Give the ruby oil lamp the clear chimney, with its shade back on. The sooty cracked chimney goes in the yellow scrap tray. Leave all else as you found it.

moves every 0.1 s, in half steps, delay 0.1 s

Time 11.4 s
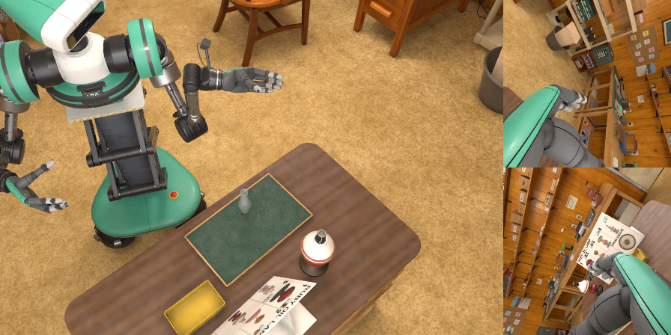C557 R360747399594485531534523409096t515488623i521606624m504606625r487607622l472604602e279804467 L506723465584490447448459425096t515512623i521394624m504394625r487393622l472396602e439799489

hold
Lm500502500
Li498500500m500519499r500511501l500502501
Li496500500m500544485r500542494l502524507
Li495500500m502554462r502563467l506554496
Lm502539457r503549448l507560468
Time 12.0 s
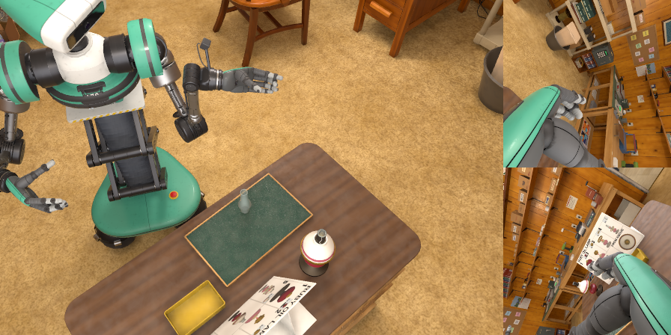C557 R360747399594485531534523409096t515488623i521606624m504606625r487607622l472604602e279804467 L506723465584490447448459425085t515512623i518395624m504430616r487425619l473413608e439799489

Li498500500m502516471r502521458l505536455
Ll501510466
Lm500501494l500499485
Lm500500495r500500498
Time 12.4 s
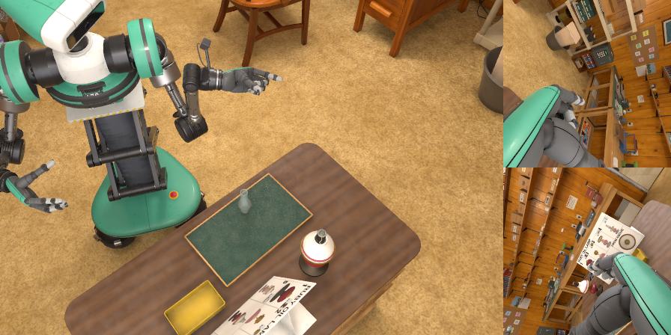C557 R360747399594485531534523409096t515488623i521606624m504606625r487607622l472604602e279804467 L506723465584490447448459425072t515512623i515395624m506457578r490461570l478462562e439799489

Rm500498500 Lr500500498l500499497
Ri498500500m500481499r500489501l500498501 Lr500500498
Ri496500500m500456485r500458494l502476507 Lr500500498
Ri495500500m502446462r502437467l506446496
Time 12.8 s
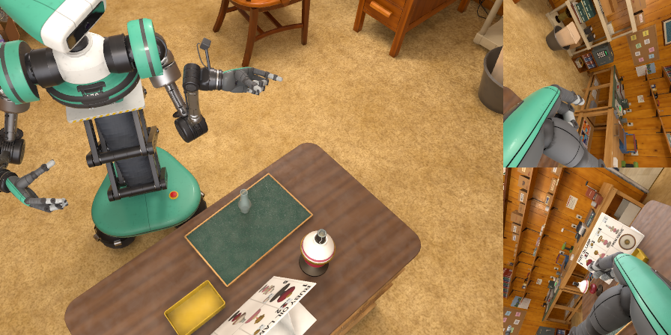C557 R360747399594485531534523409091t515488623i519605624m504582622r487588622l472596606e279804467 L506723465584490447448459425072t515512623i515394624m506456574r490461568l478461560e439799489

Rm502461457r503451448l507440468 Lr500499499l501500500
Ri498500500m502484471l504464455 Lr500499499
Rl501490466
Rm500499494l500501485
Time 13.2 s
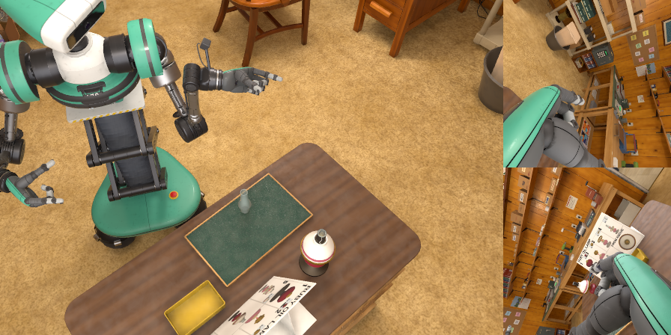C557 R360747399594485531534523409072t515488623i515605624m506544579r490539571l478538566e279804467 L506723465584490447448459425072t515512623i515394624m506456574r490460566l479461559e439799489

Rm500500495r500501495l501500495
Rl501501497 B502501503
Rr500500498 B507504511
Rr500500499 B514509522
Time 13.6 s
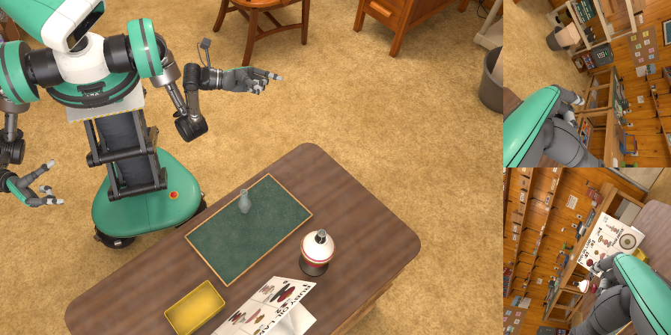C557 R362747398593485533535523409072t515488623i515606624m506544574r490540567l479539560e281804465 L507722466585489448449459424072t515512623i515394624m506456574r490460566l479461559e440799489

R506502496 B520513533
B526517543
B531521552
B535524558
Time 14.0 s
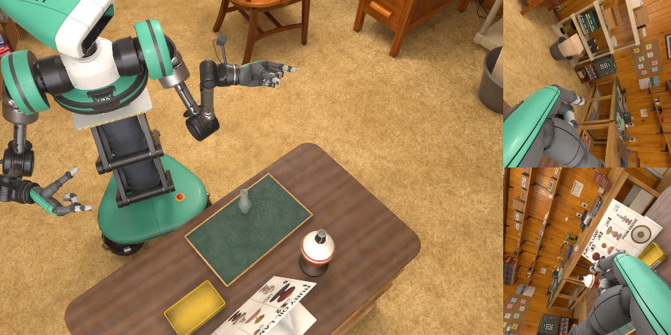C557 R388747391589485544546523414072t515488623i515606624m506544574r490540566l479539559e299804448 L523723476591490459459459419072t515512623i515394624m506456574r490460566l479461559e454799492

B537526562
B538526564
L502500502 B538526564
B537526562
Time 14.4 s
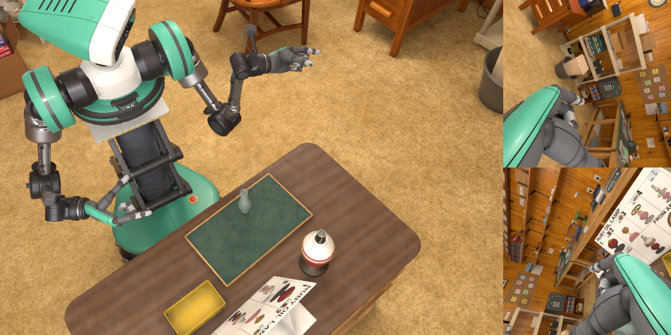C557 R428747388579485560562523425072t515488623i515606624m506544574r490540566l479539559e329804426 L544723497597490477475459412072t515512623i515394624m506456574r490460566l479461559e473799498

B535524558
B531521552
B526517544
B520513534
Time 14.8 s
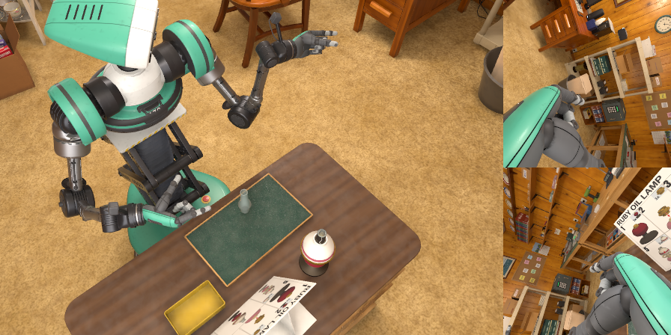C557 R461747390568485571573524435072t515488623i515606624m506544574r490540566l479539559e357804413 L559723516599490492489459409072t515512623i515394624m506456574r490460566l479461559e488799507

B514509523
B507505511
hold
hold
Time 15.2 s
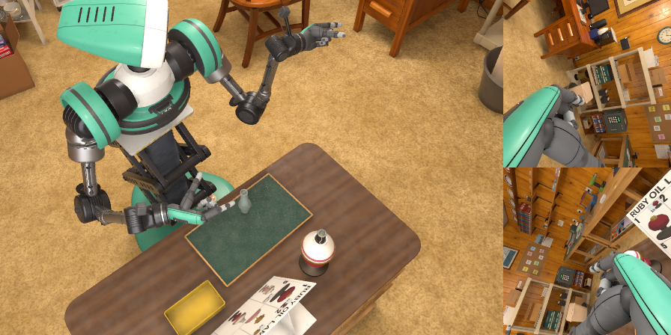C557 R470747392565485574575523438072t515488623i515606624m506544574r490540566l479539559e365804411 L562723522599490496493459409072t515512623i515394624m506456574r490460566l479461559e492799510

hold
hold
hold
hold
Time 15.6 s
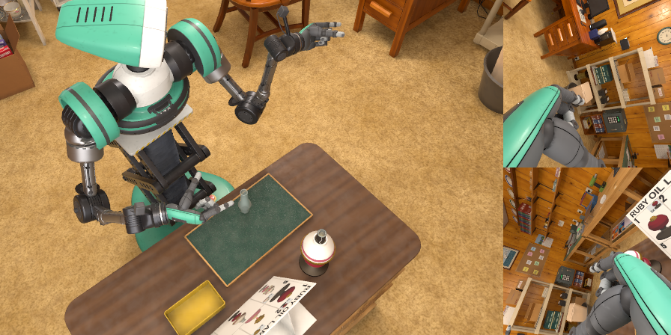C557 R469747392565485574575523438072t515488623i515606624m506544574r490540566l479539559e365804411 L562723522599490496493459409072t515512623i515394624m506456574r490460566l479461559e492799510

hold
R506502492494500504500t500501500i500499500 L496508482504506502500t500499500i500501500
R516506484486502510500t500506502i500494502 L499518462510514504500t500494502i500506502
R530510477480502516500t500511501i500489501 L503530444516520506500t500489501i500511501e480520526
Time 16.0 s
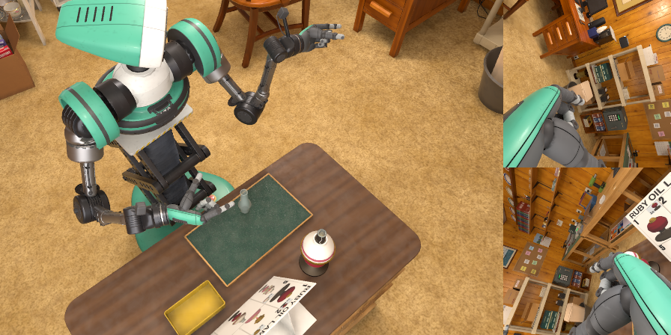C557 R471748391566491574574523437069t515490624i515603624m506544574r490540566l479539559e366802408 L561725518599492491489462408069t515510624i515397624m506456574r490460566l479461559e490801510

R541512471476504520500t500515501i500485501 L505538432520526508500t500485501i500515501e477522534
R547514469472504524500i500489500 L507542424522528508500i500511500e476522528
R549514467470504523500t500510500i500490500 L507544422522530508500t500499500i500501500e474520520
R549516465470504523500t500511500i500489500 L507544420524530510500t500495500i500506500m500500499r500500499l500500499e478516518
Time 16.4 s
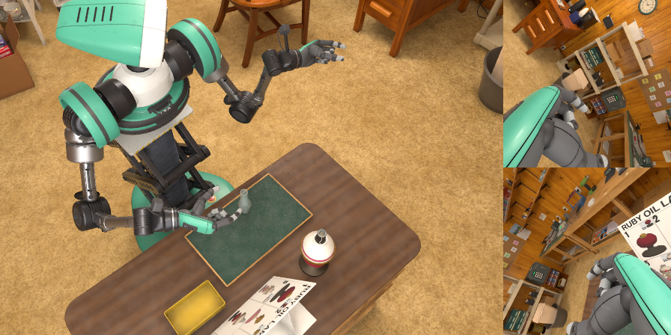C557 R479751385567512573570521432047t515504625i515588626m506544574r490540566l479539559e370796400 L562733504597499474475474407048t515496625i515411626m506456574r490460566l479461559e486804515

R549516467470506523500t500503500i500498500 L505544420524530510500t500497500i500502500m501500500l500501500e482510516
R551514469470506523500t500508499i500493499m500500498r500500498l500500499 L503542420522530508500i500503500m500500501e488508514
R551516469470504525500t500502500i500497500m501500500r500501500l500500501 L503542422522530510500t500498500i500503500m500500501l500500501e492506510
R551516469470504525500t500503500m500500501r500500501l500500501 L501540422524528510500t500491500i500510500m500500498r500500498l500499498e496502506
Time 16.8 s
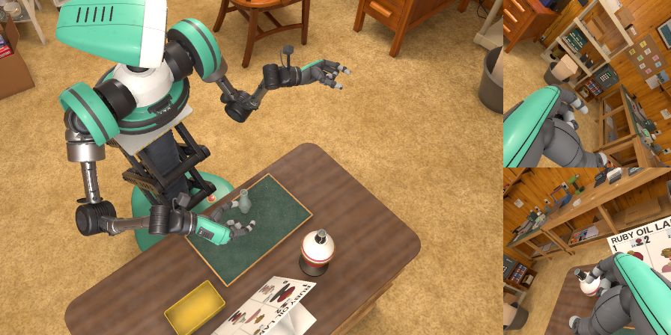C557 R491757376564543564564517425032t515514624i515578625m506544573r490540565l479539559e380784390 L563744484587514452454489412043t515494625i515415626m506456575r490460566l479461559e482807519

R551514469470506523500t500504500i500495500m500500501r500500501l500500501 L497538420524528508500t500499500i500501500m500500499r500500501l500499500e500500506
R553516469470506523500t501511499i501488499m500500497r500500497l500500498 L493538420522530508500i500496500r500500501l500500501e504500502
R552516471470504523500t500501500i500501500m499500500r500500499l500500499 L491534422522530510500m500500501e506498498
R552516471470504523500t499497500m500500501r500500501 L489532422522530510500e510494492
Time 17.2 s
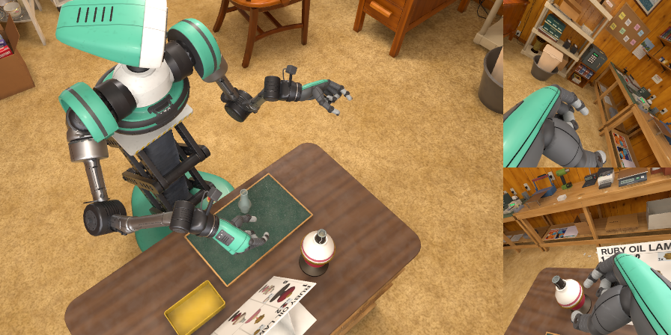C557 R502761369556566550559510420022t516521624i516571625m506544573r490540564l479539559e392774386 L562753466574529439436499423042t515492625i515415626m506457574r490460566l478461560e482807519

R552516471470506521500l500500501 L487532420524530510500e510492490
R548518473472506522500 L485532420524530510500e512492486
R544514477474504520500t500499500 L485530420522530508500e514488482
R534512483480502516500 L485530420522530508500e516488480
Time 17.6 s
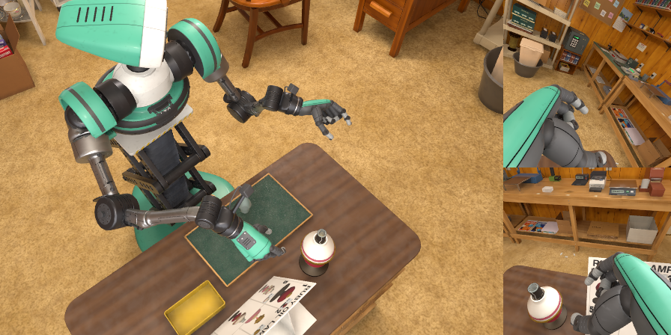C557 R511764362547581535556504417030t515516624i515578625m506544574r490540566l479539559e400767386 L559760450559543432423505437042t515492625i515414626m506456574r490460566l478461560e484805517

R524508488486502510500 L485530420522530510500
R512504496492502504500 L485530420522530510500
L485530418522530510500
R500498500 L485530418522530510500e523476470
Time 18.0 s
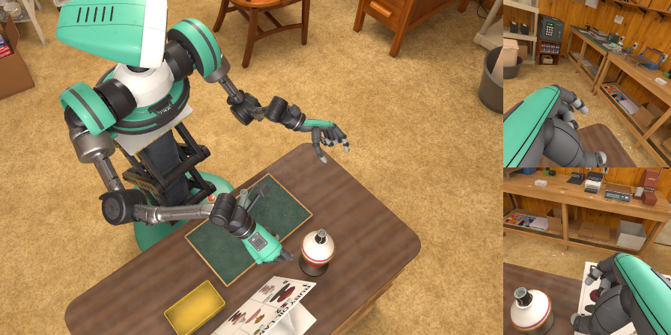C557 R515766360542587527555500416031t515515624i515578625m506544574r490540566l478539559e406762388 L554768430538560430409509459042t515492625i515414626m506456574r490460566l478461560e488801509

R500498500500500500500 L485530418522530508500e530470475
L487530418522528508500e527468468
L487532418522528510500e521466460
L485530418522530510500e531458465
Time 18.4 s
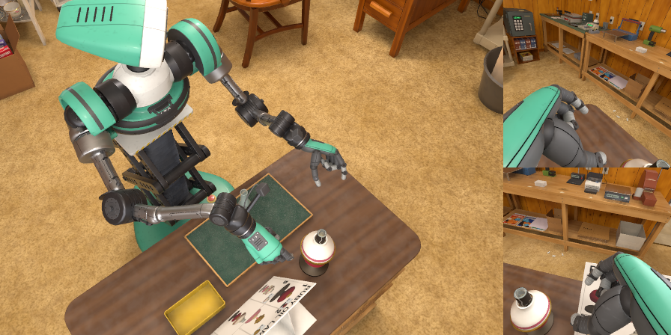C557 R515766360542587527555500416031t515515624i515578625m506544574r490540566l478539559e406762388 L551776412518574435402507481042t515492625i515414626m506456574r490460566l478461560e494795502

L485530418522530510500e529454462
L487528422520528508500e521454458
L487524428518524508500e523450462
L491518446514518506500e524454474
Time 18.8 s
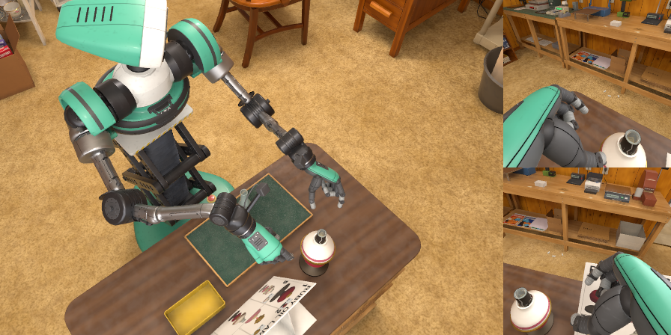C557 R515766360542587527555500416031t515515624i515578625m506544574r490540566l478539559e406762388 L547783396501584446400502502042t515493625i515414626m506456574r490460566l478461560e499785494

L495510464508512504500e520462486
L498504482504506502500e512478494
hold
hold
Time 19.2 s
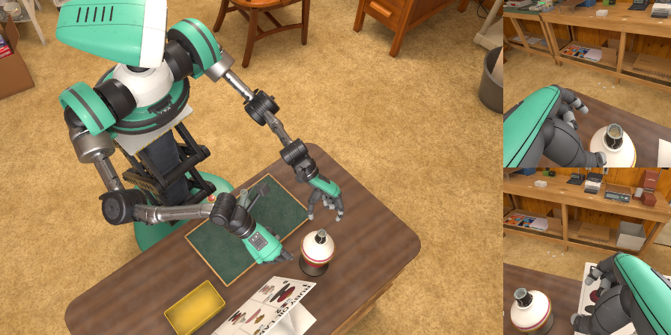C557 R515766360542587527555500416031t515515624i515578625m506544574r490540566l478539559e406762388 L546785391496587451400500507042t515493625i515414626m506456574r490460566l478461560e502779492

hold
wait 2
L496514492t500496500i500504500
L494530484
L494542478t500496500i500504500e496502496
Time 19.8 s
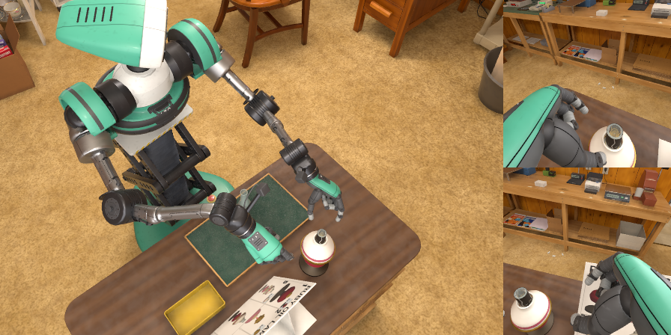C557 R515766360542587527555500416031t515515624i515578625m506544574r490540566l478539559e406762388 L546787390496587450400500508039t515491625i515416626m506456574r490460566l478461560e501780491

L494544474t500500499i500501500e502496498
L494546474t500495500i500505500m500500499r500500499l501500499e498498494
L494546476t500499500i500502500m500500501r500499500l501500500e490504490
L494538480t500496500i500505500m500500501r500499500e488504490
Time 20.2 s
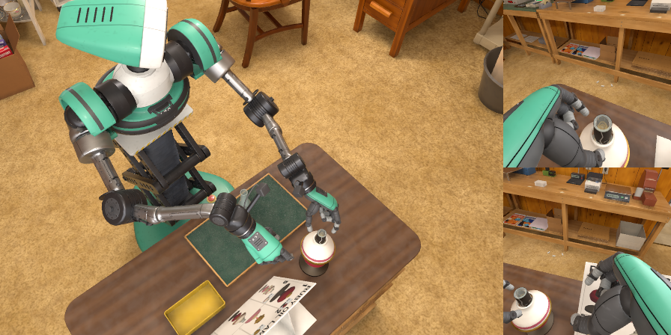C557 R515766360542587527555500416031t515515624i515578625m506544574r490540566l478539559e406762388 L545797384496587450400500508033t515487624i515421626m506456574r490460566l479461559e500780490

L494528486t500496500i500505500r500500501
L496514492i500506500
Lt500496500i500506500
Lt500496500i500501500
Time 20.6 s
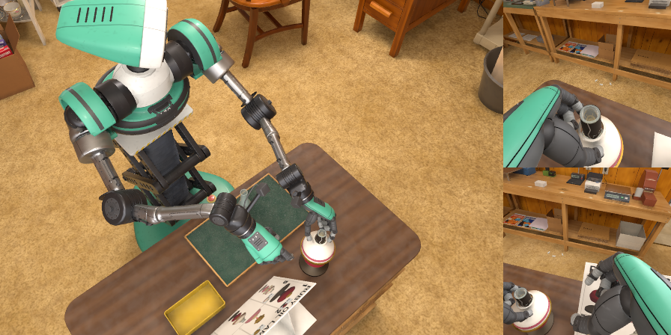C557 R515766360542587527555500416031t515515624i515578625m506544574r490540566l478539559e406762388 L544802382496587450400500508027t515483624i515425626m506456575r490460567l479461560e499780488

Lt500496500r500500499
Lt500496500
Li500507499m500500499
Lt500491498i501514497m500500497r500500498l500500498
Lt501485496i502520495r500500497l500500497
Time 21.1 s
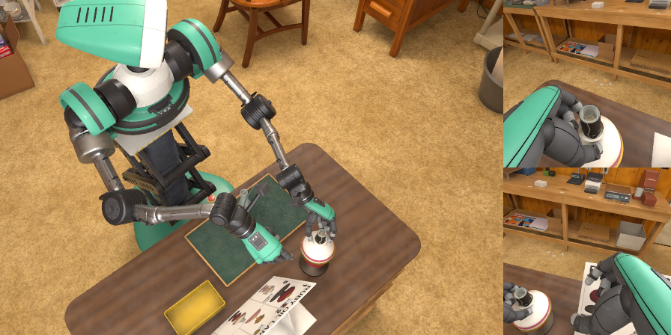C557 R515766360542587527555500416031t515515624i515578625m506544574r490540566l478539559e406762388 L544802382496587450400500508023t515480625i515427626m506456574r490460566l479461560e499780488

L500496502t501483496m500500497r500500497
L500478500t501482496m500500497r500500497l501500497
L500456500498502500500m500500497r500500497
L498434500m500500497r500500497l501499498
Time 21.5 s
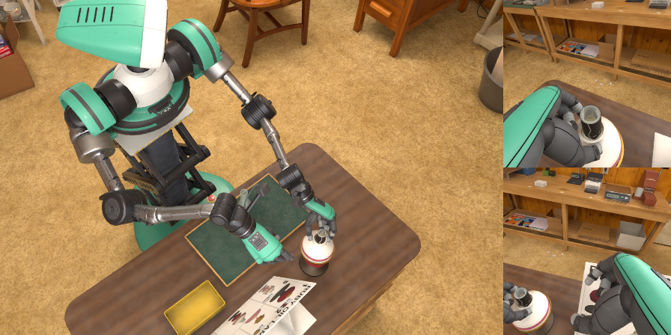C557 R515766360542587527555500416031t515515624i515578625m506544574r490540566l478539559e406762388 L544801382496587450400500507022t515480624i515429625m506456570r490460562l479461556e499780488

L498418502500500500500m500500497r500500497l500500498
L498402500
L500396502m500500497r500499497l500500498
L508402514
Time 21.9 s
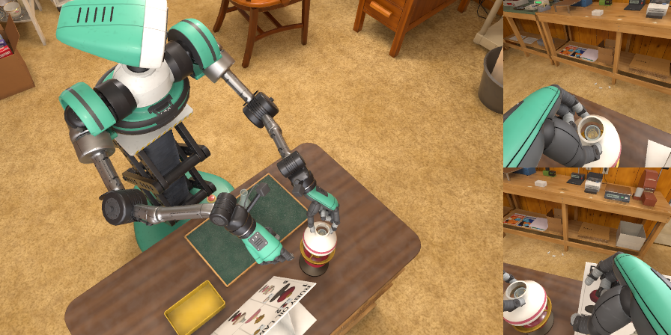C557 R515766360542587527555500416031t515515624i515578625m506544574r490540566l478539559e406762388 L544781382496586450400500508022t515480624i515429625m507456567r490460559l479461553e502772484

R502502502 L519416530m500500497
R516510514500502500500 L539452555t502482496m500499498r499499499l500499499e529488533
R532520527 L555486575e533510559
R551530541500504500500 L563506587
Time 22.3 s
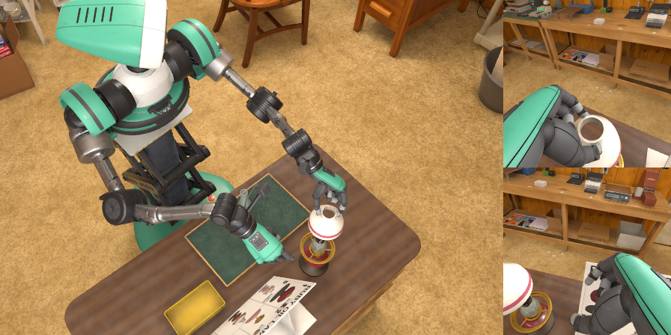C557 R517768362542586527554500416031t515515624i515578625m506544574r490540566l478539559e409763389 L550768390496587450400500508022t515480624i515429625m507456563r490459557l479460552e507769490

R563538551498508500500e538490523 L563508587r500498499l500499499
R565540553498508500500e536476517 L557508581
R557536547500506500500e534468515 L549504571
R543530535500506500500e528472512 L537504553
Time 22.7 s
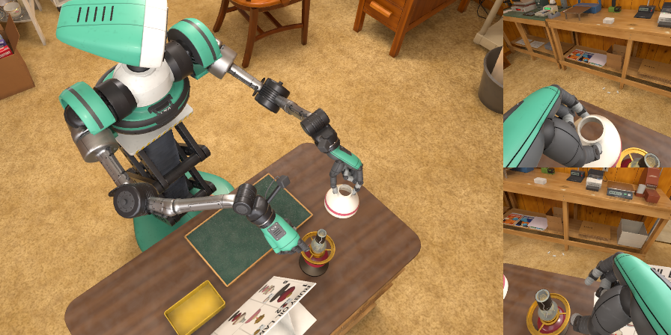C557 R530776372543587525550500414031t515515624i515578625m506544574r490540566l478539559e416759394 L563770408496587450400500508023t515480624i515429625m507455563r490457556l478459551e512773503

R532518525e520478512 L525500536
R514510512e510488506 L512502518
L504496506
R498498498 L498498500500500500500
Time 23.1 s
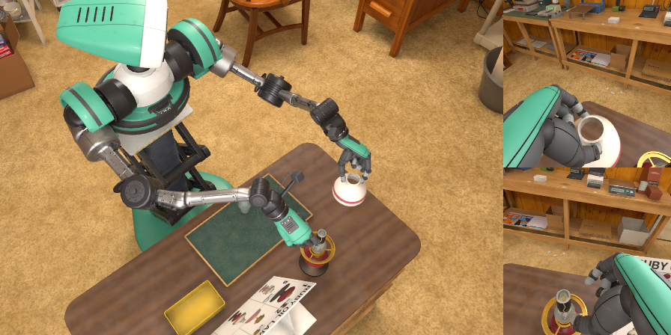C557 R536780376543587524549500413031t515515624i515578625m506544574r490540566l478539559e419756395 L568770414496587450400500508023t515480624i515429625m507455563r490457556l478458551e513773506

L498498500
hold
hold
hold
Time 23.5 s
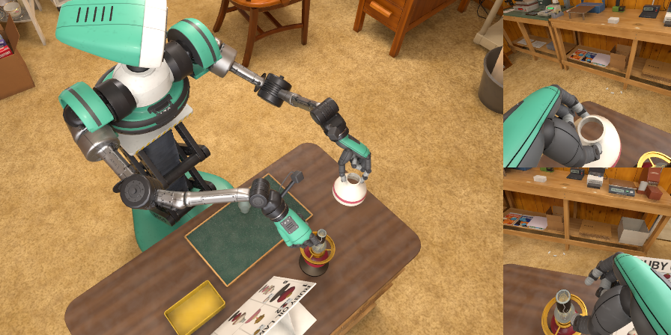C557 R536780376543587524549500413031t515515624i515578625m506544574r490540566l478539559e419755395 L567770414496587450400500508023t515480624i515429625m507455563r490457556l478458551e513773507

hold
R498498502
hold
R500498500
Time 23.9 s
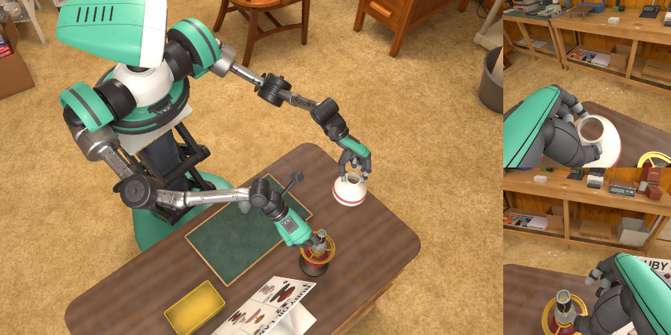C557 R536780376543587524549500413031t515515624i515578625m506544574r490540566l478539559e419755395 L567770414496587450400500508023t515480624i515429625m507455563r490457556l478458551e513773507

hold
hold
R508514506t500505500i499495500
R520532510
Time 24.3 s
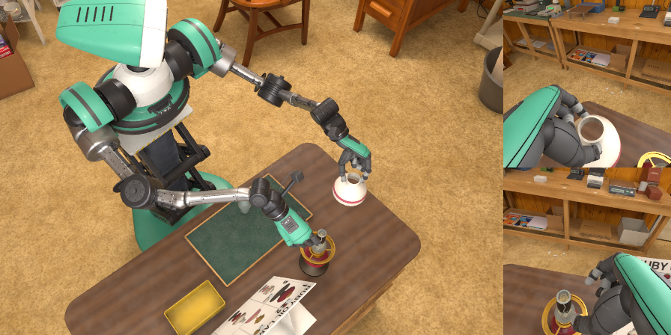C557 R536780376544587524549500413030t515516624i515578625m506544574r490540566l478539559e420755396 L567770414496587450400500508023t515480624i515429625m507455563r490457556l478458551e513773507

R528544514500502500500t500505500i500495500
R530542515i500496500r500500499
R524538514t501509498i502490498m500500498r500500498l500500498
R518530510t500503500i500495500m499500500r499500500l501500500
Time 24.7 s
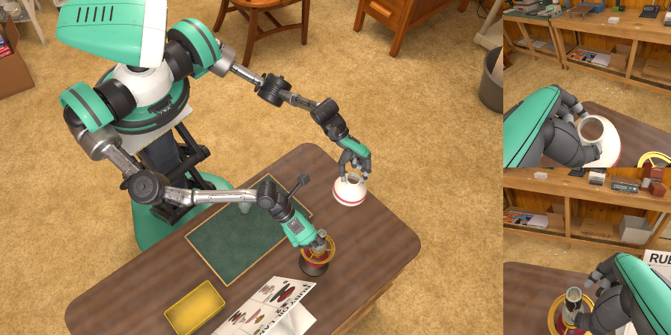C557 R542788379544587524548500412022t515521624i515572626m506544574r490540566l478539559e424757400 L567770414496587450400500508023t515480624i515429625m507455563r490457556l478458551e513773506

Rt500503500i500496500m500500501r500500501
R502504502t499501501i499498501r500500501l500500501
Rt500503500i500496500 Lt503482496
Rt500504500i500495500
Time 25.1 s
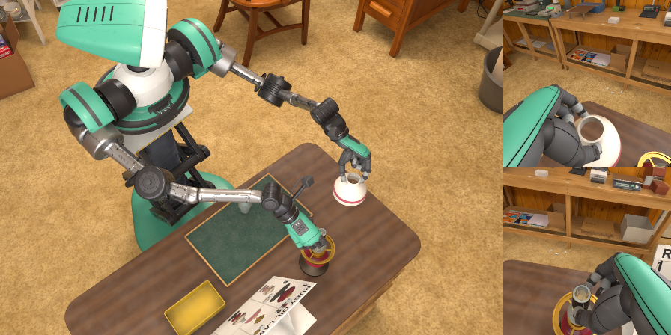C557 R544792380544587524548500412014t515526624i515566626m506543574r490540566l479539559e426757403 L567770414496587450400500508023t515480624i515429625m507455563r490457556l478458551e513773506

Rt500501500i500498500
Rt500509498i501490497m500500498r500500498l501500499
Rt502517495i503483494m500500497r500500497l501500497
Rt502522493i503479492m500500497r500500497
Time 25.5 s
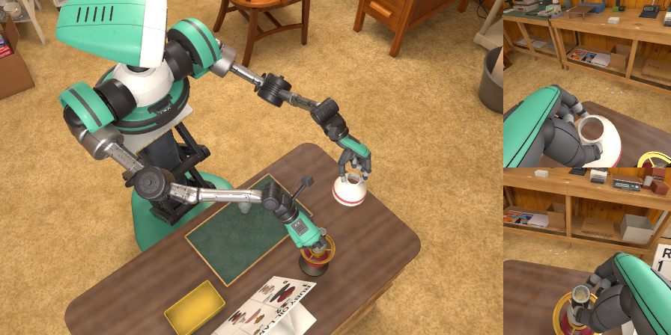C557 R544792380544587524548500412012t515527624i515564626m506544574r490540566l479539559e426757403 L567770414496587450400500508023t516480624i515429625m507455563r490457556l478458551e513773507

R500494500i503481493m500500497r500500497l501500497
R500480500i504480493m500500497r500500497
R498460500m500500497r500500497l500500498
R494438498m500500497r500500497l500500498
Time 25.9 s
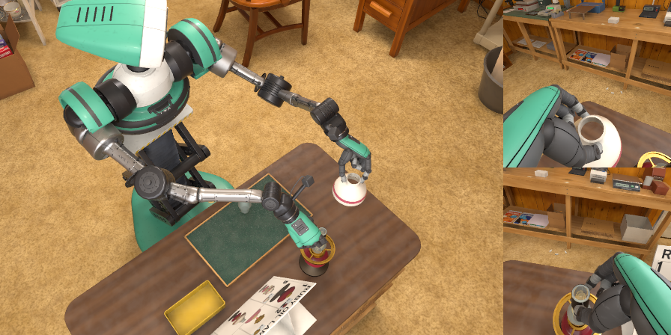C557 R544790380544587524548500412010t515528624i516563625m507544569r490540561l479539555e426756403 L567770414496587450400500508023t516480624i515429625m507455563r490457556l478458551e513773507

R484428496500504500500
R452448485500514500500t503520494m500500497r500501497l500501498
R418476475500524500500e429506433
R399498468502528500500t504520494m500500497l500501498
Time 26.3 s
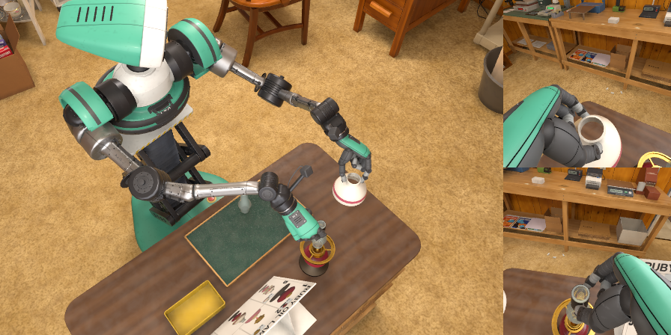C557 R537778378546587520542500409010t514529624i517563625m507544566r490540558l479540553e418753394 L568770414496587450400499508023t516480624i515429625m507455563r490457556l478458551e513773507

R395504466502528500500r499501499l500501499
R397510466500528500500
R399514466500526502500m500501499r500501499l500501499
R401520464502524502500
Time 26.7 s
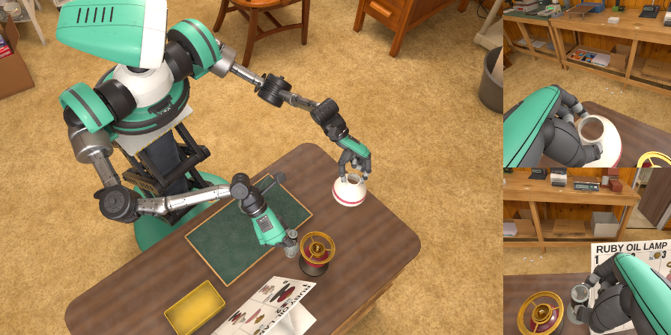C557 R516779370550586510521499402010t515529624i517563625m507544564r490541557l478541551e400757383 L567770414496587450400500508023t516480624i515429625m507455563r490457556l478458551e513773506

R401524462502524502500
R403530460500522502500r499502499
R405534458500520502500
R407538458502520500500
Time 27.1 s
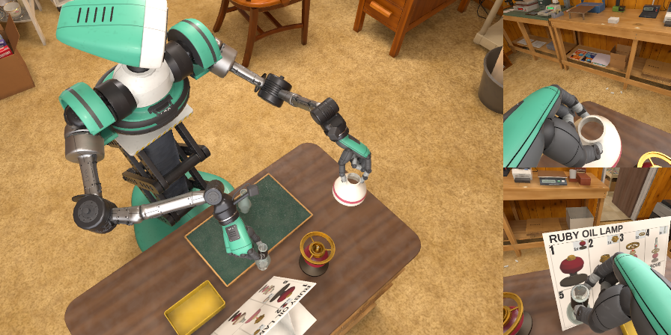C557 R497783363551586503506499400010t515529624i517563625m507545563r490542556l478542551e387759379 L567770414496587450400500508023t516480624i515429625m507455563r490457556l478458551e513773506

R409538458502518500500 Lt500482496
R409538458500518502500
R409538458500518502500
R409538458500518500500t504520493
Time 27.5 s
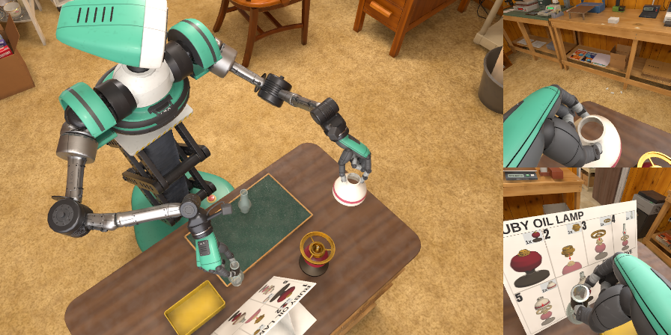C557 R475792352550586495491500400010t515529624i517563625m507545563r489543555l478542551e366761378 L567770414496587450400500508023t514480624i515429625m507455563r490457556l478458551e513773506

R411536458500518500500
R417534461500518502500
R425530467500516502500
R442524475500512500500 Lt503482496
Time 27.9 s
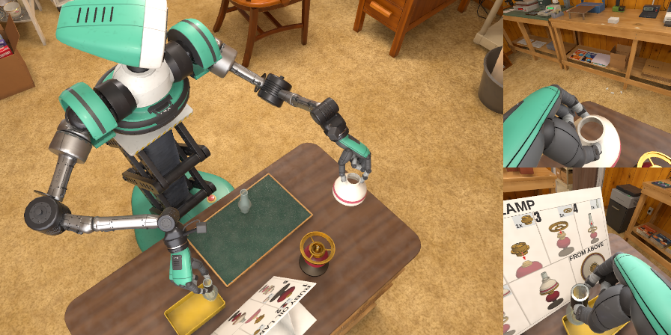C557 R457800343549586488478500403010t517529624i517563626m507545563r489543555l478542551e352760380 L567770414496587450400500508023t514479624i515429625m507455563r490457556l478458551e513773506

R460516483500508500500
R480508490
hold
hold
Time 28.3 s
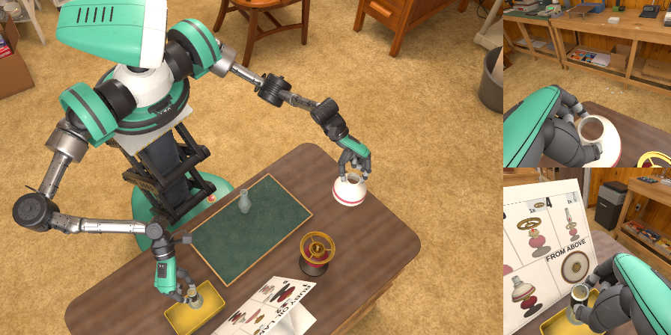C557 R450803340549586486473500404010t517529624i517563626m507545563r489543555l478542551e348759381 L567770414496587450400500508023t515480624i515429625m507455563r490457556l478458551e513773506

R500498502
R498500502
R498514502
R498532504
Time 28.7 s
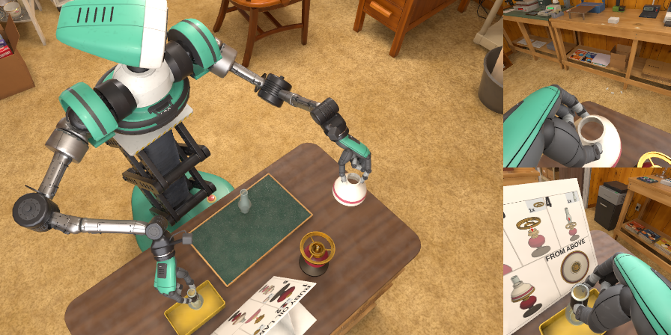C557 R449804340548586486473500404010t517529624i517563626m507545563r489543555l478542551e348759381 L567770414496587450400500508023t515480624i515429625m507455563r490457556l478458551e513773506

R498544504
R498548502
R498542502
R498532500
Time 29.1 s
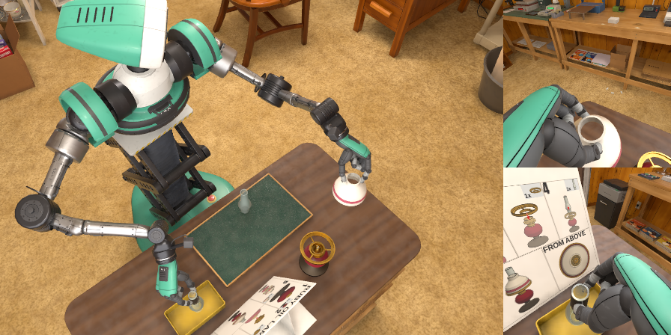C557 R449814341548586486473500404010t517529624i517563626m507545563r489543555l478542551e349762382 L567770414496587450400500508023t515480624i515429625m507455563r490457556l478458551e513773506

R500524500
R500518502
R500512502
hold
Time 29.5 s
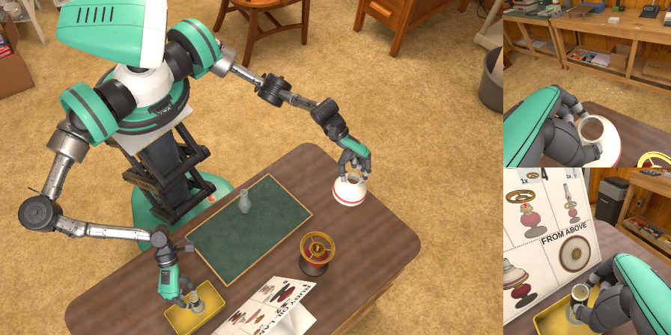C557 R449819341548586486473500404010t517529624i517563626m507545563r489543555l478542551e349764382 L567770414496587450400500508023t515480624i515429625m507455563r490457556l478458551e513773506

hold
R498498500
Rt502515496i501484494
Rt501505499i500494498
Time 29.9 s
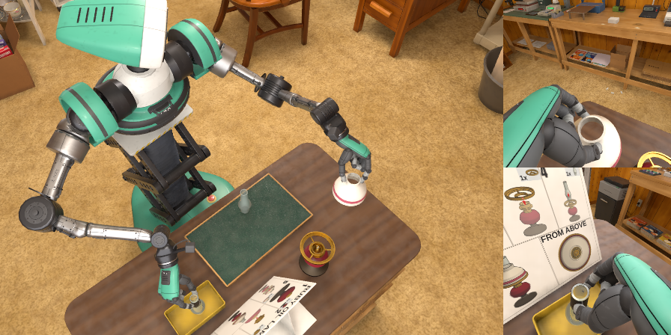C557 R449819340548586486473500404010t517529624i517563626m507545563r489543555l478542551e349764382 L567770414496587450400500508023t515480624i515429625m507455563r490457556l478458551e513773506

Rt500499500i500501500
Rt500499500i501501500
Rt500499500i501502500
Rt500498500i500502500
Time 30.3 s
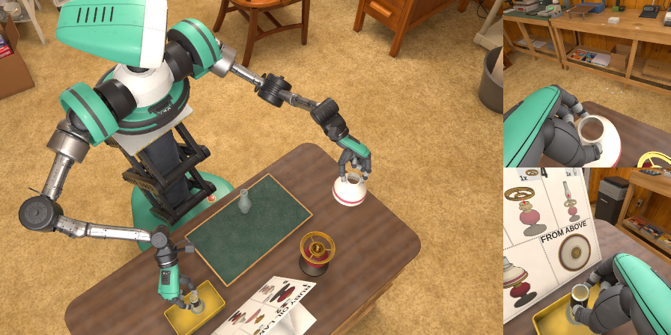C557 R449819340548586486473500404014t517527624i517566626m507545563r489543555l478542551e349764382 L567770414496587450400500508023t515480624i515429625m507455563r490457556l478458551e513773506

Rt500495500i500506500m500500502r500499501l500499501
Rt499494500i499506500m500499505r500499502
Rt499497500i499504500m500500506r500498506l501498505
Rt499499500i499502500m500500506r500499504l501499504
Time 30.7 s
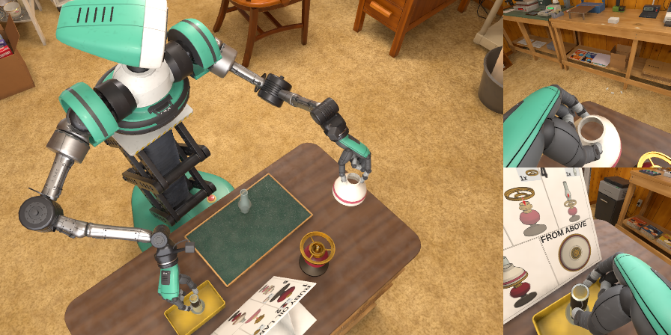C557 R449819340548586486473500404022t516521624i517572626m507544568r490542558l478540553e349764382 L567770414496587450400500508023t515480624i515429625m507455563r490457556l478458551e513773506

R498496500t499498500i499503499m500500505r500499506l501498504
R494476502t499494500i499506499m500499504r500499505l501498503
R492452506i499506500m500499503l501499503
R494430520500498500500
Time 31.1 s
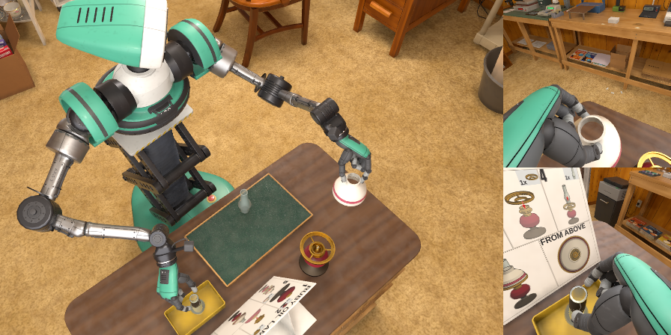C557 R448814341548586486473500404029t515517624i515577625m507543573r490540565l479538558e348762382 L567770414496587450400500508023t515480624i515429625m507455563r490457556l478458551e513773506

R499424536502494500500r500500501
R513448566502486500500l500501501
R528478590500482500500
R538496605500480500500
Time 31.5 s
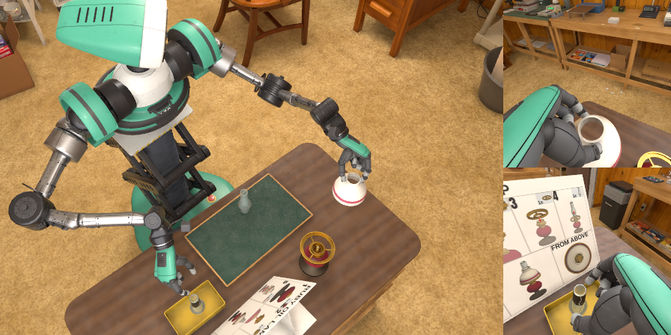C557 R451803354549586490481500402031t515516624i515579625m507543574r490540566l479539559e346759382 L567770414496587450400500508023t515480624i515429625m507455563r490457556l478458551e513773506

R540498605500480500500
R540498605500480500500
R538498605502480500500
R538498605502480500500
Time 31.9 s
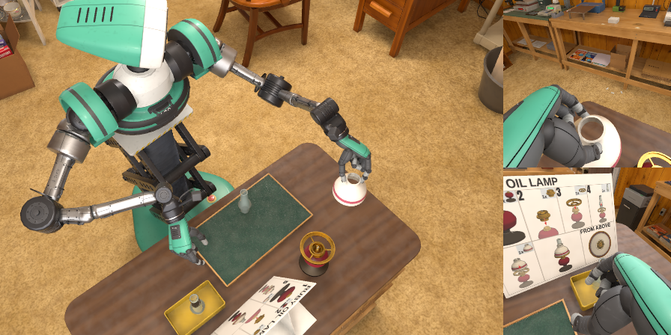C557 R458803374550586497494500400031t515516624i515579625m507543574r490540566l479539559e351763381 L567770414496587450400500508023t515480624i515429625m507455563r490457556l478458551e513773506

R538496605500478500500
R538498605500478500500
R538498603500480500500
R538498603500480500500
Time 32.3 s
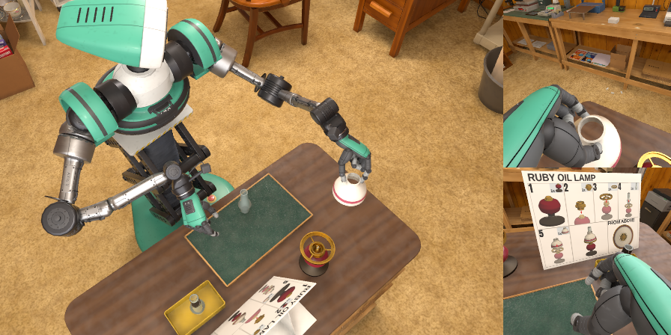C557 R467803400550587505511500401031t515516624i515579625m507543574r490540566l479539559e366771382 L567770414496587450400500508023t515480624i515429625m507455563r490457556l478458551e513773506

R538496603500480500500e578510505
R536498599502480500500e582484499
R533498589502482500500e580466495
R525498566502488500500e566464497
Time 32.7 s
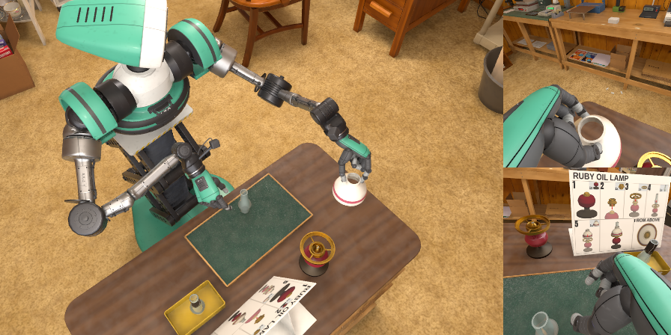C557 R475802421548587513525500403031t515516624i515579625m507543574r490540566l479539559e384769382 L567770414496587450400500508023t515480624i515429625m507455563r490457556l478458551e513773506

R517498544500492500500e546470499
R508498524500494500500
hold
hold
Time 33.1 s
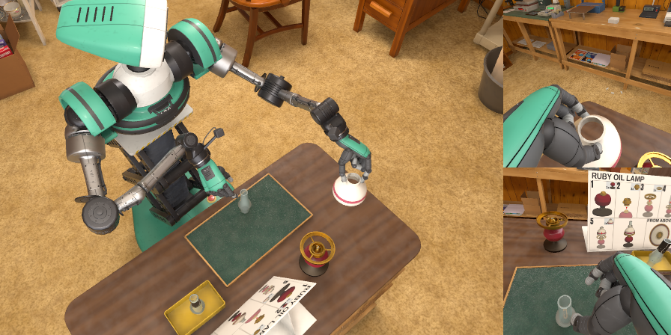C557 R478802427548587514529500404031t515516624i515579625m507543574r490540566l479539559e390765382 L567770414496587450400500508023t515480624i515429625m507455563r490457556l478458551e513773506

hold
R508520504t500503500i500497500e512494500
R518540506t500505500i500495500e524492504
R526552508i500495500e526504510
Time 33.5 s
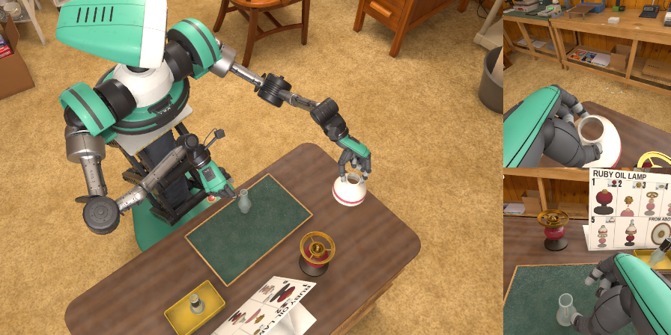C557 R480807428548587515529500404027t515518624i515576625m507543574r490540566l479539559e392764382 L567770414496587450400500508023t515480624i515429625m507455563r490457556l478458551e513773506

R528556508t500504500i500495500e528506514
R524550508t500503500i500495500e526506512
R518538506500500500500t500503500i500495500e524500508
R508522504t500503500i500495500e514498504
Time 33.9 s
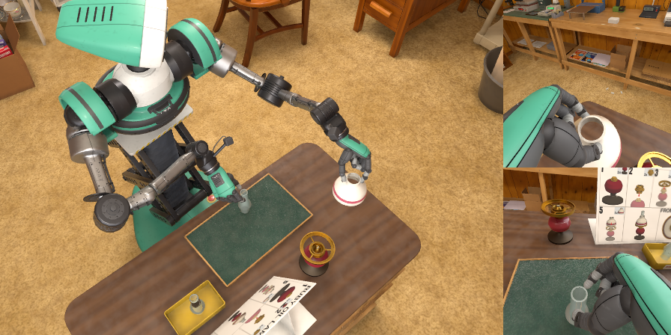C557 R485816429548587515529500404020t515522624i515571626m507543574r490540566l479539559e397766384 L567770414496587450400500508023t515480624i515429625m507455563r490457556l478458551e513773506

Rt500503500i500495500
Rt500504500i500495500
Rt500504500i500494500
R500498500t500504500i500494500
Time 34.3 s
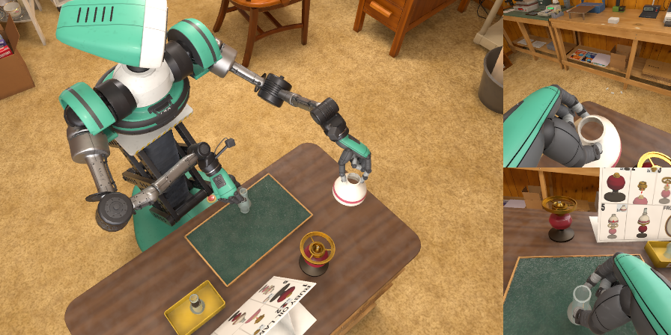C557 R485818430548587515529500404014t515526624i515565626m507543574r490540566l479539559e398765385 L567770414496587450400500508023t515480624i515429625m507455563r490457556l478458551e513773506

Ri500495498
Rt501511497i502488496m500500498r500500498l500500498
Rt501520494i503482493m500500497r500500497
R498496500t502522493i504481493m500500497r500500497l501500497
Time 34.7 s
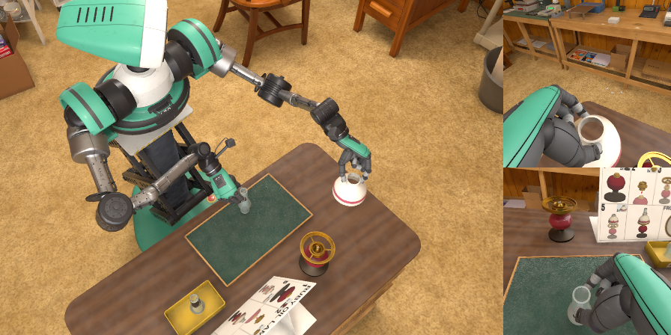C557 R485818430548587515529500404012t515526624i515562625m507543573r490540565l478539558e399765385 L567770414496587450400500508023t515480624i515429625m507455563r490457556l478458551e513773506

R500476500t502522493i504479492m500500497r500500497
R504454498t502518495i503482494m500500497r500500497l501501498
R518436486498498500500t502511498i500488497m500500497r500500497l501501498
R537428469498496500500t502509498i500490497m500500497r500500497l500500498
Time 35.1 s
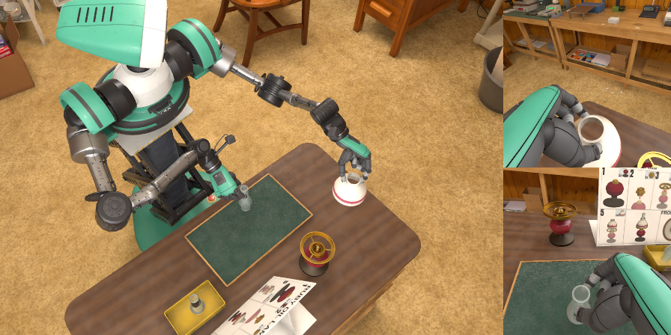C557 R487810428548587515529500404011t515527624i517563626m507543569r490540561l479540555e399761384 L567770414496587450400500508023t515480624i515429625m507455563r490457556l478458551e513773506

R555436453496492498500m500500497l500500498
R569446443496490498500m500500497r500501497l500500498
R575452437494490498500t501511498i501489497m500500497l500501498
R575452437494490496500t502513497i502487496m500501498
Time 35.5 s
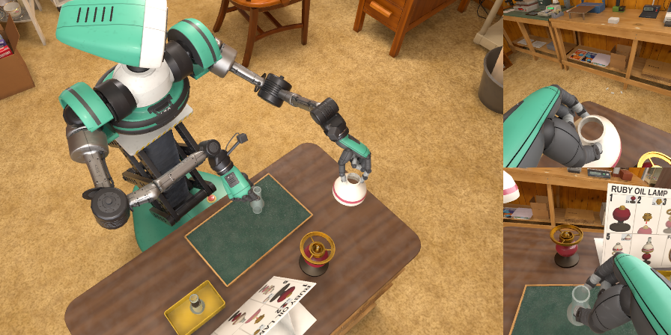C557 R499799418547587515535497406011t515527624i516563626m507544565r490541558l479540552e400755383 L567770414496587450400500508023t515480624i515429625m507455563r490457556l478458551e513773506

R575452437494490496500t502516496i502485495m500501498r500501499l500501499
R575452437494492496500t502517495i503483494l500501499 Lt501482496i502517496
R575452437494492496500t502519494i503481493r500501499
R575454437496490496500t502521493i504479492r500501499
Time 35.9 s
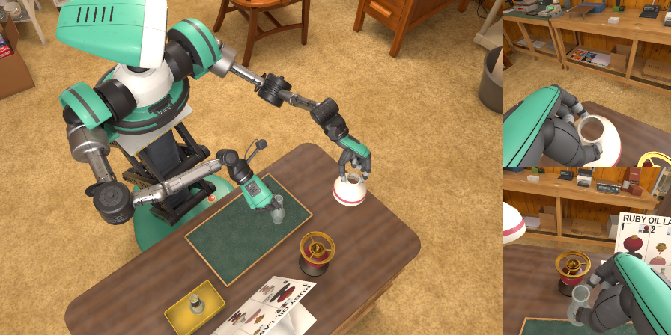C557 R517788403548587515542492409011t515528624i515562625m507545563r490542556l478541551e405748384 L567770414496587450400500508023t515479624i515429625m507455563r490457556l478458551e513773506

R577460437496490496500r499502499
R579468435494492498500
R577482439496496498500
R571492445496498496500
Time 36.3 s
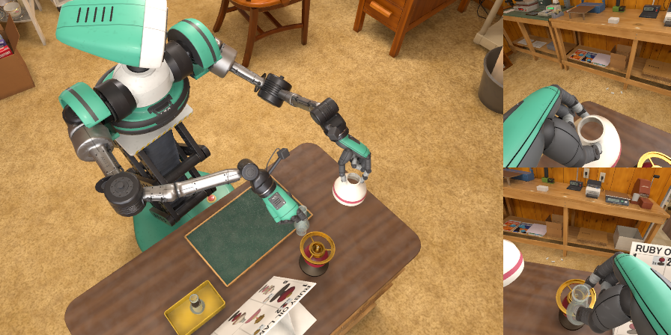C557 R532781391548587515547490412011t515528624i517563626m507545563r490543556l478542551e412746388 L567770414496587450400500508023t515479624i515429625m507455563r490457556l478458551e513773506

R555500459
R536504473498498498500
R516504486
R504500496
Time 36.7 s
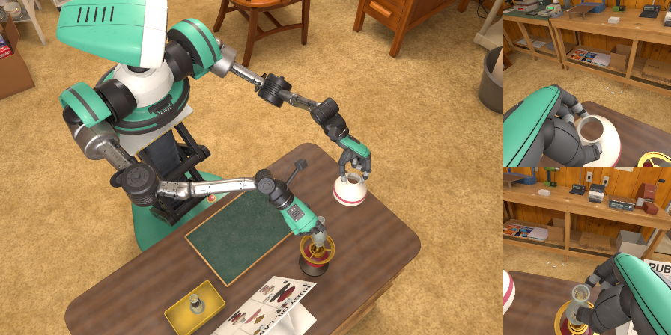C557 R543781383548586516548489413011t515528624i517563626m507545563r489543556l478542551e421745395 L568770414496587450400500508023t515479624i515429625m507455563r490457556l478458551e513773506

Rt503517495i502482493m500501500
Rt502510497i500488496
R500502500t502508498i500490497
R498512496t502509498
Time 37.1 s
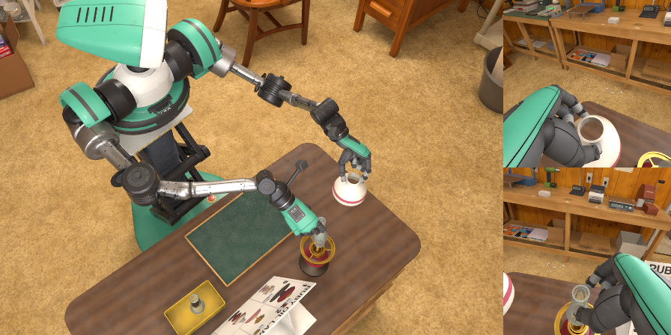C557 R543781383549586515548488413012t516527624i515562625m507545563r489543556l478542551e421746395 L567770414496587450400500508023t515479624i515429625m507455563r490457556l478458551e513773506

R498520494
R498524496t501510498
R498524500
R498518500
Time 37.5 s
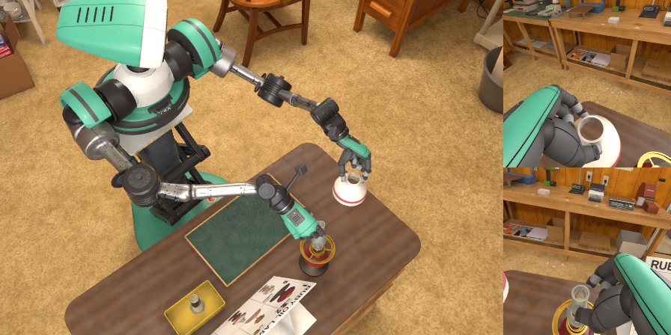C557 R543786382549586515548488413013t517527624i515562625m507545563r489543556l478542551e421748396 L567770414496587450400500508023t515479624i515429625m507455563r490457556l478458551e513773506

R500512500
R500510500
R498508502
R498504504
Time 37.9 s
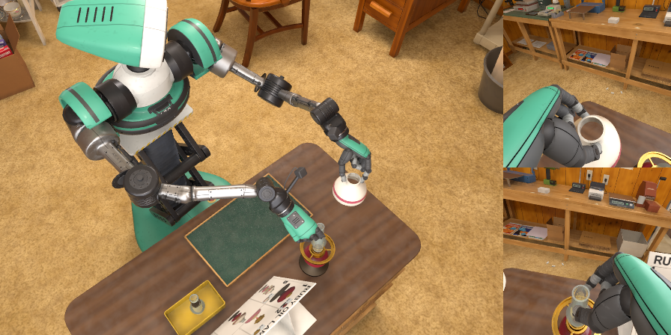C557 R543789382549586515548488413013t517527624i515562625m507545563r489543556l478542551e421749396 L567770414496587450400500508023t515479624i515429625m507455563r490457556l478458551e513773506

R496502506
R496500506
R494500506
R496504502
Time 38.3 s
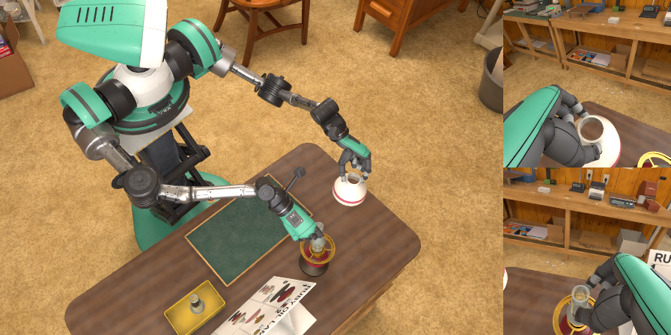C557 R542789383549586515548488413013t516527624i515562625m507545563r489543556l478542551e421749395 L567770414496587450400500508023t515479624i515429625m507455563r490457556l478458551e513773506

R500510500
Rt500510497i501491497
hold
hold
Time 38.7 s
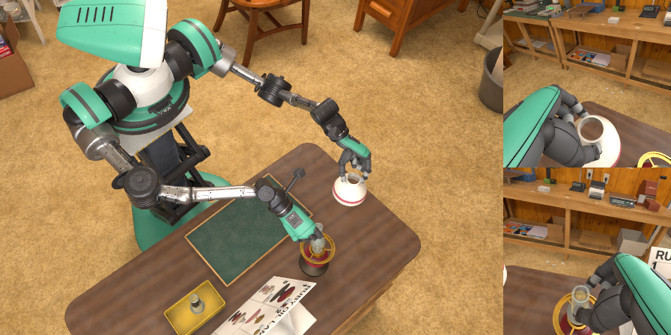C557 R542791383549586515548488413013t515527624i515562625m507545563r489543556l478542551e421750395 L567770414496587450400500508023t515479624i515429625m507455563r490457556l478458551e513773506

hold
R502500494504500502500
R504502490508500506500
R506502490510500506500t501509498i501492498
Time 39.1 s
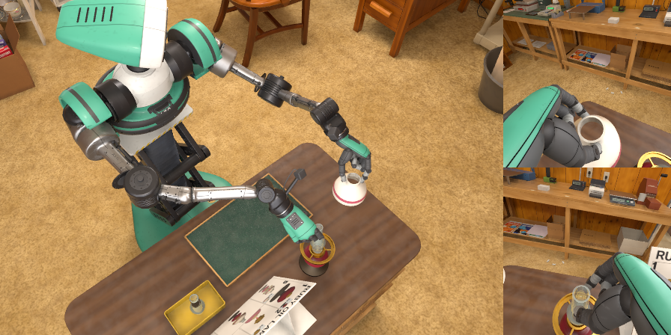C557 R543791382547587517548491413012t515527624i515563625m507545563r489543556l478542551e422750397 L567770414496587450400500508023t515479624i515429625m507455563r490457556l478458551e513773506

R506500490510500506500
R504502490510502506500
R504502490510502506500t501508499 L498498500
R506502490510500506500 L490494488
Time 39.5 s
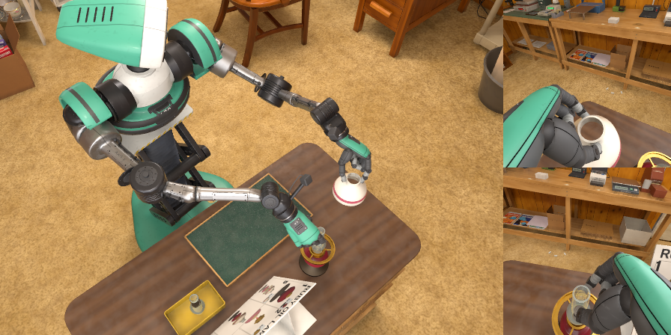C557 R544792380543587524548500412013t515527624i515563625m507545563r489543556l478542551e426749400 L567770414496587450400500508023t515479624i515429625m507455563r490457556l478458551e513773506

R504502492508500504500t501506499i501494499 L482490476
R502500496506500502500t500502499i500498499 L475486464
Rt500500499i500501500 L471484459
Rt500499500i500501500 L475486466
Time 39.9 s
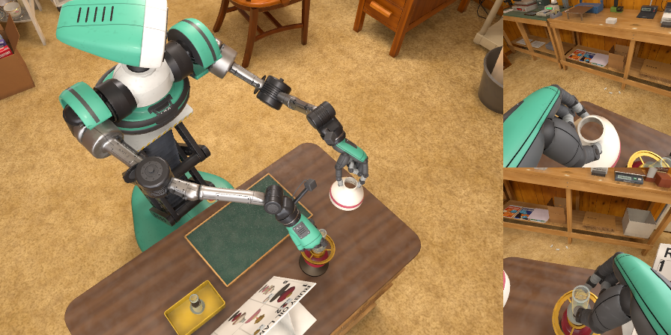C557 R544792379541587528548506412014t515526624i515564625m507545563r489543556l478542551e428749403 L563768407496587450400500508023t514479624i515429625m507455563r490457556l478458551e512771501

Rt500498500i500502500 L480488476
Rt500498500i500502500 L490494488
Rt500495500i500507500m500500502r500499501l500499501
Rt500490500i500512500m500501504
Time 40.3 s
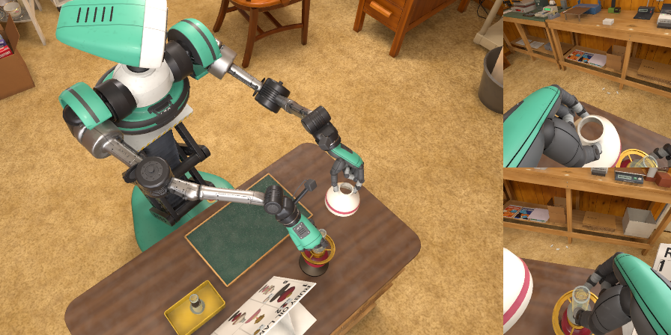C557 R544792379541587528548505412017t515524624i515566626m507545563r489543556l478542551e428749403 L560767404496587450400500508023t514479624i515429625m507455563r490457556l478458551e511770498

R498496500t500498500i500503500m500498507r500498506l501498505
R494476496t500495500i500505500m499498507r500499504l501499504
R486454492t500492500i500508500m499498506r500498507l501498504
R468436489498494500500t500493500m500500504r500499505l501500504
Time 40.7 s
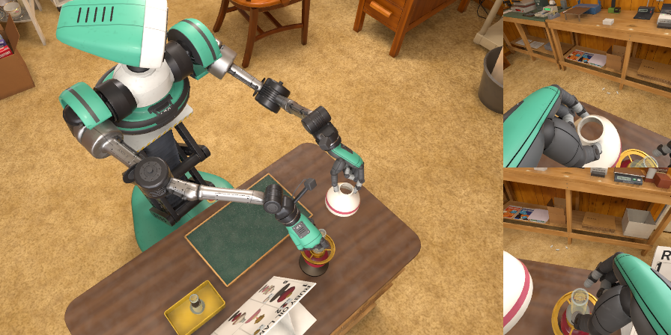C557 R544789378541587528548505412028t515517624i515575626m506544571r490541561l478539555e428748402 L560767404496587450400500508023t514479624i515429625m507455563r490457556l478458551e511770498

R446434485498486500500t500497500
R418456481500476498500m500500501r500500502l500500502
R400484480498466496500l500500501
R396498482498464496500
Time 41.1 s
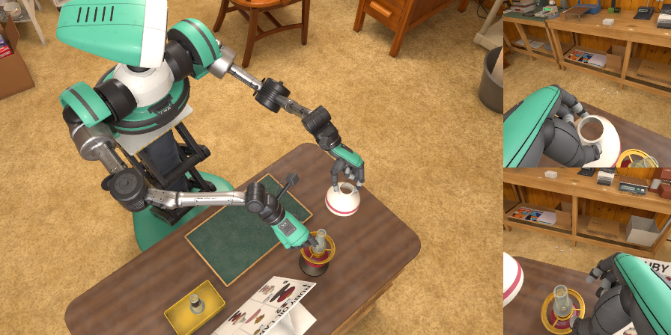C557 R528779375538587532561502421036t515512624i515582626m506543574r490540566l478539559e409746386 L560767404496586450400500508023t514479624i515429625m507455563r490457556l478458551e511770498

R404500486500466498500
R426500491500474498500
R450500495500482498500
R474500498500490500500 L500498502
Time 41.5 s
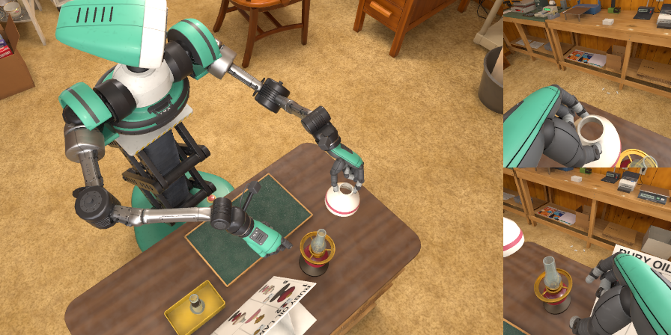C557 R511779373533587537575500434036t515512624i515582626m506543574r490540566l478539559e392749379 L560767404496587450400500508023t514479624i515429625m507455563r490457556l478458551e511770498

hold
hold
hold
L488498486500500498500
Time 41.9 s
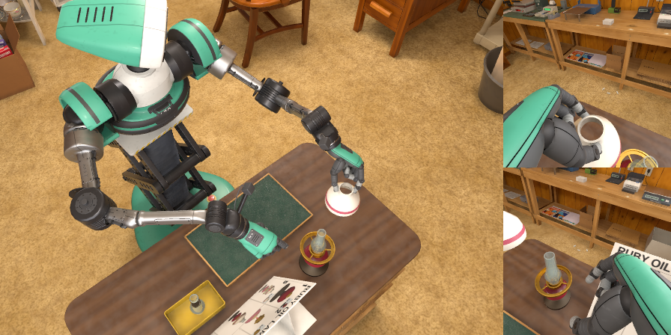C557 R510779372532587538576500435036t515512624i515582626m506543574r490540566l478539559e392749379 L560767404496587450400500508023t514479624i515429625m507455563r490457556l478458551e511770498

L475498466
L459498445500500498500
L451498433500500496500
L443500425
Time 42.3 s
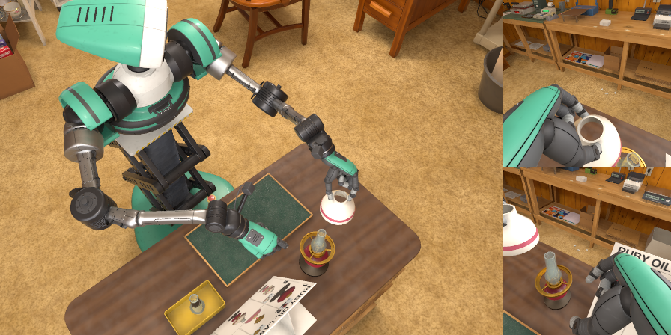C557 R510779372532587538576500435036t515512624i515582626m506543574r490540566l478539559e392749379 L553767393498587450400502508023t514479624i515429625m507455563r490457556l478458551e507769490

L445506425498500496500e475484454
L461538447498500496500
L478572476500500496500
L492594494500500496500
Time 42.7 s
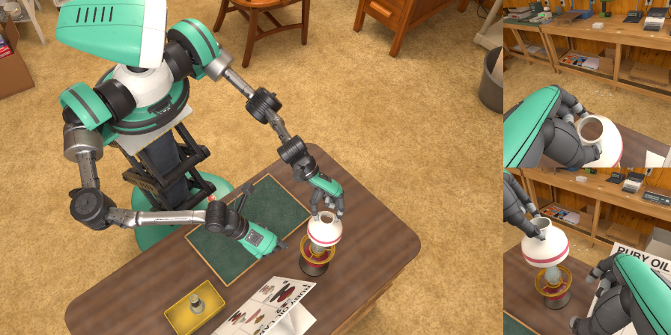C557 R510779372532587538576500435036t515512624i515582626m506543574r490540566l478539559e392749379 L545773382500587450400504508023t514479624i515429625m507455563r490457556l478458551e503768484

L498592500498500496500
L500582502498500496500
L496570502498500494500
L496556502500500494500
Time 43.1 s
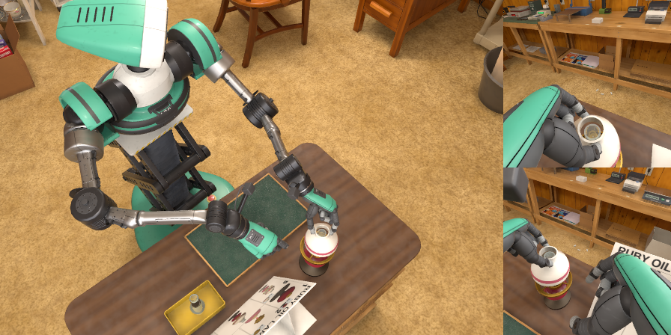C557 R510779372532587538576500435036t515512624i515582626m506543574r490540566l479539559e392749379 L544793382503586449401508508023t514479624i515429625m507455563r490457556l478458551e500779489

L498544502500500494500e498514512
L500528500
L498516502
hold
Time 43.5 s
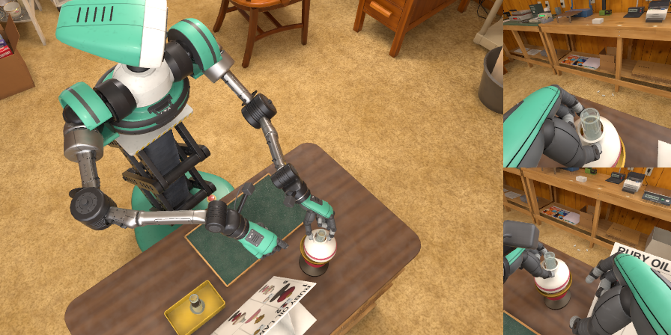C557 R510779372532587538576500435036t515512624i515582626m506543574r490540566l478539559e392749379 L544800382505586449401511508023t514479624i515429625m507455563r490457556l478458551e499781490

L494500502
L492500502
L492500500500500502500
L498502500500500506500
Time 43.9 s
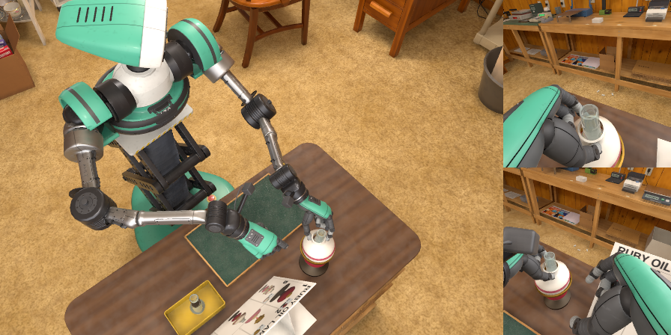C557 R510779372532587538576500435036t515512624i515582626m506543574r490540566l478539559e392749379 L543801382505586449401511508023t514479624i515429625m507455563r490457556l478458551e499782491

L504504500500500510500
L508506500502500510500
L508504500500500510500
L506504500500500508500
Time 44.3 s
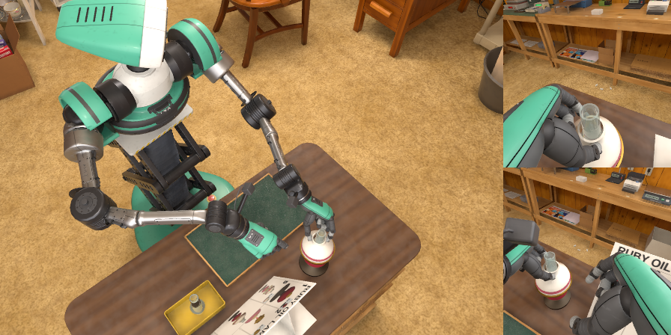C557 R510779372532587538576500435036t515512624i515582626m506543574r490540566l478539559e392749379 L544802382498586449400503508022t515479624i515429625m507455563r490457556l478458551e499781489

L504504500500500506500
hold
L502504500
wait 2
Lt502486497i502513497
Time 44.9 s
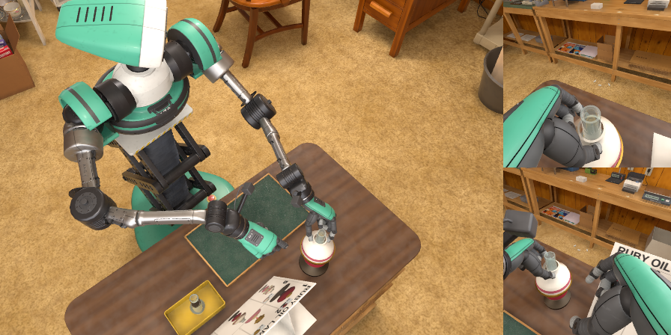C557 R510779373532587538576500435036t515512624i515582626m506543574r490540566l478539559e392749379 L544802382496586449400500508024t515480624i515428625m507455563r490457556l478458551e499781489

Lt500495499i500504499
Lt500501500i500499500
Lt500501500i500499500
Lt500502500i500498500
Lt500502500i500498500
Lt500505500i500494500m500500502r500501501l500501501
Lt499506500i500493500m500501506r500501502
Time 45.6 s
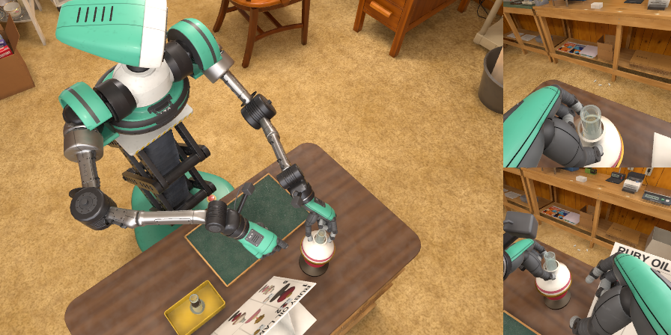C557 R510779372532587538576500435036t515512624i515582626m506543574r490540566l478539559e392749379 L544803382496586449400500508028t515483624i515425625m507455563r490457556l478459551e499781489

Lt500503500i500495500m500500506r500502506l501502505
Lm500500506r500501504l501501504
L500496502t500502500i500498500m500500505r500501507
L500482510t500507500i500493500m500501504l500500502
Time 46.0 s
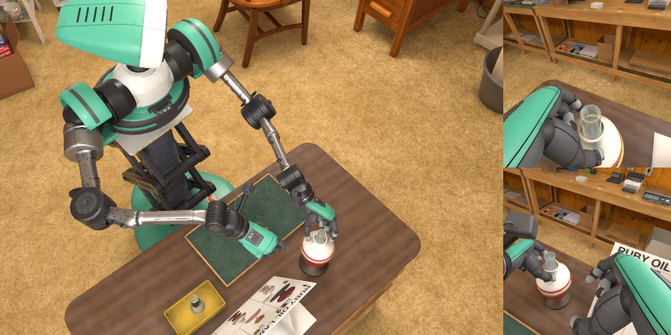C557 R510779372532587538576500435036t515512624i515582626m506543574r490540566l478539559e392749379 L544803382496586449400500508035t515487624i515419625m507456571r490459561l479461555e499781489

L502466520t500511500i500489500r500501503
L501448532r500500501l500500502
L503434540m500500501r500500501
L503422544l500500502
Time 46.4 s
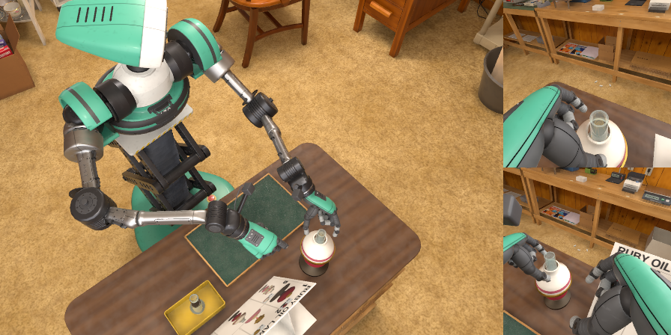C557 R510779372532587538576500435036t515512624i515582626m506543574r490540566l478539559e392749379 L544796386496586449400500508049t515497624i515409625m507457574r490460565l478461557e501781492

L503420546
L503426542l501500501e524480518
L501436538l501500501
L502450528
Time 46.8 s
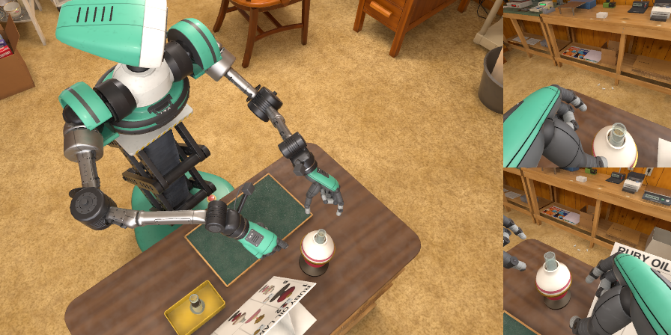C557 R510779372532587538576500435036t515512624i515582626m506543574r490540566l478539559e392749379 L545779396496586449400500508051t515498624i515408625m506457574r490460566l479461559e506777497

L502466518
L500482510
L500494504
hold
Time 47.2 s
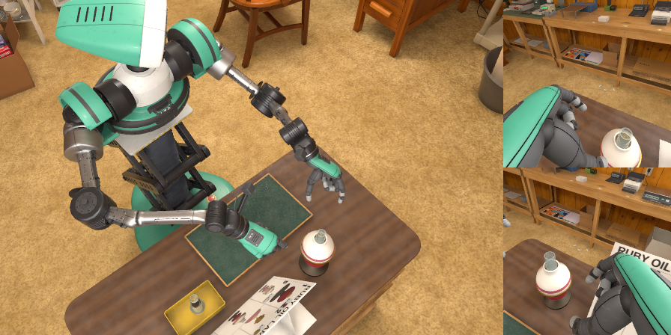C557 R510779372532587538576500435036t515512624i515582626m506543574r490540566l478539559e392749379 L545773399496586449400500508051t515498624i515408625m506457574r490460566l479461560e507776498

hold
hold
hold
hold
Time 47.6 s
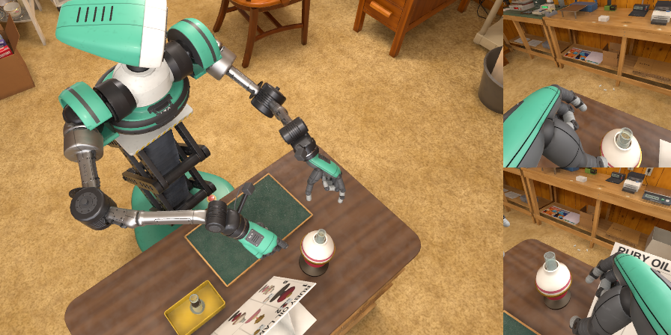C557 R510779372532587538576500435036t515512624i515582626m506543574r490540566l478539559e392749379 L545773399496586449400500508051t515498624i515408625m506457574r490460566l479461560e507776498

hold
hold
hold
hold
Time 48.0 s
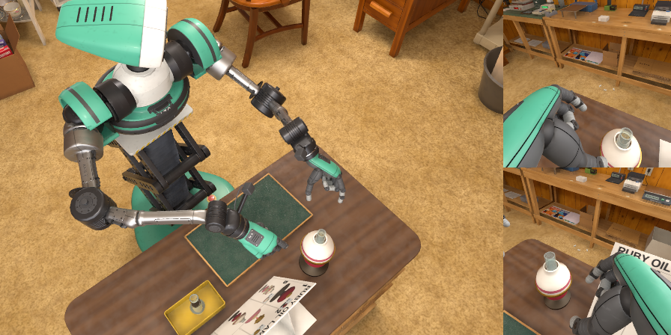C557 R510779372532587538576500435036t515512624i515582626m506543574r490540566l478539559e392749379 L545773399496586449400500508051t515498624i515408625m506457574r490460566l479461560e507776498

done
